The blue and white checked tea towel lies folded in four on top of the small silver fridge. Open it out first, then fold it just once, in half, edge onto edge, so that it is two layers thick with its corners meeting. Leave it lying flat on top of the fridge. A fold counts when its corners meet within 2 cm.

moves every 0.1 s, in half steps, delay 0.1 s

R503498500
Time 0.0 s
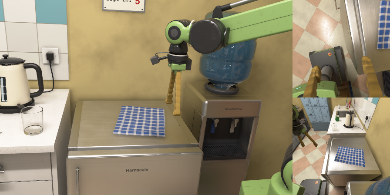C521 R528597477500600501485499599096e646490408

R496502527500502500500
R485510567498504501500
R478514593498504501500
R477514599500506500500
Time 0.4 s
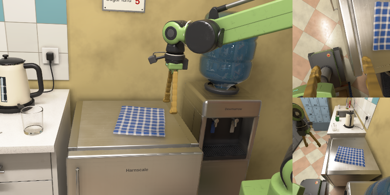C521 R525598486500600500486500599096e641489410

R477514596500506500500
R476516597500506500500
R479516597503506500500
R479516597503506500500
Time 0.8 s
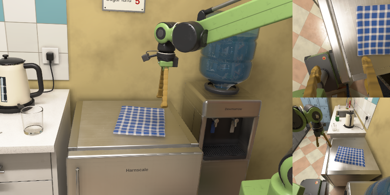C521 R519602508500600499491501600096e624487422

R479518595503506500500
R478524593503506500500
R479528592500506500500
R478532593500506500500
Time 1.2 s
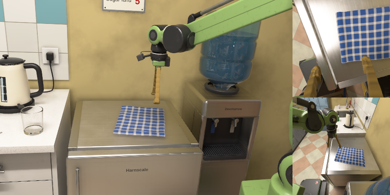C521 R514607528500600500496500600096e611489436

R478536590503506500500
R480540586503504500500
R480544586501504502500
R480548586501506502500
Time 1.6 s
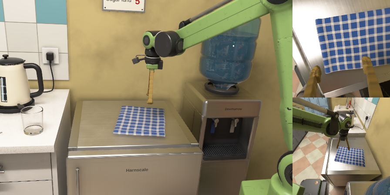C521 R508616548500600499499501600096e599494452

R480546583502506499500
R480546583502506499500
R487534560
R497514525501502502500
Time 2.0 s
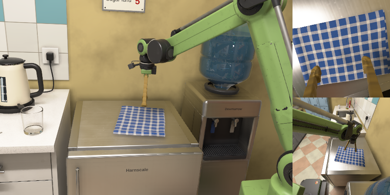C521 R503627566501600499504501600096e588503468

hold
hold
hold
hold
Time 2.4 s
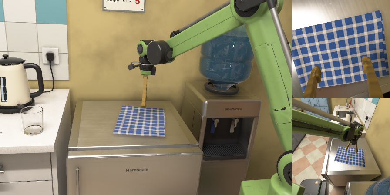C521 R503627568500600500505500600096e587504470

R503496500
hold
hold
R503504500
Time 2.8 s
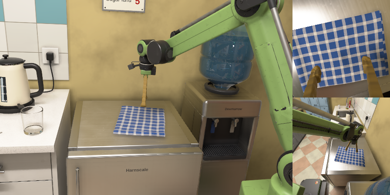C521 R503627568500600500505500600096e587504470

R500538500
R496576498
R493586501
R496572498
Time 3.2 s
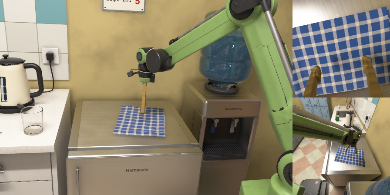C521 R502639567500600500504500600096e584507473

R500546500
R500524500
R501514502
R501512502
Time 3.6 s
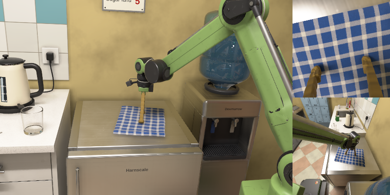C521 R501648567500600500504500600096e580511478

R503506500
R503504500
hold
hold
R515504521500492500500
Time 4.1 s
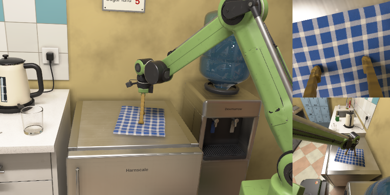C521 R501649567500600500504500600096e580511478

R525504544500484500500
R532504562498482501500
R536504569500482500500
R538504572500482500500
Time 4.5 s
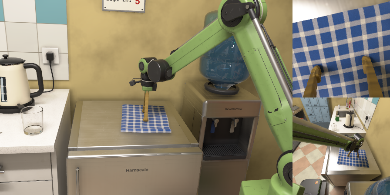C521 R506649577500600500494500600096e581513482

R536504566500482500500
R524504542
R511504517
hold
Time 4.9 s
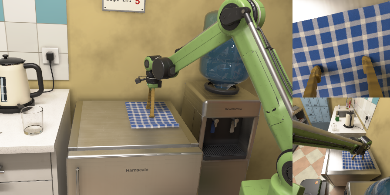C521 R512649588500600500484500599096e583516488

hold
R500464503
R495430507500500500490
R478430523500500500485
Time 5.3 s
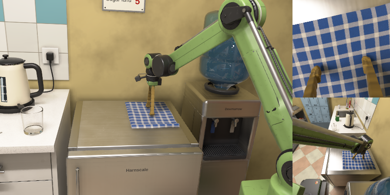C521 R512644589500600500484500599096e583515487

R457452545500500500467
R441472558
R438480560500498500463
R436488565
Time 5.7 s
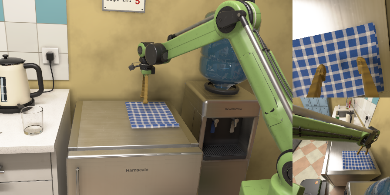C521 R501634598500600500484500599069e580519490

R438488563501500502463
R437488562
R440490559
R464494535
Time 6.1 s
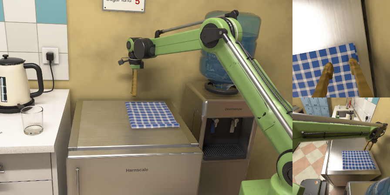C521 R487632612501600499483501599033e571533501

R490496510
hold
hold
hold
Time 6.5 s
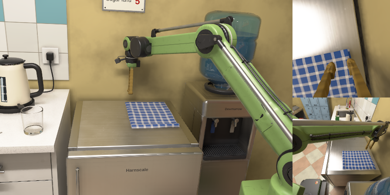C521 R484631615500600500483500599028e568539504

hold
R497536497500502500500
R494570492500504500500
R493572495
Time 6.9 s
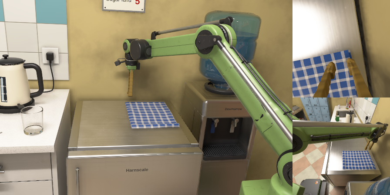C521 R483637614500600500485500599028e568539504

R500554497
R503536500
R503520500
R503508500
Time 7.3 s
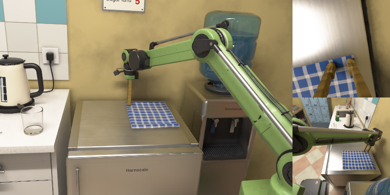C521 R482647613500600500485500599028e566543506

R501508502500498500490
hold
R501508502498498501490
hold
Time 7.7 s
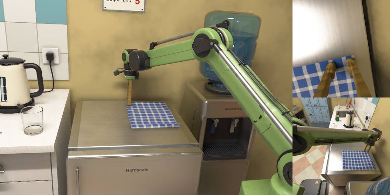C521 R482647613500600501484499599026e566542505

R502508499497496500490
R502508499497496500491
R501508502498498501492
R501508502498498501494
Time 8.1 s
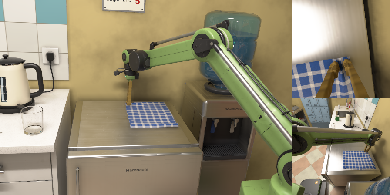C521 R482647613500600501482499598009e566543505

hold
R500500500499498498500
R502492499
R503476495
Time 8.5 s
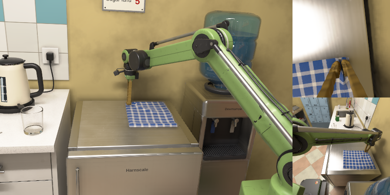C521 R482647613500600500481500598002e566543506

R504458489
R505450483
R505452483
R504468489
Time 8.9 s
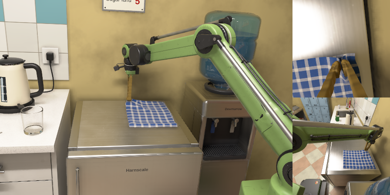C521 R483639611500600500481500598002e567538503

hold
hold
R503498500
hold
hold
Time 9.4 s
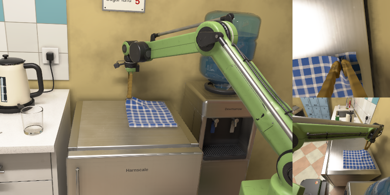C521 R483636610500600500481500598002e568536501

R510464474
R518430449
R524414437
R522422441
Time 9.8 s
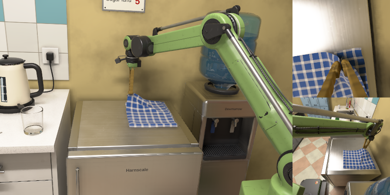C521 R486626602500600500481500598002e571529496

R522424435
R524426431
R523436427
R524442419
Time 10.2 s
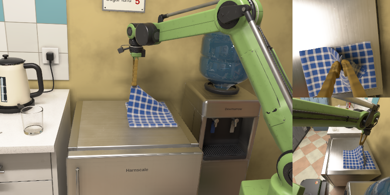C521 R490610588500600501481499598002e578514483

R523452414
R523460411
R524464409
R522464407
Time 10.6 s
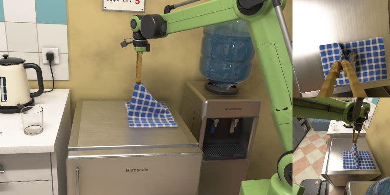C521 R495600568500600501481499598002e587503467

R521468405
R521478405
R520492404
R517508404
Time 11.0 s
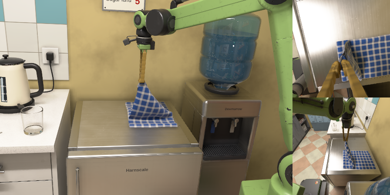C521 R499595547500600501481499598002e597494451

R514526406
R509542410
R507548414
R506550415
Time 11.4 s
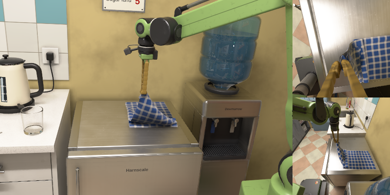C521 R502602526500600501481499598002e605490440

R508554418
R507558420
R507562422
R506566428
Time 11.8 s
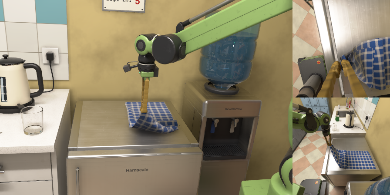C521 R503615508500600501481499598002e608489434

R507570432
R505572434
R505572437
R506572441
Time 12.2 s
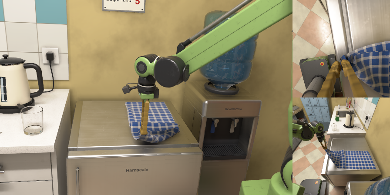C521 R504632493500600501481499598002e606489433

R506562451
R507550464497500500540
R506526482497498500540
R502506496498498501540
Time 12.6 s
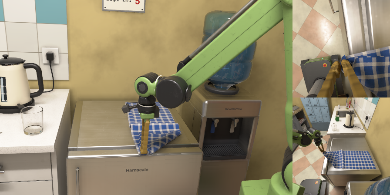C521 R505645483500600501480499598002e600491435

R501496502498498501540
R504494502500496500540
R503496500500496500540
R501496502500498500535
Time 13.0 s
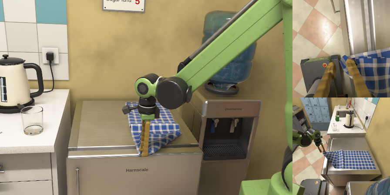C521 R505645483500600500478500598030e600491435

hold
hold
hold
hold
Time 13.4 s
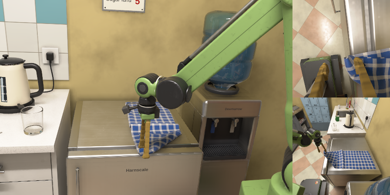C521 R505644483500600500478500597060e600491435

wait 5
R503462503500486500500
R502432509500472500495
R506436526500468500500
R503458552500468500488
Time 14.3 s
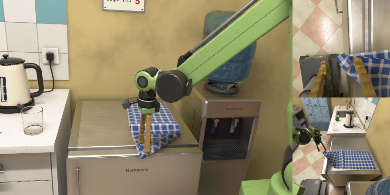C521 R505637483500600500468500595060e605490432

R502478576500468500500
R504494590501470502487
R504502597501470502500
R506502596500470500490
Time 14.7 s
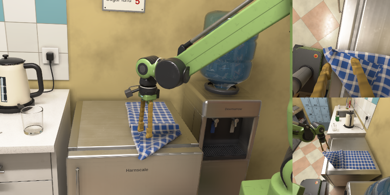C521 R505632499500600500446500584044e604490436

R506502596500470500500
R505502589503472500500
R504500556503484500500
hold
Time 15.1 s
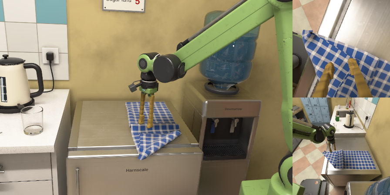C521 R506632519500600499428501570034e598493445

hold
hold
R494530518500502500500
R488560533500506500500
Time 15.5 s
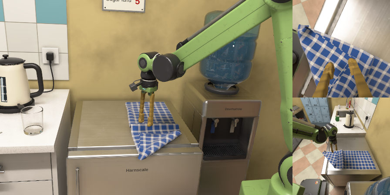C521 R506632522500600500427500568034e597493446

R490566529
R499552508
R503534500
R503520500
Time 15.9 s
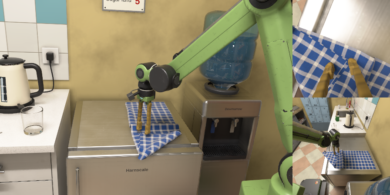C521 R504646526500600500429500570034e588498455

R503506500
R501504502500498500490
R503504500500496500490
R503504500501496502490
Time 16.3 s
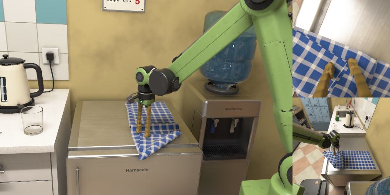C521 R504648526500600500428500570034e587499456

R501504502501498502490
R501504502501498502490
R500504503500496500490
R501504502500496500490
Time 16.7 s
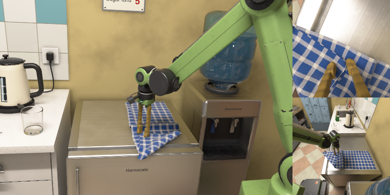C521 R504648526500600500427500568023e587498456

R501504502501498502492
R501504502501498502493
R501504502501498502495
R501502502501496502500
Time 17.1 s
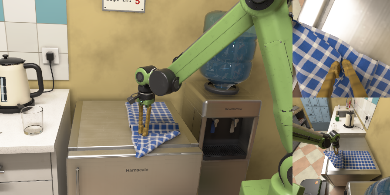C521 R504648526500600500426500567004e587499456

R501498502
R501488502500500500500
R507474497
R516464492
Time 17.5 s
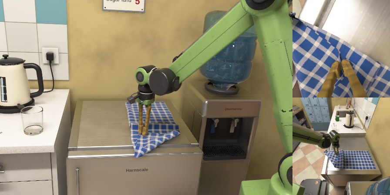C521 R504647526500600500425500566002e588498455

R523456487
R523456487
R514472491
R506492498
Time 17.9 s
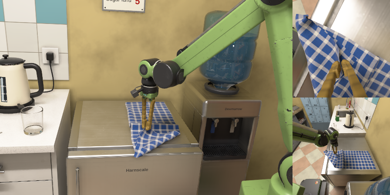C521 R508638524500600500425500566002e595494449

hold
hold
hold
hold
hold
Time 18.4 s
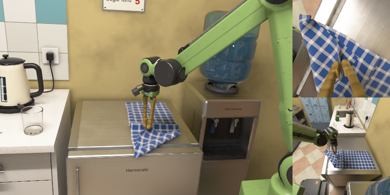C521 R508637523500600500425500566002e596494449

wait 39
R529474472
R556450442
R568440429
R564446433
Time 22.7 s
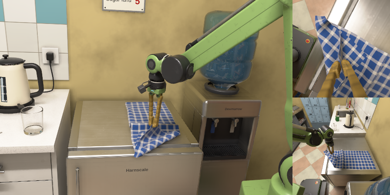C521 R516630515500600500425500566002e603491441

R565454431
R571466429
R573492431
R575518431
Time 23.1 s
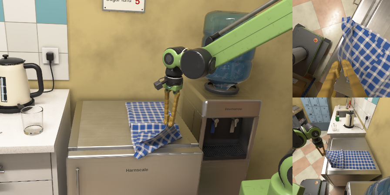C521 R530622499500600501425499566002e622487423

R572540436
R567552443
R558558450
R550560460
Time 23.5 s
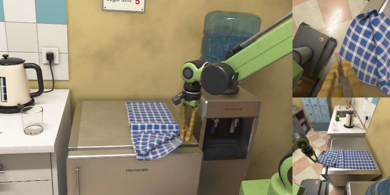C521 R545632486499600501425499566002e634488413

R540558470
R528552480499500498540
R515530490499498498540
R506506498499498498540
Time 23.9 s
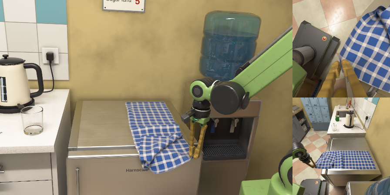C521 R553645480500600501425499566002e631487416

R503496500500498500540
R501496502500496500540
R501494502498496501540
R501494502498498501535
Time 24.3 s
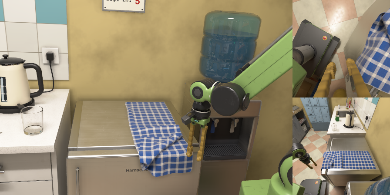C521 R553645479500600500423500564030e631487416

hold
hold
hold
hold
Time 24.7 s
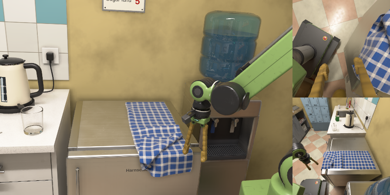C521 R553644479500600500423500563060e631487416

hold
R499456506500512500500
R489418514500522500494
R465434536500516500500
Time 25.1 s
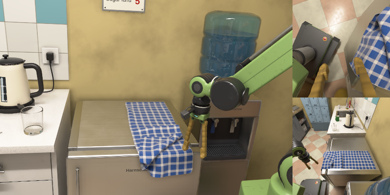C521 R552638480500600500427500568060e634488413

R435470563500506500489
R421492574
R422500572500500500493
R428500574
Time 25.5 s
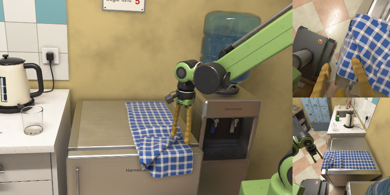C521 R537632493500600500430501572048e628487419

R426500573501500502494
R423500573
R426500573501500502494
R424500572
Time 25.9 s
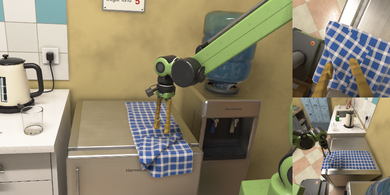C521 R520632509500600500430501572038e611489434

R429500568
R457500543
hold
hold
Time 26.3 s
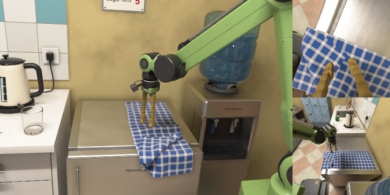C521 R507633520501600500430501572034e598493445

hold
R493532501500504500500
R486564501500508500500
R487568503500506500500
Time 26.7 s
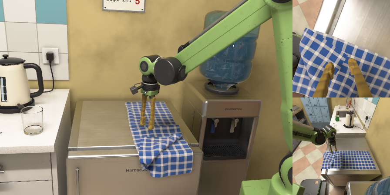C521 R506638520500600500432500573034e597493446

R499552498
R503534500
R501518502
R503506500
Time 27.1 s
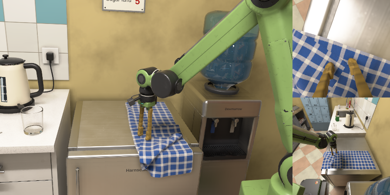C521 R505648520500600500433500574034e589497452

R503506500500498500490
R503504500500496500500
R503504500500496500490
R501504502501496502490
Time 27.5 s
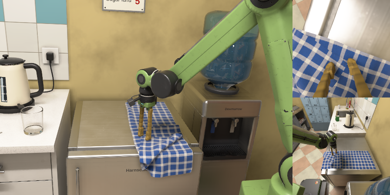C521 R505648520501600500432501573027e589497453

R500504503501498502490
R501506502501498502490
R501506502501496502492
R501506502501496502494
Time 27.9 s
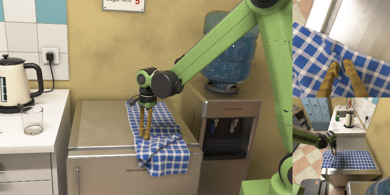C521 R505648520500600500430500572010e589497453

hold
R500504503500498500500
hold
R501498502501498502495
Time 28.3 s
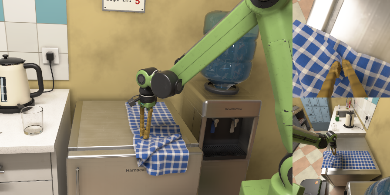C521 R505648520501600500429501570003e589497453

R503490500
R507476497
R515462493
R523454487
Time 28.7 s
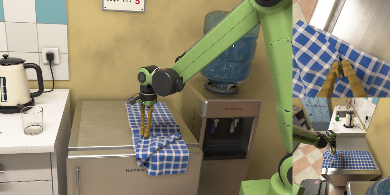C521 R506645519500600500429500570002e591496451

R523456487
R514474491
R506490498
hold
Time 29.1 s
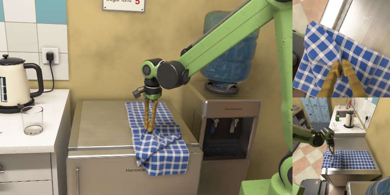C521 R510638517500600501429499570002e598493445

hold
hold
hold
hold
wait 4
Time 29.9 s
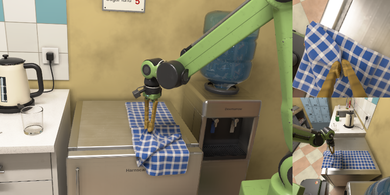C521 R509638517500600500429500570002e598493445

hold
hold
hold
hold
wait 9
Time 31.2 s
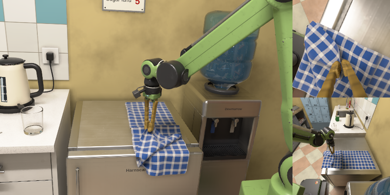C521 R509638517500600500429500570002e598493445

hold
R527476476
R551452451
R563442441
R560446444
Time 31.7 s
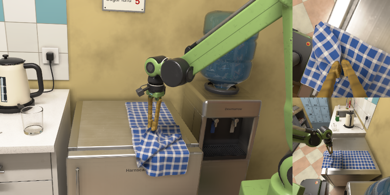C521 R515632512500600501428499570002e605490439

R562456440
R568472437
R569498439
R569520439
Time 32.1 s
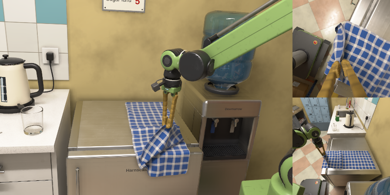C521 R528623498500600501428499570002e623487422

R565540444
R561550448
R553554457
R542554466
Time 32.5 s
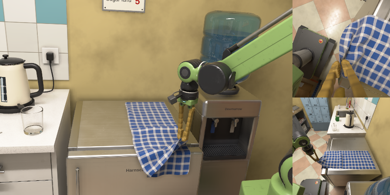C521 R543632485499600501429499570002e633488414

R531554475
R523548481499500498540
R514526491499498498540
R506504498497498500540
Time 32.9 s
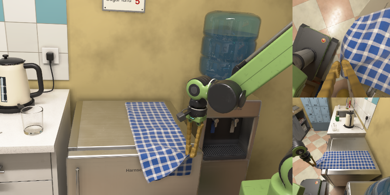C521 R550644479500600501429499570002e630487417

R501496502497498500540
R503496503500498500540
R501496502500496500540
R503496500500496500532
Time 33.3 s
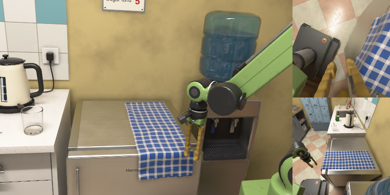C521 R550645479500600500427500569028e629487417

hold
hold
hold
hold
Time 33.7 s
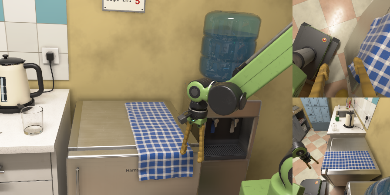C521 R550644479500600500426500567060e630487417

hold
R503460503500486500500
R500428510500470500496
R501436536500466500500
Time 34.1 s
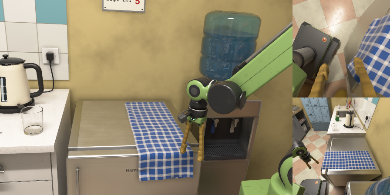C521 R550641479500600500423500564060e633488415

R491462569500468500492
R486482591500470500500
R488494600501472502494
R485500605501472502500
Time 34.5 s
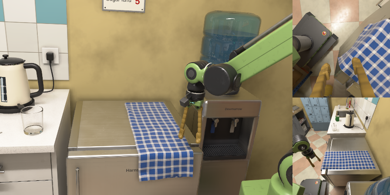C521 R548631492500600499410500543052e631487415

R485502602503472500494
R486502604503472500500
R486500604502472499495
R486500604502472499500
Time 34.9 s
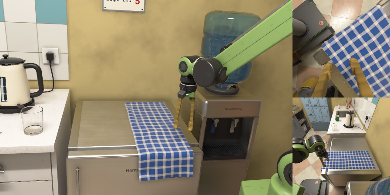C521 R544632515500600499403500523042e619488429

R485502602503472500494
R485500602503472500500
R486500604503472500494
R486502604501472502500
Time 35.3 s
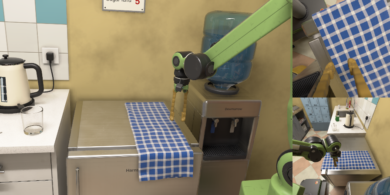C521 R540632538500600499400500501032e609491445

R489500597501474502500
R492500560
R498500517503496500500
hold
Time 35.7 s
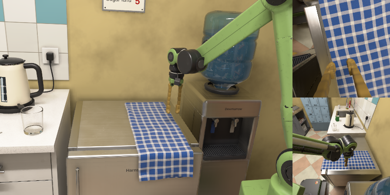C521 R537633557500600499401500484027e603495459

hold
R508530481500502500500
R511560466500504500500
R508566475500504500500
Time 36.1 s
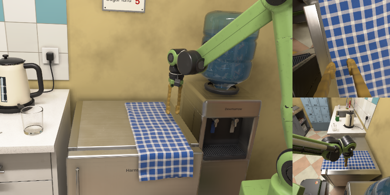C521 R538635555500600500401500484027e603495459

R505556491
R503538500
R501520502
R503508500500498500500
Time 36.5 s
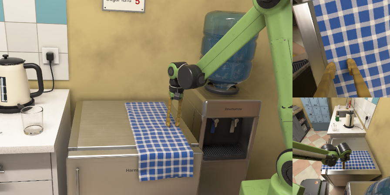C521 R538648552500600500401500486027e599498463

R503506500500498500490
R503506500498498501500
R501506502498498501490
R501506502500496500490
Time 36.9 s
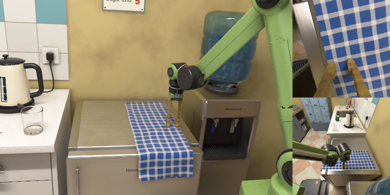C521 R539648552500600500401500484024e599498464

R501506502501496502491
R501506502500498503493
R500506500498498501494
hold
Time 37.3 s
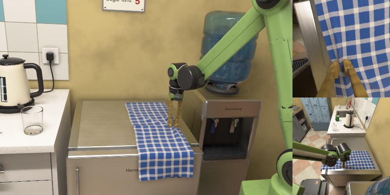C521 R539648552500600500402500482007e599498464

R501506502498498501500
R501500502
R500492503501498502500
R496478501
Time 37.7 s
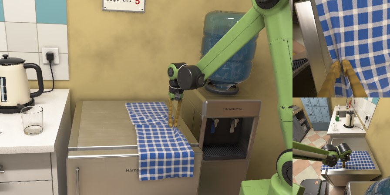C521 R538648552500600500402500481002e599498464

R492464499
R487456497
R485456497
R490472498
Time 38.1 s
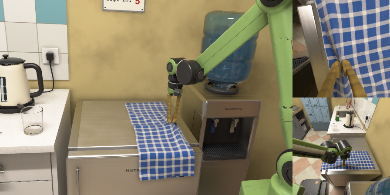C521 R536641551500600500402500480002e601496460

R498490501
hold
hold
hold
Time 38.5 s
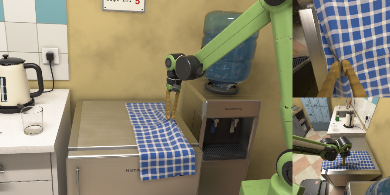C521 R535638551500600500402500480002e602495458

hold
R483458498
R462416495
R451404491
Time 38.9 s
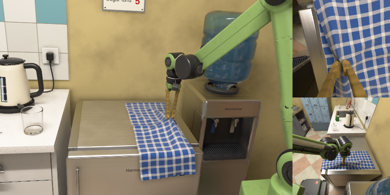C521 R533634551500600500402500480002e602495456

R445414493
R433424490
R420432488
R413446488
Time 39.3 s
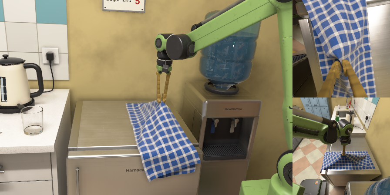C521 R520615549500600500402500480002e603493450

R407458488498500501500
R403470486
R401482485
R401500485
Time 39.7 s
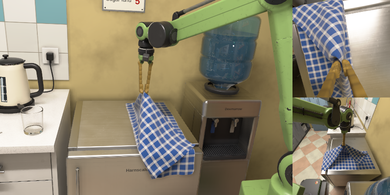C521 R499605546501600500402501480002e596495452

R400520488
R405534487
R409544486
R416554488
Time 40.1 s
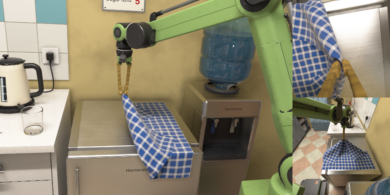C521 R477609542501600500402501480002e583501457

R423564491
R431574491
R440582492
R449582495
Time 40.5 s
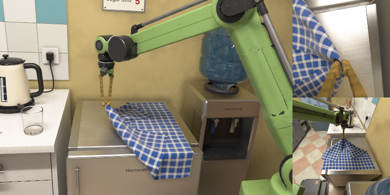C521 R459623540500600500402500480002e569509463

R458578496
R469570497
R482556500500500500540
R493530501500500500540
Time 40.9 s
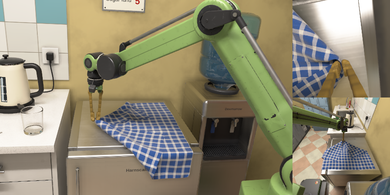C521 R449641538500600500402500480002e558518468

R500506500500498500540
R503494500501496502540
R503494500501496502540
R501496502498498501534
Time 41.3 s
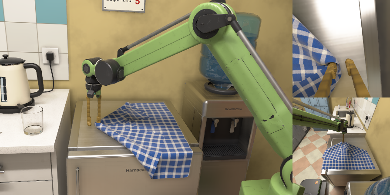C521 R447645538500600500402500479026e556520469

R501496502498498501500
hold
hold
hold
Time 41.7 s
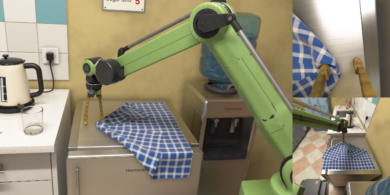C521 R447645538500600500403500477060e556520469

R504458502500514500500
R507424502500530500500
R515434506500536500500
R516464510500536500500
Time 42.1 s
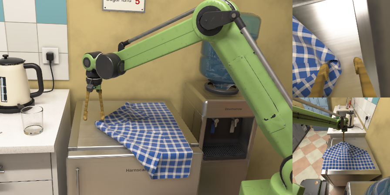C521 R448637539500600500401500488060e559517467

R517482512500536500500
R520488509500534500497
R519494510500534500500
R522496511500534500500
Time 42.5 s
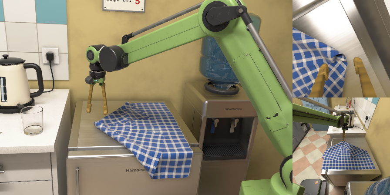C521 R452631541500600500401500516059e562515467

R523498512499534498500
R523498512499536498500
R523498512500536500500
R524498511500534500500
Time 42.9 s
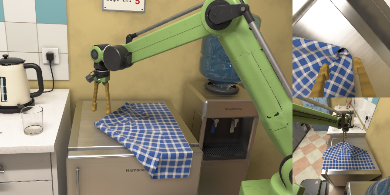C521 R456631543500600500409500542057e564514467

R524500511500534500497
R523500512500534500500
R524498514500534500500
R524498514500534500500
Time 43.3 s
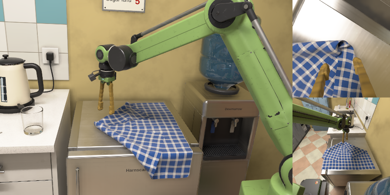C521 R461631546500600500423500564057e567512468

R523498512499534498500
R523498512499536498500
R523498512500536500500
R524498511500534500497
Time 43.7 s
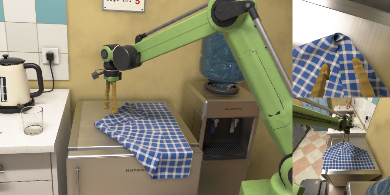C521 R465632549500600500444500583054e569511468

R523498512500534500500
R523500512500534500500
R524498511500534500500
R523498512500534500500
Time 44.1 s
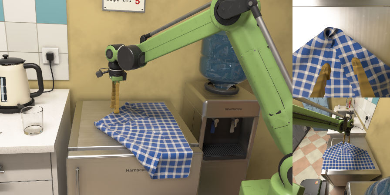C521 R470632551500600500467500595051e572510469

R523498512499536498500
R524498514499536498497
R524500514500534500500
R523500512500534500496
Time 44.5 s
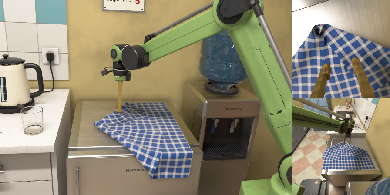C521 R475632554500600500494500600051e574509469

R523498512500534500500
R523498512500534500500
R524498511500534500500
R523498512500534500500
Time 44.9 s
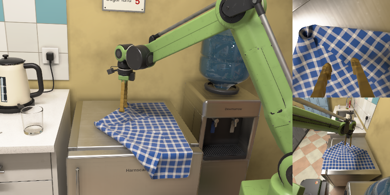C521 R480632557500600500521500598047e576509470

R523498512499536498500
R523500512499536498497
R524500514500534500500
R526498513500534500496
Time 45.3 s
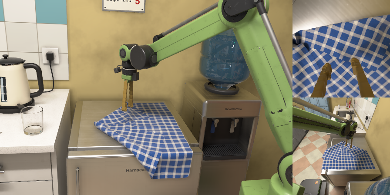C521 R484632559500600500547500589047e578508471

R524498511500534500500
R523500512500534500500
R523498512500536500500
R523498512500536500500
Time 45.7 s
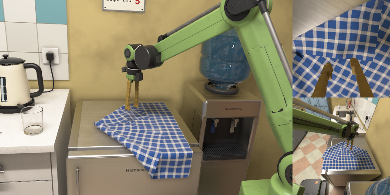C521 R489632562500600500568500573043e580507471

R523498512500534500500
R524500514499534498497
R523500512499534498500
R523498512500534500500
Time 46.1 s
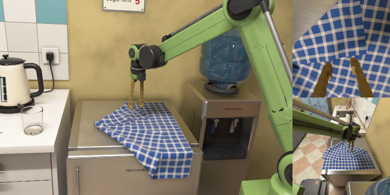C521 R494632565500600500585500552043e582507472

R524498511500534500500
R524498511500534500500
R523498512500536500500
R524498514500536500495
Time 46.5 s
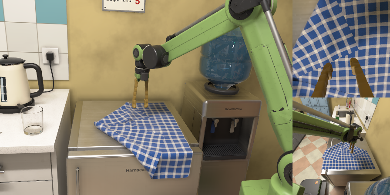C521 R499632567500600500596500528042e584506472

R524500514500534500500
R524500511500534500500
R523500512499534498500
R523500512499534498500
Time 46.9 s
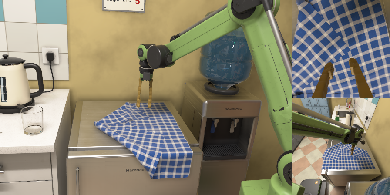C521 R504632570499600500600501501037e586506473

R523500512500534500500
R524498511500534500497
R523498512500536500500
R522500511500534500500
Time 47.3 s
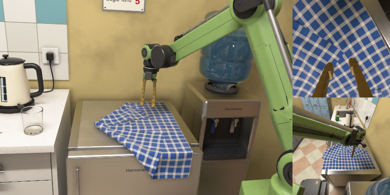C521 R509632572500600500597500474037e587506474

R516500507500520500500
hold
R501498502
hold
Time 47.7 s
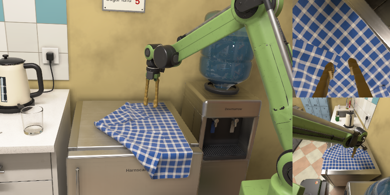C521 R511633574499600500591500459034e588506474

hold
hold
R495516504500488500500
R488536507500476500500
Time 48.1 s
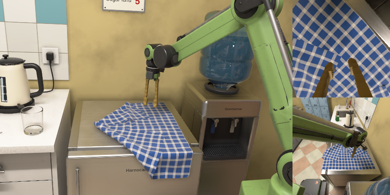C521 R511632574500600500591500459034e588506474

R486546509500478500500
R494544505500486500500
R498544504
R501542502
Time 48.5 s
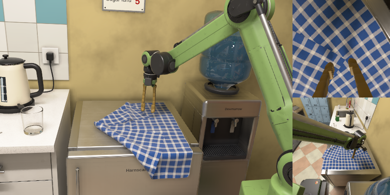C521 R509642575500600500596500473034e584510479

R503530500
R503516500
R500506500500498500500
R500506500500498500490
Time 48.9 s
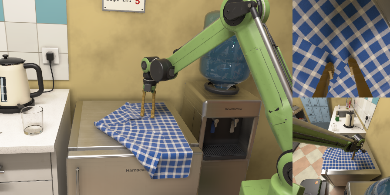C521 R508648576500600500596500474035e582512482

R501506502500498500500
R501506502499496498490
R503506500499496498490
R503508500500498500490
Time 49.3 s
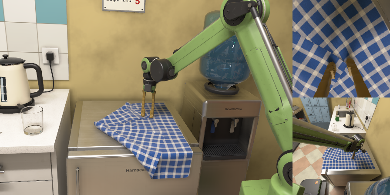C521 R508648576499600500597501476024e582512481

R503508500500498500490
R504508502499498498492
R504508502499498498494
R504508502499498498500
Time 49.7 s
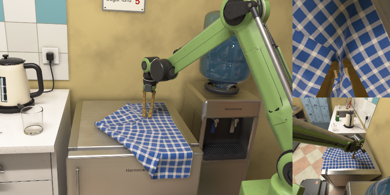C521 R508648576499600500597501478006e583512481

R503508500499496498500
R501506502
R501500502
R501492502
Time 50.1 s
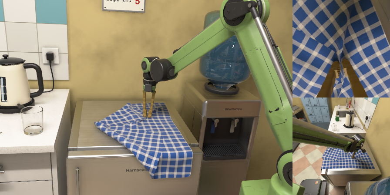C521 R508648576499600500598501480004e582512482

R495478504
R489464506
R484456508
R484456508
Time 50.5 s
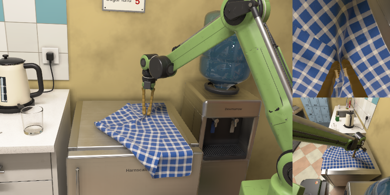C521 R507644576500600500598500480004e583511481

R489472506
hold
R501498502
R503498500
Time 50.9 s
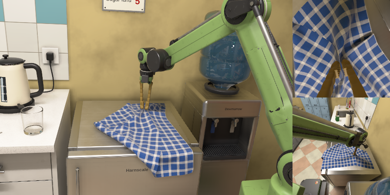C521 R504638577500600499598500480004e583511480

hold
hold
hold
hold
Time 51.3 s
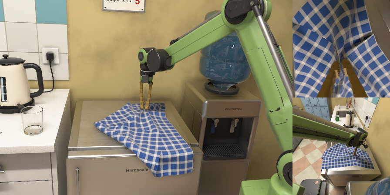C521 R504638577500600500598500480004e583510479

hold
R512518496
R521538491
R522542492
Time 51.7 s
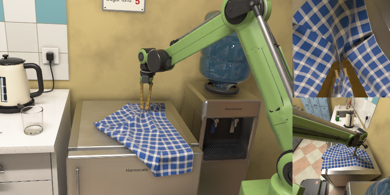C521 R505640577500600500598500480004e583511480

R516536495
R510526497
R506516501500500500508
R503508500
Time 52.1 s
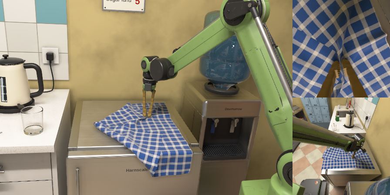C521 R508648576500600500598500480004e582512481

R503506500500502500517
hold
R501506502500502500521
R504506502
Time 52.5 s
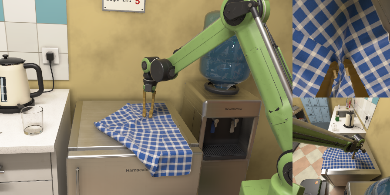C521 R509648575499600500598501479016e583512481

R504506502499502498513
R504506502
R504506502
R503506500500502500500
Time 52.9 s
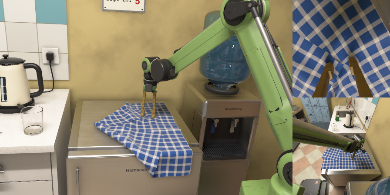C521 R509648575500600500597500478038e583512481

hold
hold
R503506500499502498500
hold
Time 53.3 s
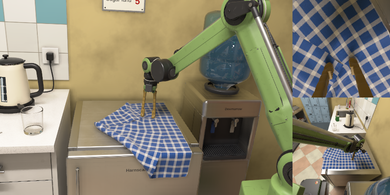C521 R509648575499600500597501477038e583511481

hold
hold
hold
hold
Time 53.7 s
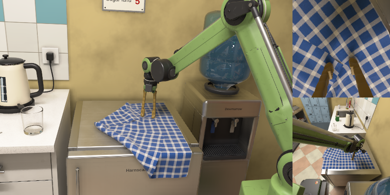C521 R509648575499600500597501476038e583512481

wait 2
R506504501500500500490
R510504500500500500490
R512504498499498498490
R512504498
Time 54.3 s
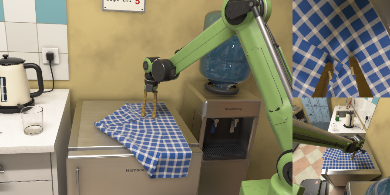C521 R510648575499600500597501476038e583511481

R512504498
R512504498500498500500
R510504500500498500490
R512504498500498497490
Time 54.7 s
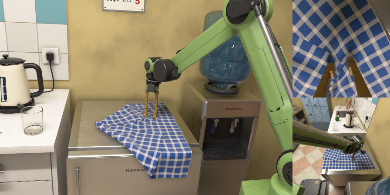C521 R512648575499600500597501478027e584510480

R512504498500498497490
R510504500499498498490
R508504501499498498492
R504504502500498500494
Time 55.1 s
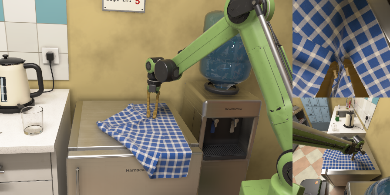C521 R514648574500600500598500479010e585510480

R503504500500498500500
hold
R498496501
R494486502
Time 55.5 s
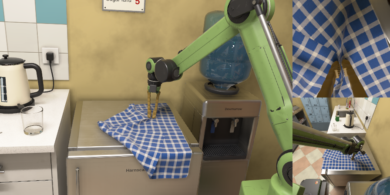C521 R514648574500600500598500480003e585510480

R482468507
R474454509
R481468505
hold
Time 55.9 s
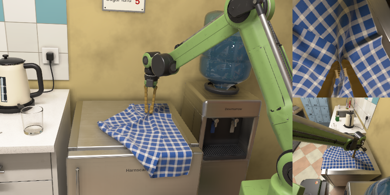C521 R509641575500600500598500480003e585509479

hold
hold
hold
hold
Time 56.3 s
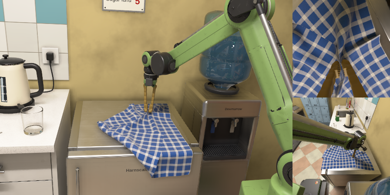C521 R509641575500600500598500480003e585509478

hold
hold
hold
hold
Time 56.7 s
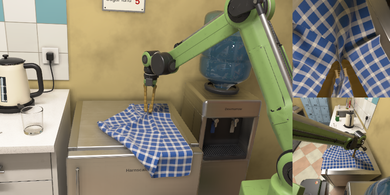C521 R509641575500600500598500480003e585509478

hold
R514514499
R525530495
R525530495
R517522496
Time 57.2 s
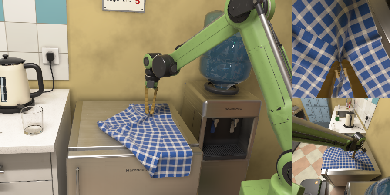C521 R512644575500600500598500480003e585509479

R512518498
R506514501500500500509
R498506501
R493506503500500500519
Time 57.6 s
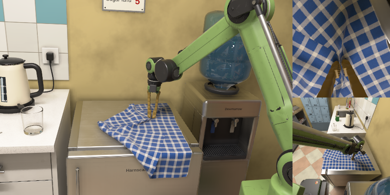C521 R514648574500600500598500480003e585510480

R488506504
R488506504499502498524
R488506504
R490506503500500500518
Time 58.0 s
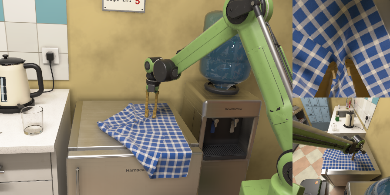C521 R512648575500600500598500479024e584511481

R490506503500500500500
R488506504500502500516
R488506504
R490506503499502498518
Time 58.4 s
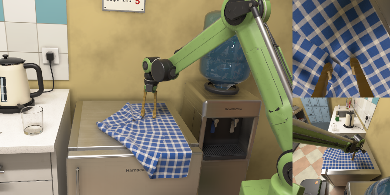C521 R509648576500600500598500479045e583512481

R490506503
R488506504
R493506503500502500500
hold
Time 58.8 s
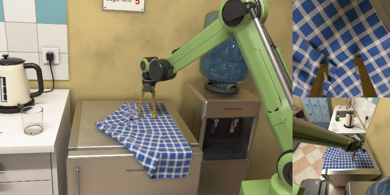C521 R507648576500600500597500478063e582513482

hold
hold
hold
hold
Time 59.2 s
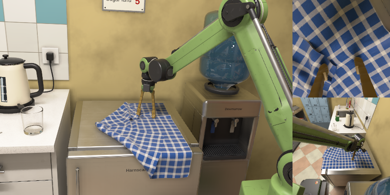C521 R507648576500600500597500477063e581513482

hold
hold
hold
hold
R500502500498500494500
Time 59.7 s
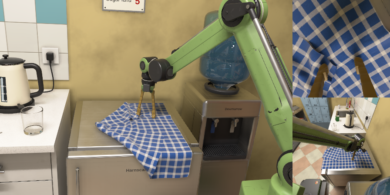C521 R507648576500600500597500477063e581513482

R500498500497500490490
R497500503498500491491
R493502503499500496482
R493502503
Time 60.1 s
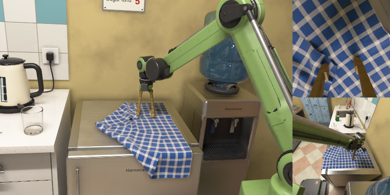C521 R506648576504600499597496477055e580514483

R493502503499498498482
R491502505
R493504503500500500485
R493504503
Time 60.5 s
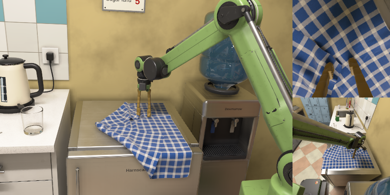C521 R504648577505600499597495478034e579515484

R493504503
R496504501499498498500
hold
hold
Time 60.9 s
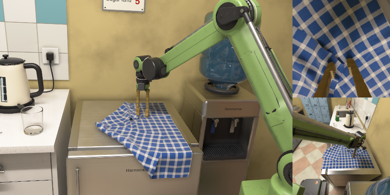C521 R502648577505600499598495478027e578516484

hold
R501504502503500503500
R501504502502498506493
R498502501
R494502502498498501486
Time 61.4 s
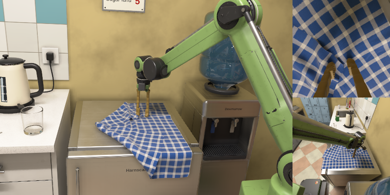C521 R502648577502600500598498479027e578515483

R494502502
R495502504500498500491
R493502503500498500493
R490502503500498500495
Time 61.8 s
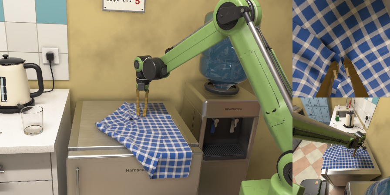C521 R501648578502600499598498480009e578516484

R494502502
R497502503500498500500
hold
R501502502500498500500
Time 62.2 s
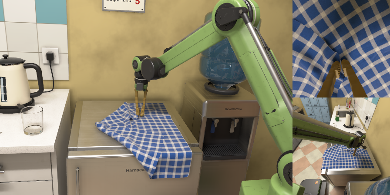C521 R499648578502600499598498482002e577516484

R501496502
R498490501501500502500
R494482502
R490474503
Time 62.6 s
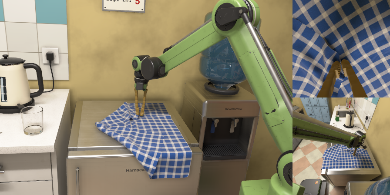C521 R499647578501600500598499482002e577516484

R487470506500500503500
R484470505
R491480505
hold
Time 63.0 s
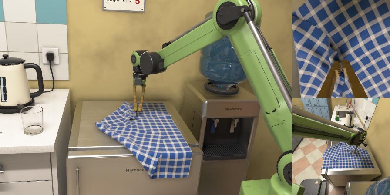C521 R495641579500600500598500482002e577515483

hold
R502498499
hold
R500492503
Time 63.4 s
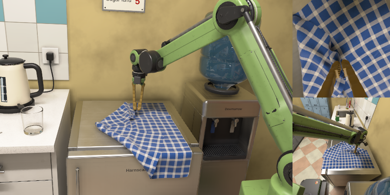C521 R495641579500600500598500482002e577515483

R484460513500504500500
R468424521500510500500
R458412524500514500500
R452416529500514500500
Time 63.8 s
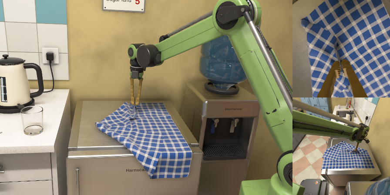C521 R491632582500600500598500479002e577515482

R441424532501514502500
R432434534501514502500
R421450536501512502500
R414464537501512502500
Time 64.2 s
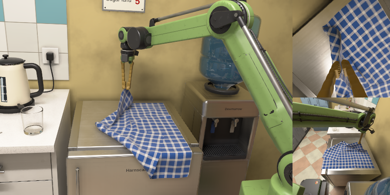C521 R478615588500600500595499468002e572520485

R417484537501514502500
R423502535501512502500
R421518533503512503500
R424532531505512506500
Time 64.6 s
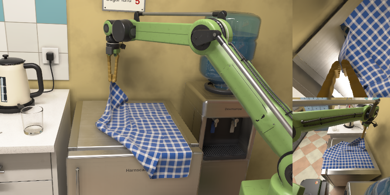C521 R459611596501600499592499460002e559536494

R427544531509512511500
R426552529515512519500
R426560527518512522500
R435570525518514522500
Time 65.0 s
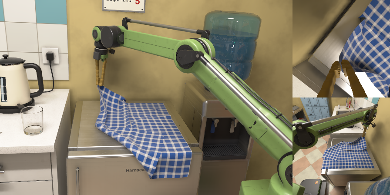C521 R442620602494600506587508452002e550552500

R445576524515512521500
R454574519512510518500
R463568515509508514500
R475558510505504509500
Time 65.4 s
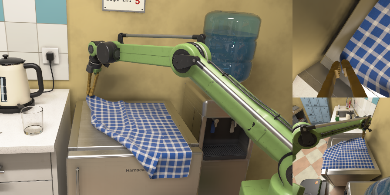C521 R429637607480596518580526446002e546556499

R488540507504500505540
R497516503501498502540
R502498499500498500540
R504496502500498500540
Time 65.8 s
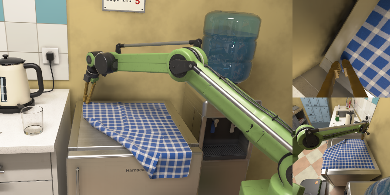C521 R424646608477595521578531446007e545560500

R503496500502496499540
R503496500502496499540
R500496500
R501496502
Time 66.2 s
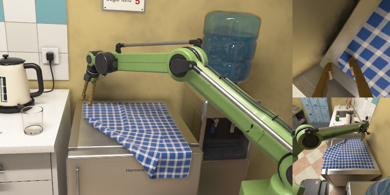C521 R425646609477595521580531448041e545560500

hold
R503498500
hold
hold
R515464496497500497500
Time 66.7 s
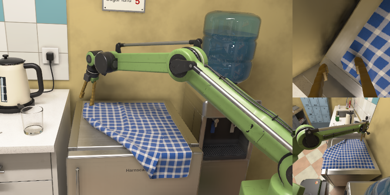C521 R424645609477595521580531448064e545560500

R524434491496500495500
R519448492497500497500
hold
R501500502
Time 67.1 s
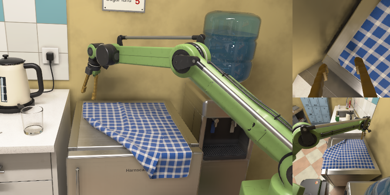C521 R428636607479596519580528447064e546556499

hold
R506498498499498498497
R517498486494494492500
R533496474489488486500
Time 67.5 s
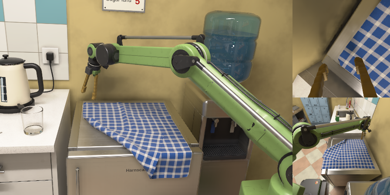C521 R428636607480596518581527448063e546556499

R539496468486486483500
R539496468488486482497
R539496468489484483500
R539496468490484488500
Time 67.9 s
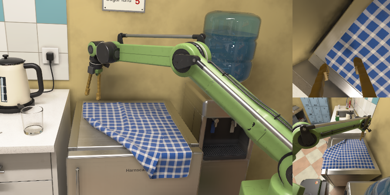C521 R435636601490599509588513454058e547555499

R540496470491486489500
R542498469491486489496
R550496460494482492500
R561494451497476497497
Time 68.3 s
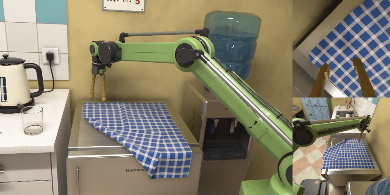C521 R444636594499600502593502464054e549549497

R570492443499474498500
R574494439499472498496
R578494437499470498500
R579494436499470498497
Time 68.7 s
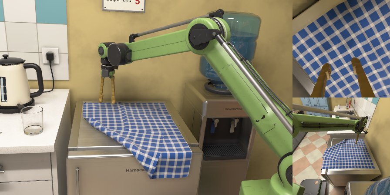C521 R458635581500600501599500483047e559530488

R578494437497472500500
R579494436497472500496
R579494436500470500500
R578494437499470498497
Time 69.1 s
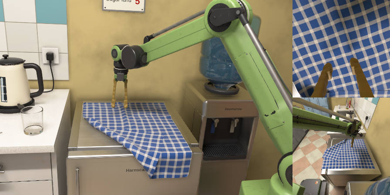C521 R476634567499600500600501505040e571515477

R579494436499470498500
R579494436499470498496
R579494436499472498500
R578494437499472498497
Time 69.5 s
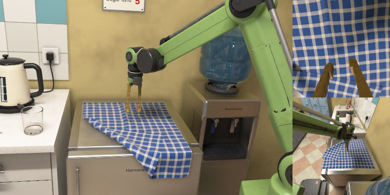C521 R493634553499600501596500528034e583504466

R578494437499470498500
R576494435499470498496
R578496437499470498500
R579494436499472498500
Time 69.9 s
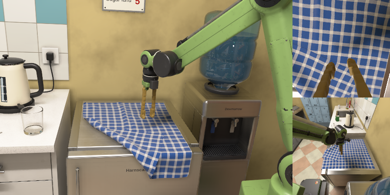C521 R510633538500600500587500549027e595496454

R559496452499480498500
R526498481500490500500
hold
R501498502
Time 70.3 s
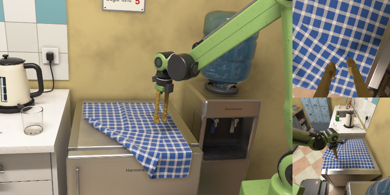C521 R521632529499600501578500562027e604492445

R501498502499502498503
R504520499
R507552497500506500500
R507566497
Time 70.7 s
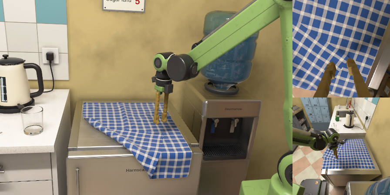C521 R522634529500600500579500562027e603492446

R504560499
R503542500
R503524500
R503510500
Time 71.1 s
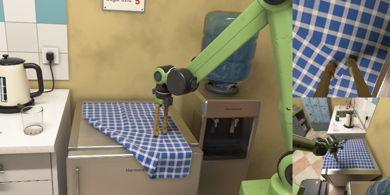C521 R522647528500600501580500560030e597495453

R503506500498500501490
R501506502498498501500
R501506502500498500490
R501506502500498500500
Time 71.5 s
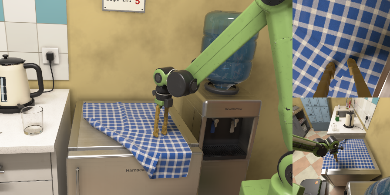C521 R522648528500600500580500560030e596495453

R500506500498496501490
R501506502498496501490
R501506502500496500490
R501506502500498500493
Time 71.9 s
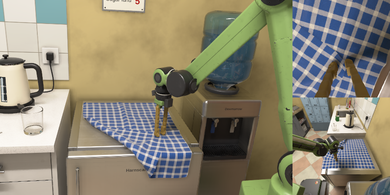C521 R522648528500600500578500562014e596495453

R500506500498498501495
R501502502
R501494502
R499482498
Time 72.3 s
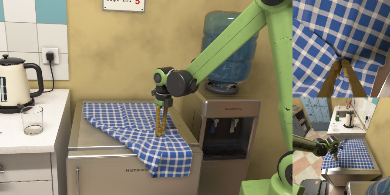C521 R522648528500600500578500563002e596495453

R494468492
R490458488500500500495
R487456487
R492474494
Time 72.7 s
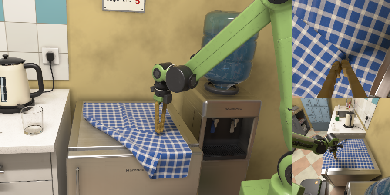C521 R521642526500600500577500563000e599494450

hold
R503498500
hold
hold
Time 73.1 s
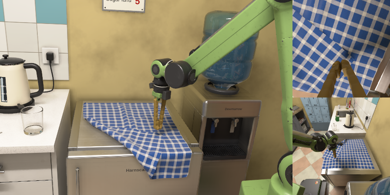C521 R519639525500600500578500563000e600493448

R501500502
R502498499
hold
R503498500
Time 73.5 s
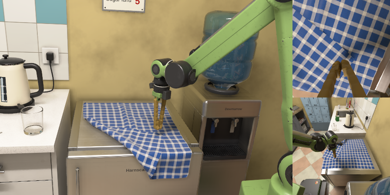C521 R519639525500600500577500563000e600493447

hold
hold
R516504510502502499520
R531510519502504499538
R535514521502504499500
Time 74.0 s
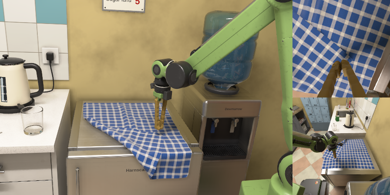C521 R522640527501600500578499562001e600493448

R530518517
R517526512502502499500
R509532505
R504528502
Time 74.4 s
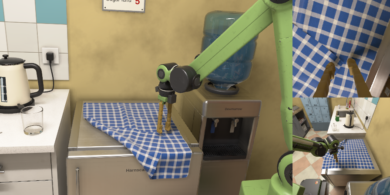C521 R526645530501600501579498561034e600494451

R503518500
hold
R503502500
R501502502
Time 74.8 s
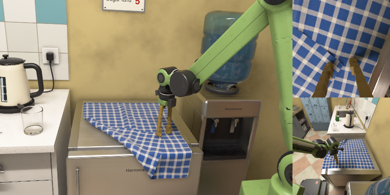C521 R527648530501600501579498561038e598495453

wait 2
R499502498500500500492
R495502497500498500484
R493502495
R496502495500498500483
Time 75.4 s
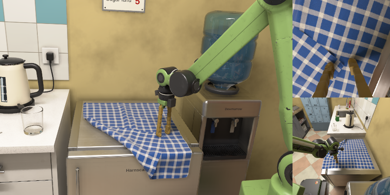C521 R526648529501600501579499561031e597495453

R496502495
R495502497500498500492
R492504494500498500493
R491504492500498500495
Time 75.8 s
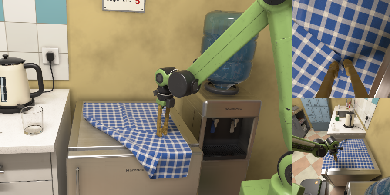C521 R524648528501600501578499562010e597495453

hold
R499502498500498500500
hold
R500502500500498500500
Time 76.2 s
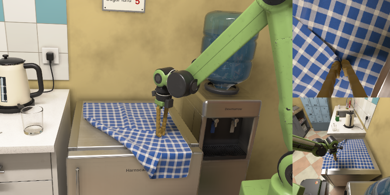C521 R523648527501600501577499563002e597495452

R500496500
R499488498
R496480495
R492472491498500501500
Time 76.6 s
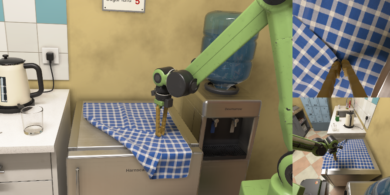C521 R522647526501600501577499564002e597495452

R488466489
R487466487
R492478491
hold
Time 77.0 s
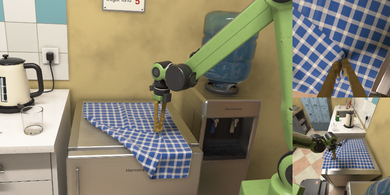C521 R520641524500600500577500564002e600493448

hold
hold
R483462485498496501500
R464426468498494501500
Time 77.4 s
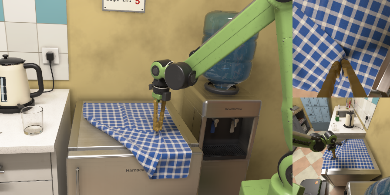C521 R519640524500600500577500564002e600493447

R456414456500494500500
R451418455500494500500
R446426449501494502500
R442438444500494503500
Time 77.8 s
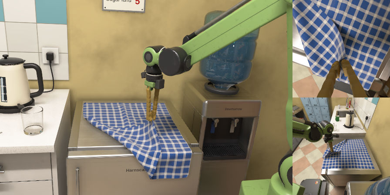C521 R509623515501600500574500567002e606490438

R435450439498494501500
R430460436498494501500
R427472433498494501500
R426484431498494501500
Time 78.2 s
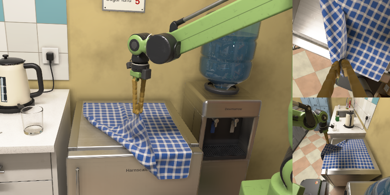C521 R495611501501600500571499571002e606489433

R426500431498494501500
R427516433498494501500
R429532434498494501500
R431542437498494501500
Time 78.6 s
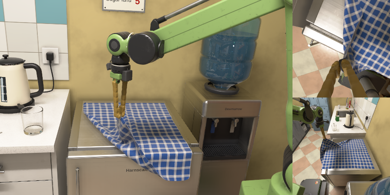C521 R478611486501600501567499574002e599491433

R435548439497494503500
R438550442497494503500
R446552449500494503500
R453554455500494503500
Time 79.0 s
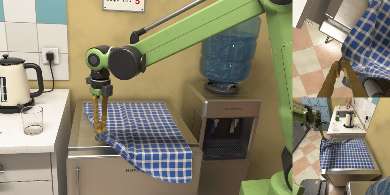C521 R463622472501600500564500577002e586495434

R461556462498494501500
R465556469498494501500
R469556471498494501500
R473552473498494501500
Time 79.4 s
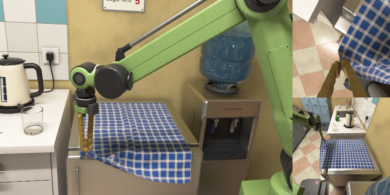C521 R453635463500600500560500580002e573499435

R483532483
hold
R503498503500500500500
R501498502
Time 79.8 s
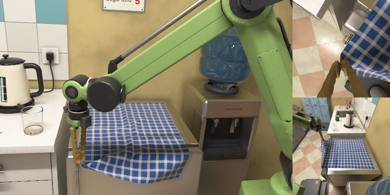C521 R449643459500600500558500581002e567503435

hold
hold
hold
hold
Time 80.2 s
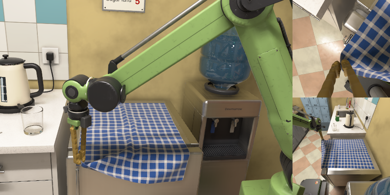C521 R449643459500600500558500581002e567503435

hold
hold
hold
hold
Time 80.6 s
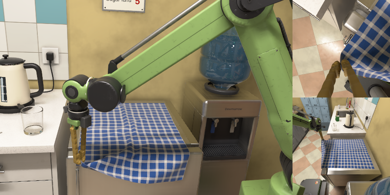C521 R449643459500600500558500581002e567503435

hold
hold
hold
hold
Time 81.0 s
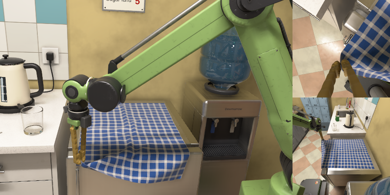C521 R449643459500600500558500581002e567503435

hold
hold
hold
hold
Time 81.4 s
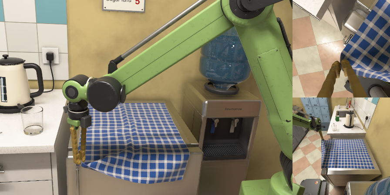C521 R449643459500600500558500581002e567503435

hold
hold
R504458520500492500500
R504420540500482500500
R508408548498480501500
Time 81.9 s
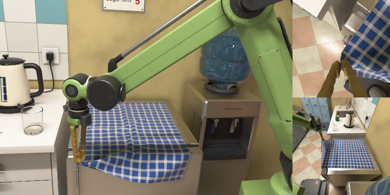C521 R449640461500600500556500583002e568502435

R504410546500480500500
R505408547501480502500
R505410547501480502500
R504414553501480502500
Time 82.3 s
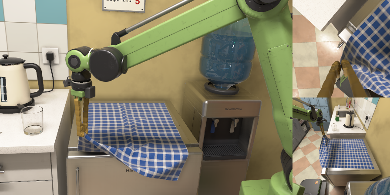C521 R450619471500600500543500590002e577498436

R502420560500478500500
R503428570500478500500
R499438578501478502500
R497444585501480502500
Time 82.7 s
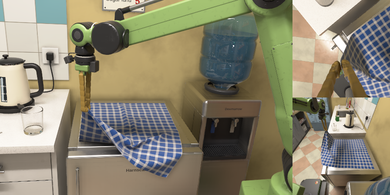C521 R451602484500600499527501596002e581497438

R498450589501480502500
R496456591503480500500
R498456589503480500500
R496458591501480502500
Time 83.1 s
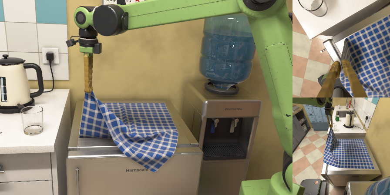C521 R450591503500600499512501599002e579499444

R496460593501480502500
R495472595501478502500
R492486592502478499500
R491500590503480500500
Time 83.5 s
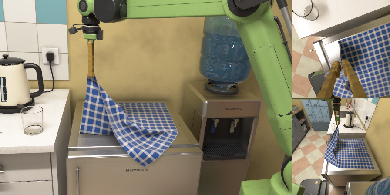C521 R448583524500600499496501600002e573504453

R488510587501480502500
R488518584501480502500
R486524581501480502500
R486524581501480502500
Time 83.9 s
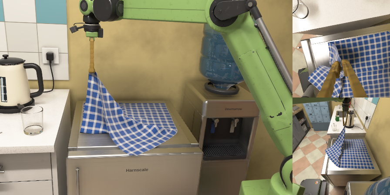C521 R445585543500600499480501598002e565512464

R487524583503480500500
R486526581503480500500
R487524575501480502500
R495514548
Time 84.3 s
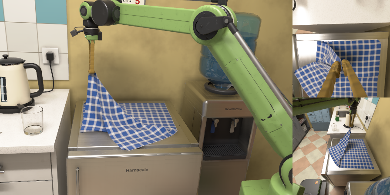C521 R441591561500600500465500594002e557524476

hold
hold
hold
R501498502
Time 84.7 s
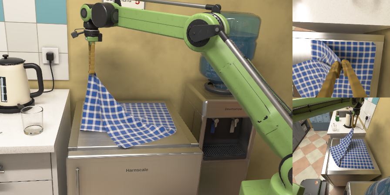C521 R440593567500600500461500592002e554528480

R501498502500498500500
R503498500
hold
hold
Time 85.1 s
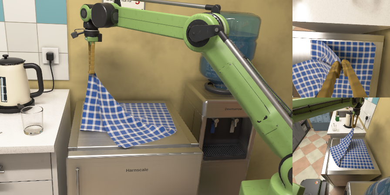C521 R440593567500600500460500592002e554529480

hold
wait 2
R501498502
R499500511
R489502534500498500500
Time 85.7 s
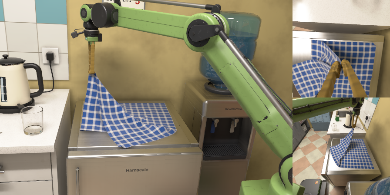C521 R440593567500600500460500592002e554529480

R482504554500496500500
R479512563501494502500
R481522565505492506500
R482534561508492509500
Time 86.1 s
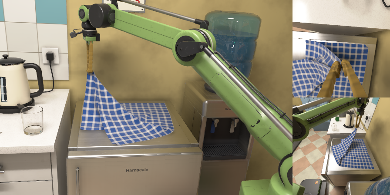C521 R435595579499600500457500590002e547542489

R485542548509492511500
R489548540510492510500
R491548536510494510500
R489550534510494510500
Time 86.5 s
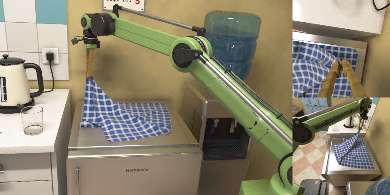C521 R432605589492599506452491587002e546549493

R489550534510492510500
R489548534509492508500
R491548533509494508500
R493542526508494506500
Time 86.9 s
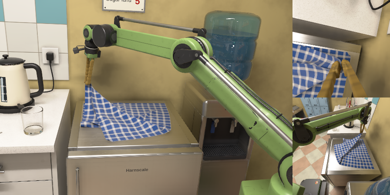C521 R429617597485598512448482583002e547550495

R496520514
R499504506501498502500
R503496500501500502500
hold
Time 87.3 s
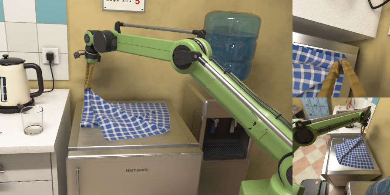C521 R427621600483597515446478581002e547551496

hold
hold
R526528513496500495500
R549558525494500492500
R551568528492500491500
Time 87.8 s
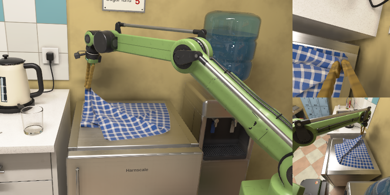C521 R429624601484598514446479582002e547551497

R540560521494500492500
R528554519495500494500
R523546515
R517542512497500497500
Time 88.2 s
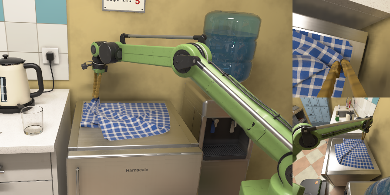C521 R438638606489599510445486583002e548557501

R513540510
R508524506
hold
hold
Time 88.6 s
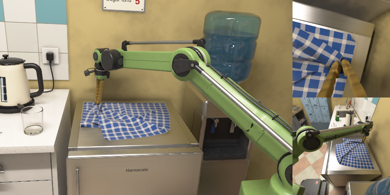C521 R441646608491599509445488583002e548560503

hold
hold
R503498500
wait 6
R501498502500500500520
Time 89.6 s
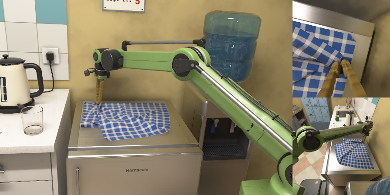C521 R441646608491599509445488583002e548560503

R498498504501498502500
R496498508503498503540
R498498510505498503535
R498498510
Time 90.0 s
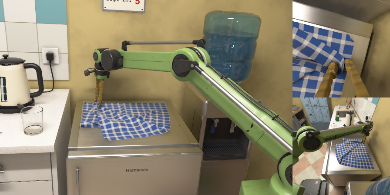C521 R440646609489599510444486582022e548560504

R498496504501496502500
R501492502
R504474499501506502500
R506456498498514501500
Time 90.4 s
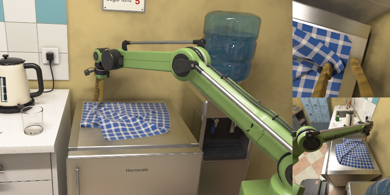C521 R439645610488599511444484581044e548560504

R519444485492516496500
R537444473487516490500
R555446460484516487500
R566452454484516487500
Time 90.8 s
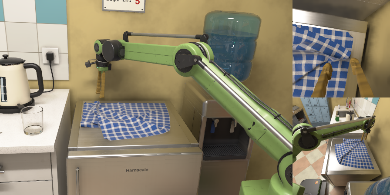C521 R445633606494600506453492588044e550556502

R569464454490514490500
R567478456496512495500
R573486456499514498500
R581494454499516498500
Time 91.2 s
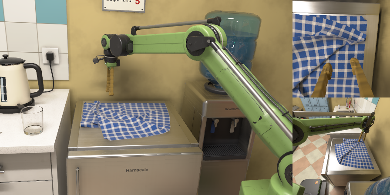C521 R460627595499600501463499593044e558539496

R586502453499516498503
R586506451499514498500
R587508452497514500500
R589508454497516500500
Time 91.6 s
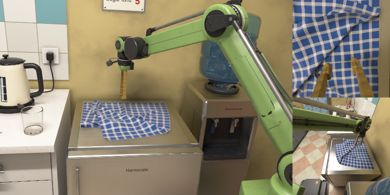C521 R478628585499600501474499597047e570522486

R587508452499516498500
R586508451499516498500
R587508452499516498500
R589506454499516498500
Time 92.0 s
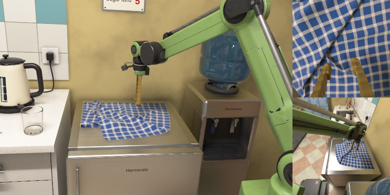C521 R498630574499600501487499599047e581510477

R586508453499516498503
R587508452499514498500
R587508452497514497500
R587508452497516497500
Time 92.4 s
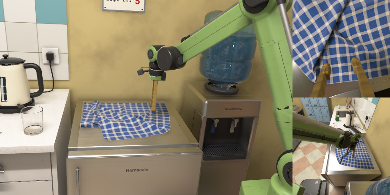C521 R517632564499600501498499600050e592501468

R568506466499512498500
R533500483
R506500498
hold
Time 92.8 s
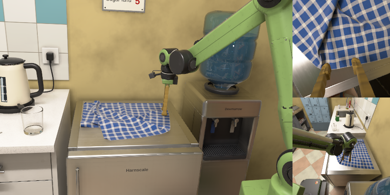C521 R528634558500600500505500600050e599497461

hold
R504528502500498500500
R504556502500494500500
R504564505500492500500
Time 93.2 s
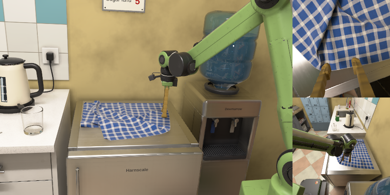C521 R528638558500600500504500600050e598498463

R503556503500492500500
R504538502500492500500
R504520499500492500500
R513508497498492501500
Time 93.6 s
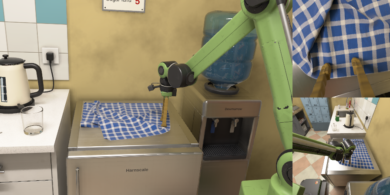C521 R528648558500600500498500600050e594501469

R519508498498492501500
R525508495500492500500
R526508494499492498500
R526508494499492498500
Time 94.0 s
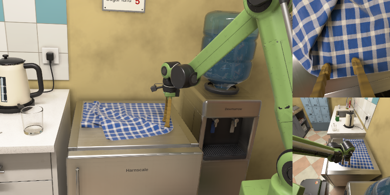C521 R532648557500600500491500600050e595501468

R525508493500492500500
R517508496
hold
hold
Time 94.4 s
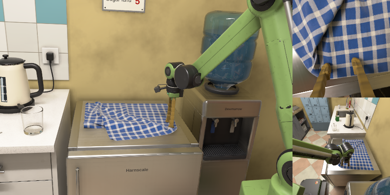C521 R535648556500600500487500599050e597500467

hold
R503464500500512500500
R499424498500524500497
R479416484500528500500
R453438471498528501500
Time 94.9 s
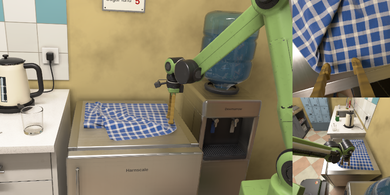C521 R535640556500600500496500600050e600497462

R433466456498522501500
R423490447500518500500
R417502446500518500500
R418502443498516501496
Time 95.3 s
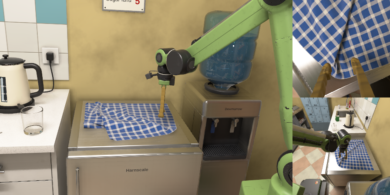C521 R521632547500600500514500599047e599495456

R419500445498516501500
R416502444498516501500
R418502443498516501500
R419502445498516501496
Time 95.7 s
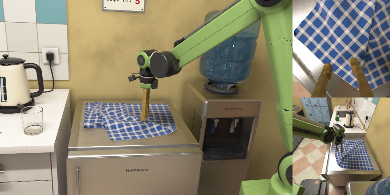C521 R502633534501600500526499596043e592496454

R417502446500516503500
R417502446500516503500
R419502445498516501500
R424502448498516501500
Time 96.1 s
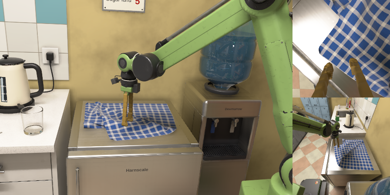C521 R484634521501600501538499592039e584498452

R454500468
hold
hold
hold
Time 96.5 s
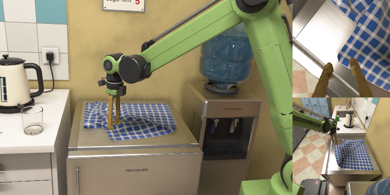C521 R473634514501600501545499589039e579500451

R497530490498500501500
R494560479
R493562485
R501546494
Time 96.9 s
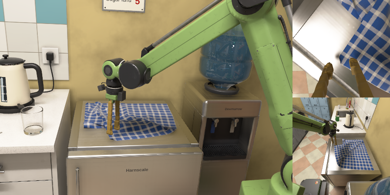C521 R472641512500600500545500589039e576502452

R503530500
R501518502
hold
R501506502498498501491
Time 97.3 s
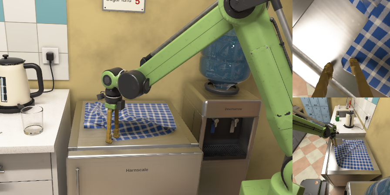C521 R472648511500600500545500589039e572504454

R504506505
R505506509498498501482
R506506511
R506506511498498501481
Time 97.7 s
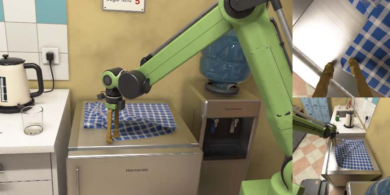C521 R472648512500600500544500590033e572504454

R505506509
R503508507498498501482
R506508511498498501500
R506508513498498501500
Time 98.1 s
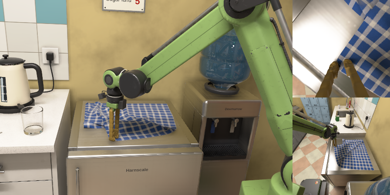C521 R473648514500600500543500590011e572504455

R505506509498498501500
R504506505498498501500
hold
R503506503500498500500
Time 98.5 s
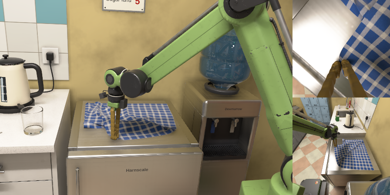C521 R474648515499600500541500591001e573504456

R504500505
R503492507
R507478512
R510466518
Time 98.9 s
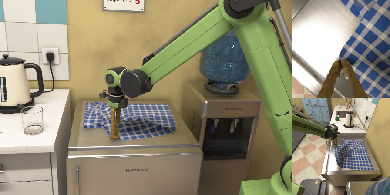C521 R474648516500600500541500591001e573504456

R510458522
R509460524
R507474515
R505490506
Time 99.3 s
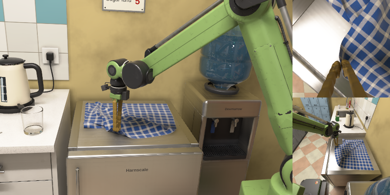C521 R476640520500600500540501591001e577502455

hold
hold
hold
R516466520500502500500
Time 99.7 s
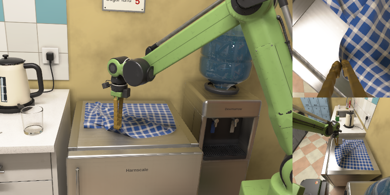C521 R476639521500600500540500591001e578502455

R536432541500504500500
R545420549500506500500
R540424550500506500500
R543428553500506500500
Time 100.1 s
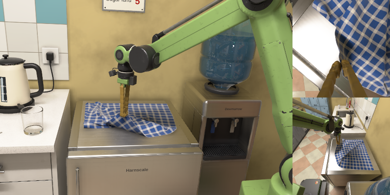C521 R483625529500600499544501590001e584499454

R545430556502506499500
R546436560502506499500
R547442565500506500500
R550444568501506502500
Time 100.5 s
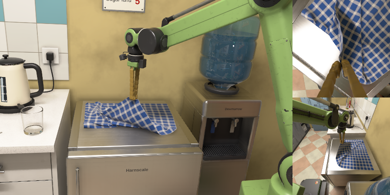C521 R492610542500600499548501588001e591496453

R551448569503508500500
R552454571502508499500
R552460574500506500500
R551470575500506500500
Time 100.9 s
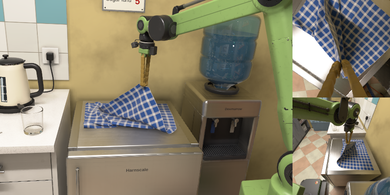C521 R503600558500600499552501585001e596496456

R549482573502506499500
R546496576502506499500
R545502574502506499500
R546506576502506499500
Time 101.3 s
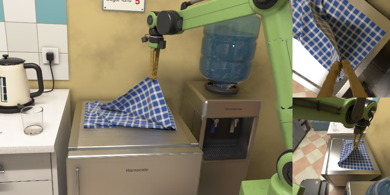C521 R514596574500600499556501583001e597498463

R545510574502506499500
R545510574501506502500
R541510570501506502500
R526506541502504499500
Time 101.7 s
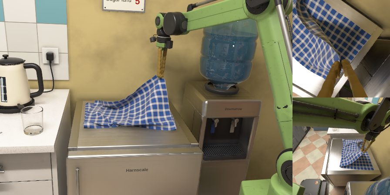C521 R523599591499600499560501580001e596502472

R509500514
hold
hold
hold
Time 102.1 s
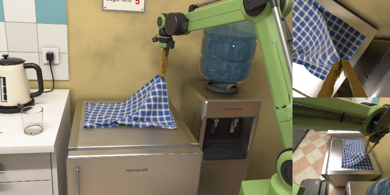C521 R525599594500600500561500579001e596504476

hold
hold
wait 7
R517530530
R529562561
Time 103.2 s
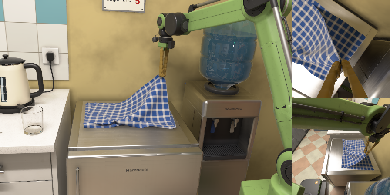C521 R525599594500600500561500579001e596504475

R534576573
R528572563
R522568552
R514564540
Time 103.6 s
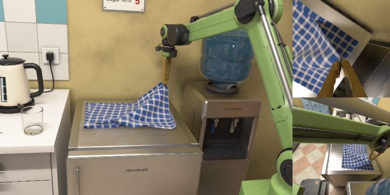C521 R531614608500600500561500579001e594512488

R511558532
R509562534
R509562534
R508556529
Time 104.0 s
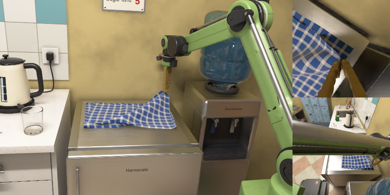C521 R533629616500600500561500579001e592519497

R505534519
hold
R502498499
hold
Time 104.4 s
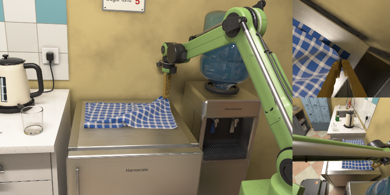C521 R533637620500600500561500579001e591524502

R503504500
R505528506
R507550515
R507546515
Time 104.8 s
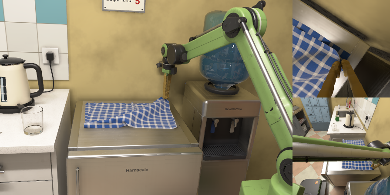C521 R534639621500600500561500579001e591525503

R505530509
R503512503
hold
hold
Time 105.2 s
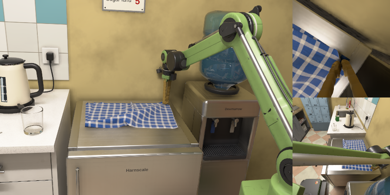C521 R534647623500600500561500579001e590528506

R503500500
hold
hold
R497500497
R492500494500500500540
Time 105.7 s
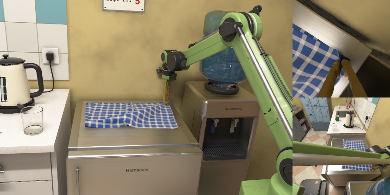C521 R534647623500600500561500579001e590528506

R495498494500500500540
R499498498500498500540
R501498502500498500540
R501498502500498500540
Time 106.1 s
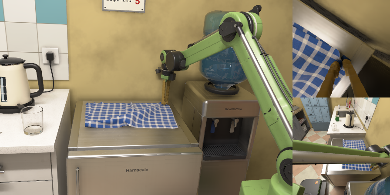C521 R533647622500600500560500580012e589528506

R502496499500496500540
R502492499
R502478499
R497462497
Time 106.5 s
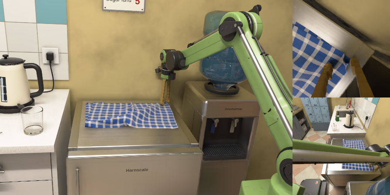C521 R533645622501600500559500581047e589528505

R481444487
R470440478
R479460484
R495486497
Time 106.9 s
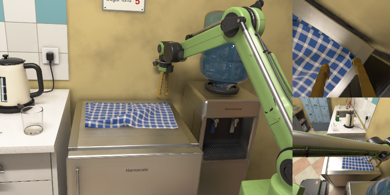C521 R528634618501600500559500581056e589524501

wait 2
R503500500
hold
R503500500
hold
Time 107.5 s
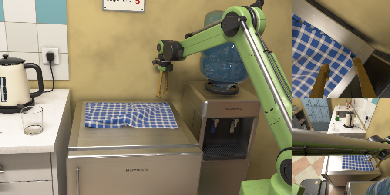C521 R528634618500600500559500581056e589523500

R503500500
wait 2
R506512501498500501484
R510524500498500501467
R510530500
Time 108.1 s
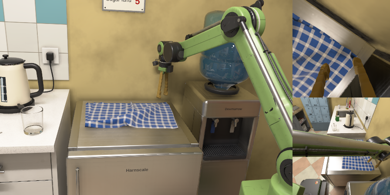C521 R529636618500600499559500581054e589523501

R509528498501500502462
R508530501
R511528504
R512528508
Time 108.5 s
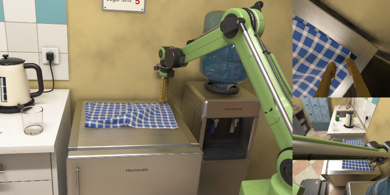C521 R530643618499600500559500581020e589525502

R514524514
R516514520
R520504525
R523502525
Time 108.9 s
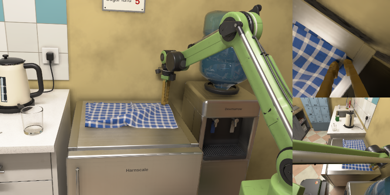C521 R533647622499600500559500581012e589528505

R522504524
R514508517
R506512508
R503514503
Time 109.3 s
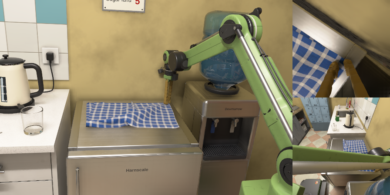C521 R537648626499600500559501581012e591530508

R503512503
R503498503
R500482500502500499510
R490460490
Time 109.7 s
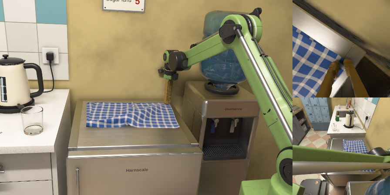C521 R537647627499600500559500581012e591530508

R477446478500500500526
R468446470
R465450467
R477470478
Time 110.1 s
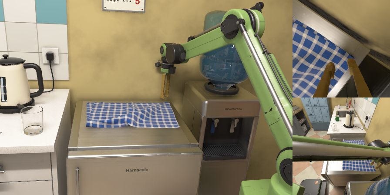C521 R531636621500600500559500581035e590525503

R493490495
hold
hold
R475500495500514500500
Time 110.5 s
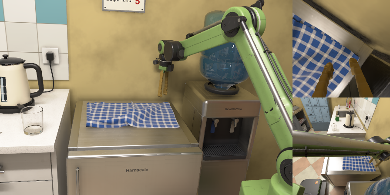C521 R529634619500600500559500581038e589523501

R447500492500530500500
R434498492499534498500
R438498494498534501497
R440500492498536501497
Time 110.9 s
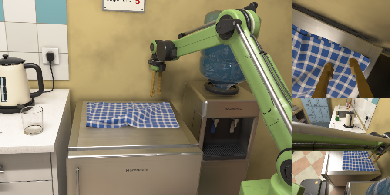C521 R517634618500600500574500567038e585526501

R437500489500536500500
R437500492500534500500
R437498492501534502500
R440498492501534502500
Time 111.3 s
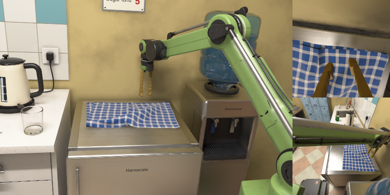C521 R503634616501600500590500545035e578530502

R438498491500534500500
R440500492498534501500
R438500491500534503500
R438498494501534502500
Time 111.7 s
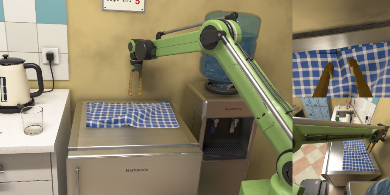C521 R489634614500600500598500519035e571535503

R437498492500534500500
R438500491500536500500
R440498492500536500497
R438498491500534503500
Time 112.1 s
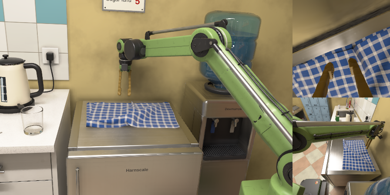C521 R474634612501600500600499492035e564542503

R437500492500534503500
R437498492500534500500
R438500494501534502500
R440500492504534505500
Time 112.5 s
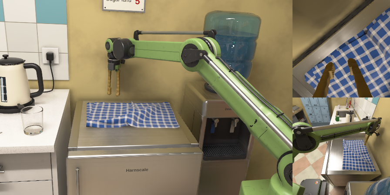C521 R460634610501600500594499466032e556551505

R443496490506534508500
R451498494508528509500
R465498495506520511500
R471498496505516509500
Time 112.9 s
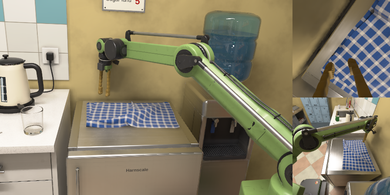C521 R448634608496600505584506446032e551556504

R473498496505516509500
R485498497
R497498500501502502500
R501498502
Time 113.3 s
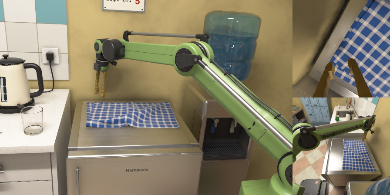C521 R443634607492599508578511439032e550555502

hold
hold
hold
R496506508504494505505
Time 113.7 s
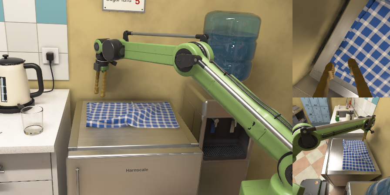C521 R443634607492599508578511439032e550555502

R490514516508486506500
R488518517511484507500
R487518516511484507500
R490524513508488506500
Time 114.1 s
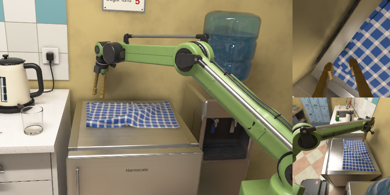C521 R440637610487598513583518447037e550555502

R494536512505492503500
R498538507
R501536502
R503528500
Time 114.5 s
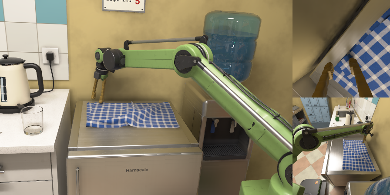C521 R439645612484598515585522452037e550557503

R503518500
hold
hold
R506494498497488497500
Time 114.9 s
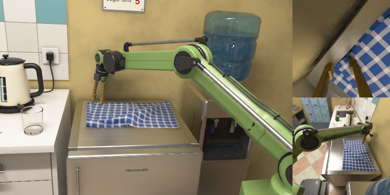C521 R439646612485598515585521452037e549558503

R511474494497478493500
R514466491499472493500
R514472489501468492500
R509486495502466493500
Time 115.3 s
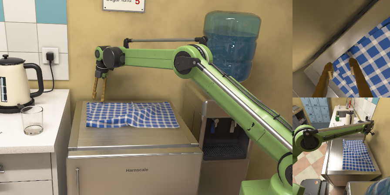C521 R441642610488599511593515468037e549558503

R505494496502466496500
R506496498502466496500
R506496498502466493497
R505496496502466493497
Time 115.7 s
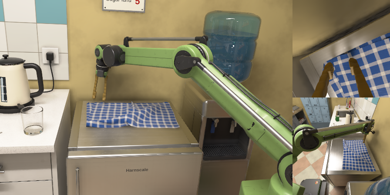C521 R442641609490599510599511493037e550557503

R505498496502466496500
R506498495502466496500
R506498495502466496500
R505498496502466496500
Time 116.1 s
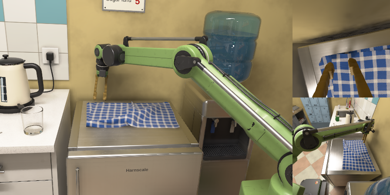C521 R443641608491599509598507520034e549557503

R505496496499466496500
R505498496499466496500
R505500496502466496500
R506498495502464496500
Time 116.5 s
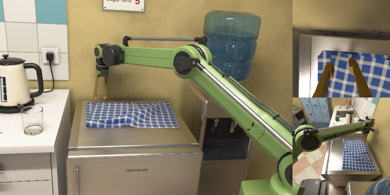C521 R443641608493599507589504545034e549558503

R505498496500464497497
R504500499500466497500
R506504498500468497500
R505522496499480496500
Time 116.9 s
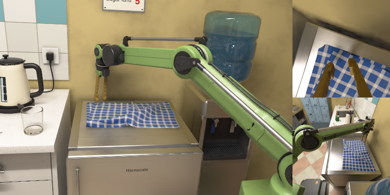C521 R444641607494600506574501567031e549558503

R505536496
R502534499499500498500
R503518500
R501508502
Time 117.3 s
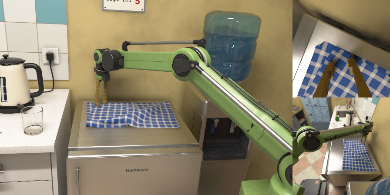C521 R444647606495600505570500571031e548560504

hold
hold
R503504500
hold
hold
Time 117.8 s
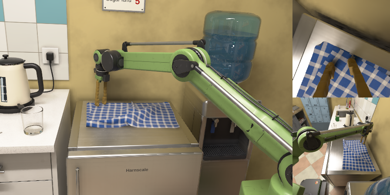C521 R444648606496600505570500571031e548561504

R501504502500498500500
R501506502500498500490
R501506502498498501490
R501506502498496501490
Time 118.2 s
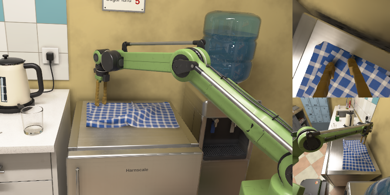C521 R444648606496600505570499572031e548561504

hold
R500506500500498500490
R500506500500498500490
R500506500500498503490
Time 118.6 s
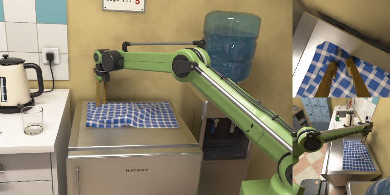C521 R445648606496600505568499573022e548561504

R500506500500496503490
R501506502500496500492
R500506500500498500494
R500502500
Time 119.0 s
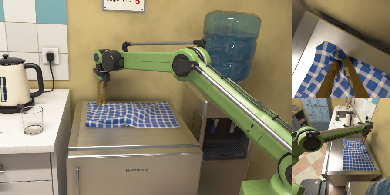C521 R445648606496600505566499575008e548561504

R499486498
R499468496
R501456494501498502495
R499458496
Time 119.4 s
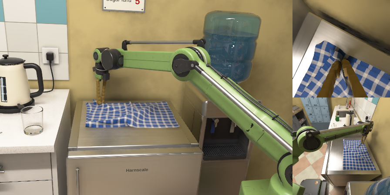C521 R444645606496600505566499575002e548560503

R499474498
R500490500
hold
hold
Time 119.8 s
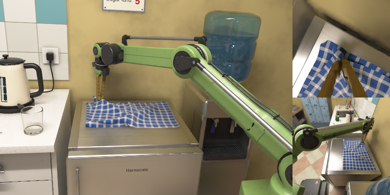C521 R444639605495600505565499576002e549557502

hold
hold
hold
R480504498504498505500
R461512496508494509500
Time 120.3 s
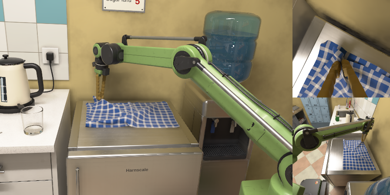C521 R444639605495600505565499576002e549557502

R467518498508492506500
R488520502505492503500
R500522503501492502500
R500522503500494500500
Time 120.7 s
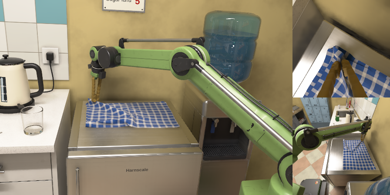C521 R437643605490599509561498579002e547558501

R501514502500496500500
hold
hold
hold
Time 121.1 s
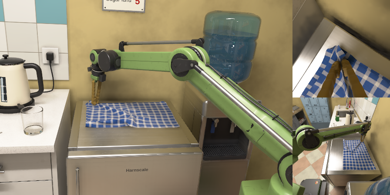C521 R437646605490599509559498581002e547559502

hold
hold
R500498500
R500496500
hold
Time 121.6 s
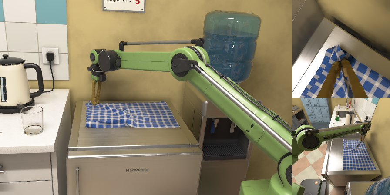C521 R437646605490599509559498581002e546560502

hold
hold
R501502502
R501506502
R503508500
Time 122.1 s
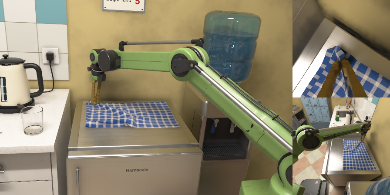C521 R437646605490599509559498581002e546560502

R503506500500500500510
hold
R501502502500502500520
hold
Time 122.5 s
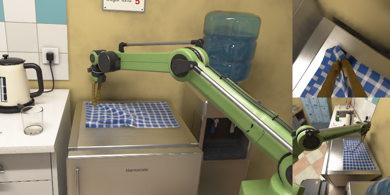C521 R437648605490599509559498581002e546560502

R503500500498502501527
R502502499
R501502502500502500500
hold
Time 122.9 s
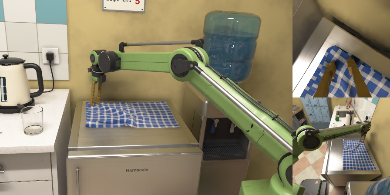C521 R437648605490599509560499580031e546560502

R501502502500502500500
hold
R501500502500502500500
R501488502
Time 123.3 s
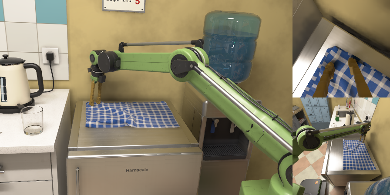C521 R437648605490599509561499579033e546560502

R503472500500500500504
R508458494497500500500
R513452487496500498517
R521444475494500492500
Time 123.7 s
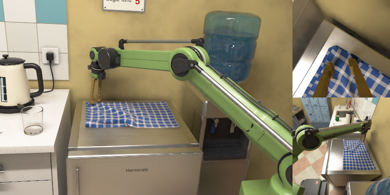C521 R437642604491599508561499579037e547559502

R528442467490500488500
R519462479
R508488494
hold
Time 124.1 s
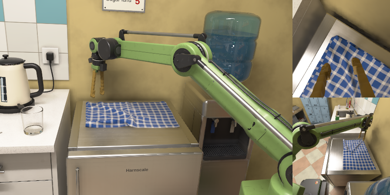C521 R441632599497600503561499579050e548554500

hold
R509500464495514497500
R514500429492528494503
R517498416496532495503
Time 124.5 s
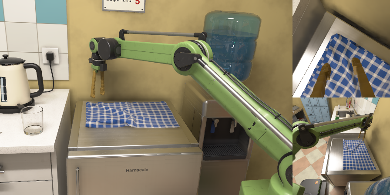C521 R442633596498600502565500576050e548552498

R517502419499532498500
R518500418497532500500
R516500418497532500500
R517502419499532498500
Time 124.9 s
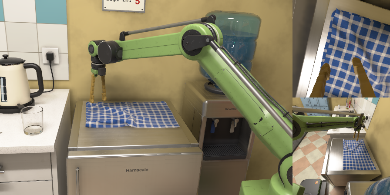C521 R446633578499600501581500558053e553536487

R518500418499532498500
R516502418497532500500
R517500419497532500504
R517500419497532500500
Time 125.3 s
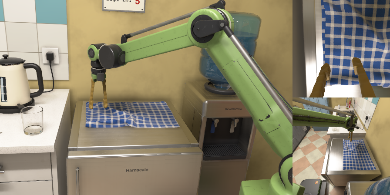C521 R449634559500600501593500536053e557524477

R516500425499530498500
R512500454499518498500
hold
hold
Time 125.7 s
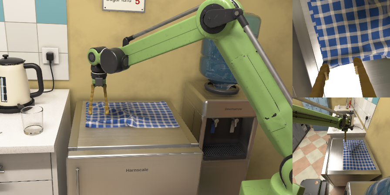C521 R452634544500600501599500516057e561516469

R501498502
hold
hold
R498518510500500500491
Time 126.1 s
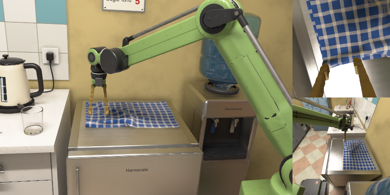C521 R452635544500600500599500516057e561517469

R493538516500500500487
R492542512
R497532503
R501524492
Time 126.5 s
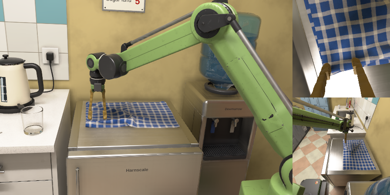C521 R450642546500600500599500516046e558520472

R503518485
R506510479
R506510479
R505508478
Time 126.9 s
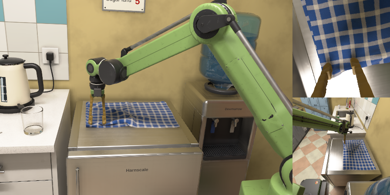C521 R451646543500600500599500516044e557521471

R505508478
R504506479
R500504482
R491506486
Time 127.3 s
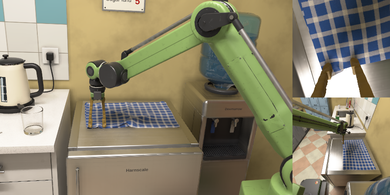C521 R451648538500600500599500516044e557519469

R486504489
R482502491
R485496491
R492480496
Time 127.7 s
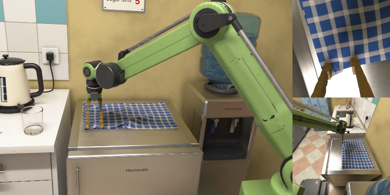C521 R448648536501600500599499516044e556520468

R505462503
R531454519
R555456533
R566460539
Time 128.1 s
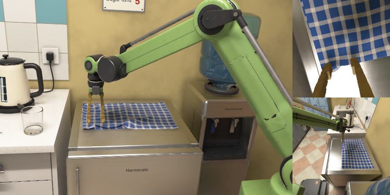C521 R452640538500600500599500516044e559517467

R563464539
R540478524
hold
hold
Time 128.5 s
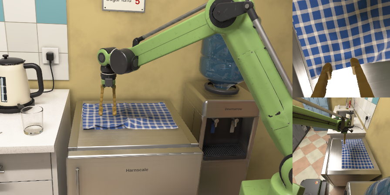C521 R462634544500600500599500516044e567512467

hold
hold
R547508503500500500491
R590518506500500500483
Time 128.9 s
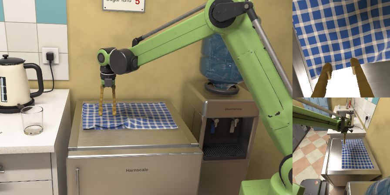C521 R463635544500600500599500516044e567512467

R609520507
R596524504500500500484
R568528499
R536530494
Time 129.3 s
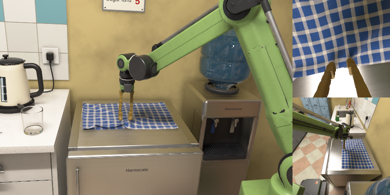C521 R485640545499600500599501516026e577506466

R512530490
R507526489
R504520489
R504514492
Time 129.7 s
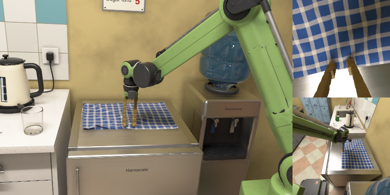C521 R487647543500600500599500516026e577507466

R503506495
R502504499500498500508
hold
R502504499500498500516
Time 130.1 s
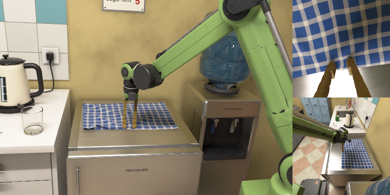C521 R487648542500600500599500517026e577507466

hold
hold
R501504502499498498500
R501500502
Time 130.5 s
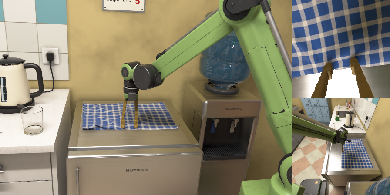C521 R488648542500600500598500518041e577507466

R501486502500498500500
R502468499
R502452496
R504446492
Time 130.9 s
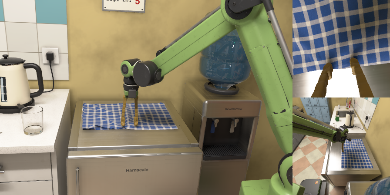C521 R487643542500600500598500519042e578506465

R506438485
R508436481
R506458488
hold
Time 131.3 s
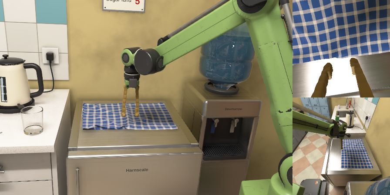C521 R488631538500600500598500519042e584501459

hold
hold
R514456486498500501518
R523414471498500501536
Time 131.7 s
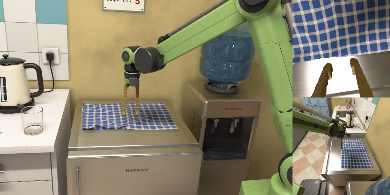C521 R488629538500600500598500519042e584500458

R529398463
R525404467500500500540
R525402467500500500540
R526408469500500500534
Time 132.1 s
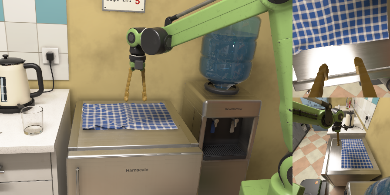C521 R494608530500600500598500519066e596494447

R516444482
R506480495
hold
hold
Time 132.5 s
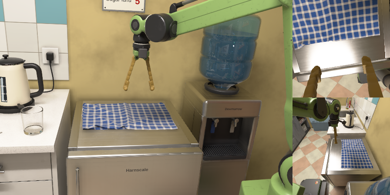C521 R497598527500600500598500519096e603491441

hold
hold
hold
hold
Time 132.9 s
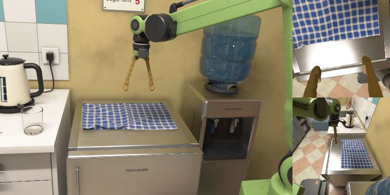C521 R497598527500600500598500519096e603491441

hold
hold
hold
hold
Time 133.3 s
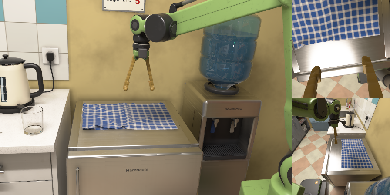C521 R497598527500600500598500519096e603491441

done
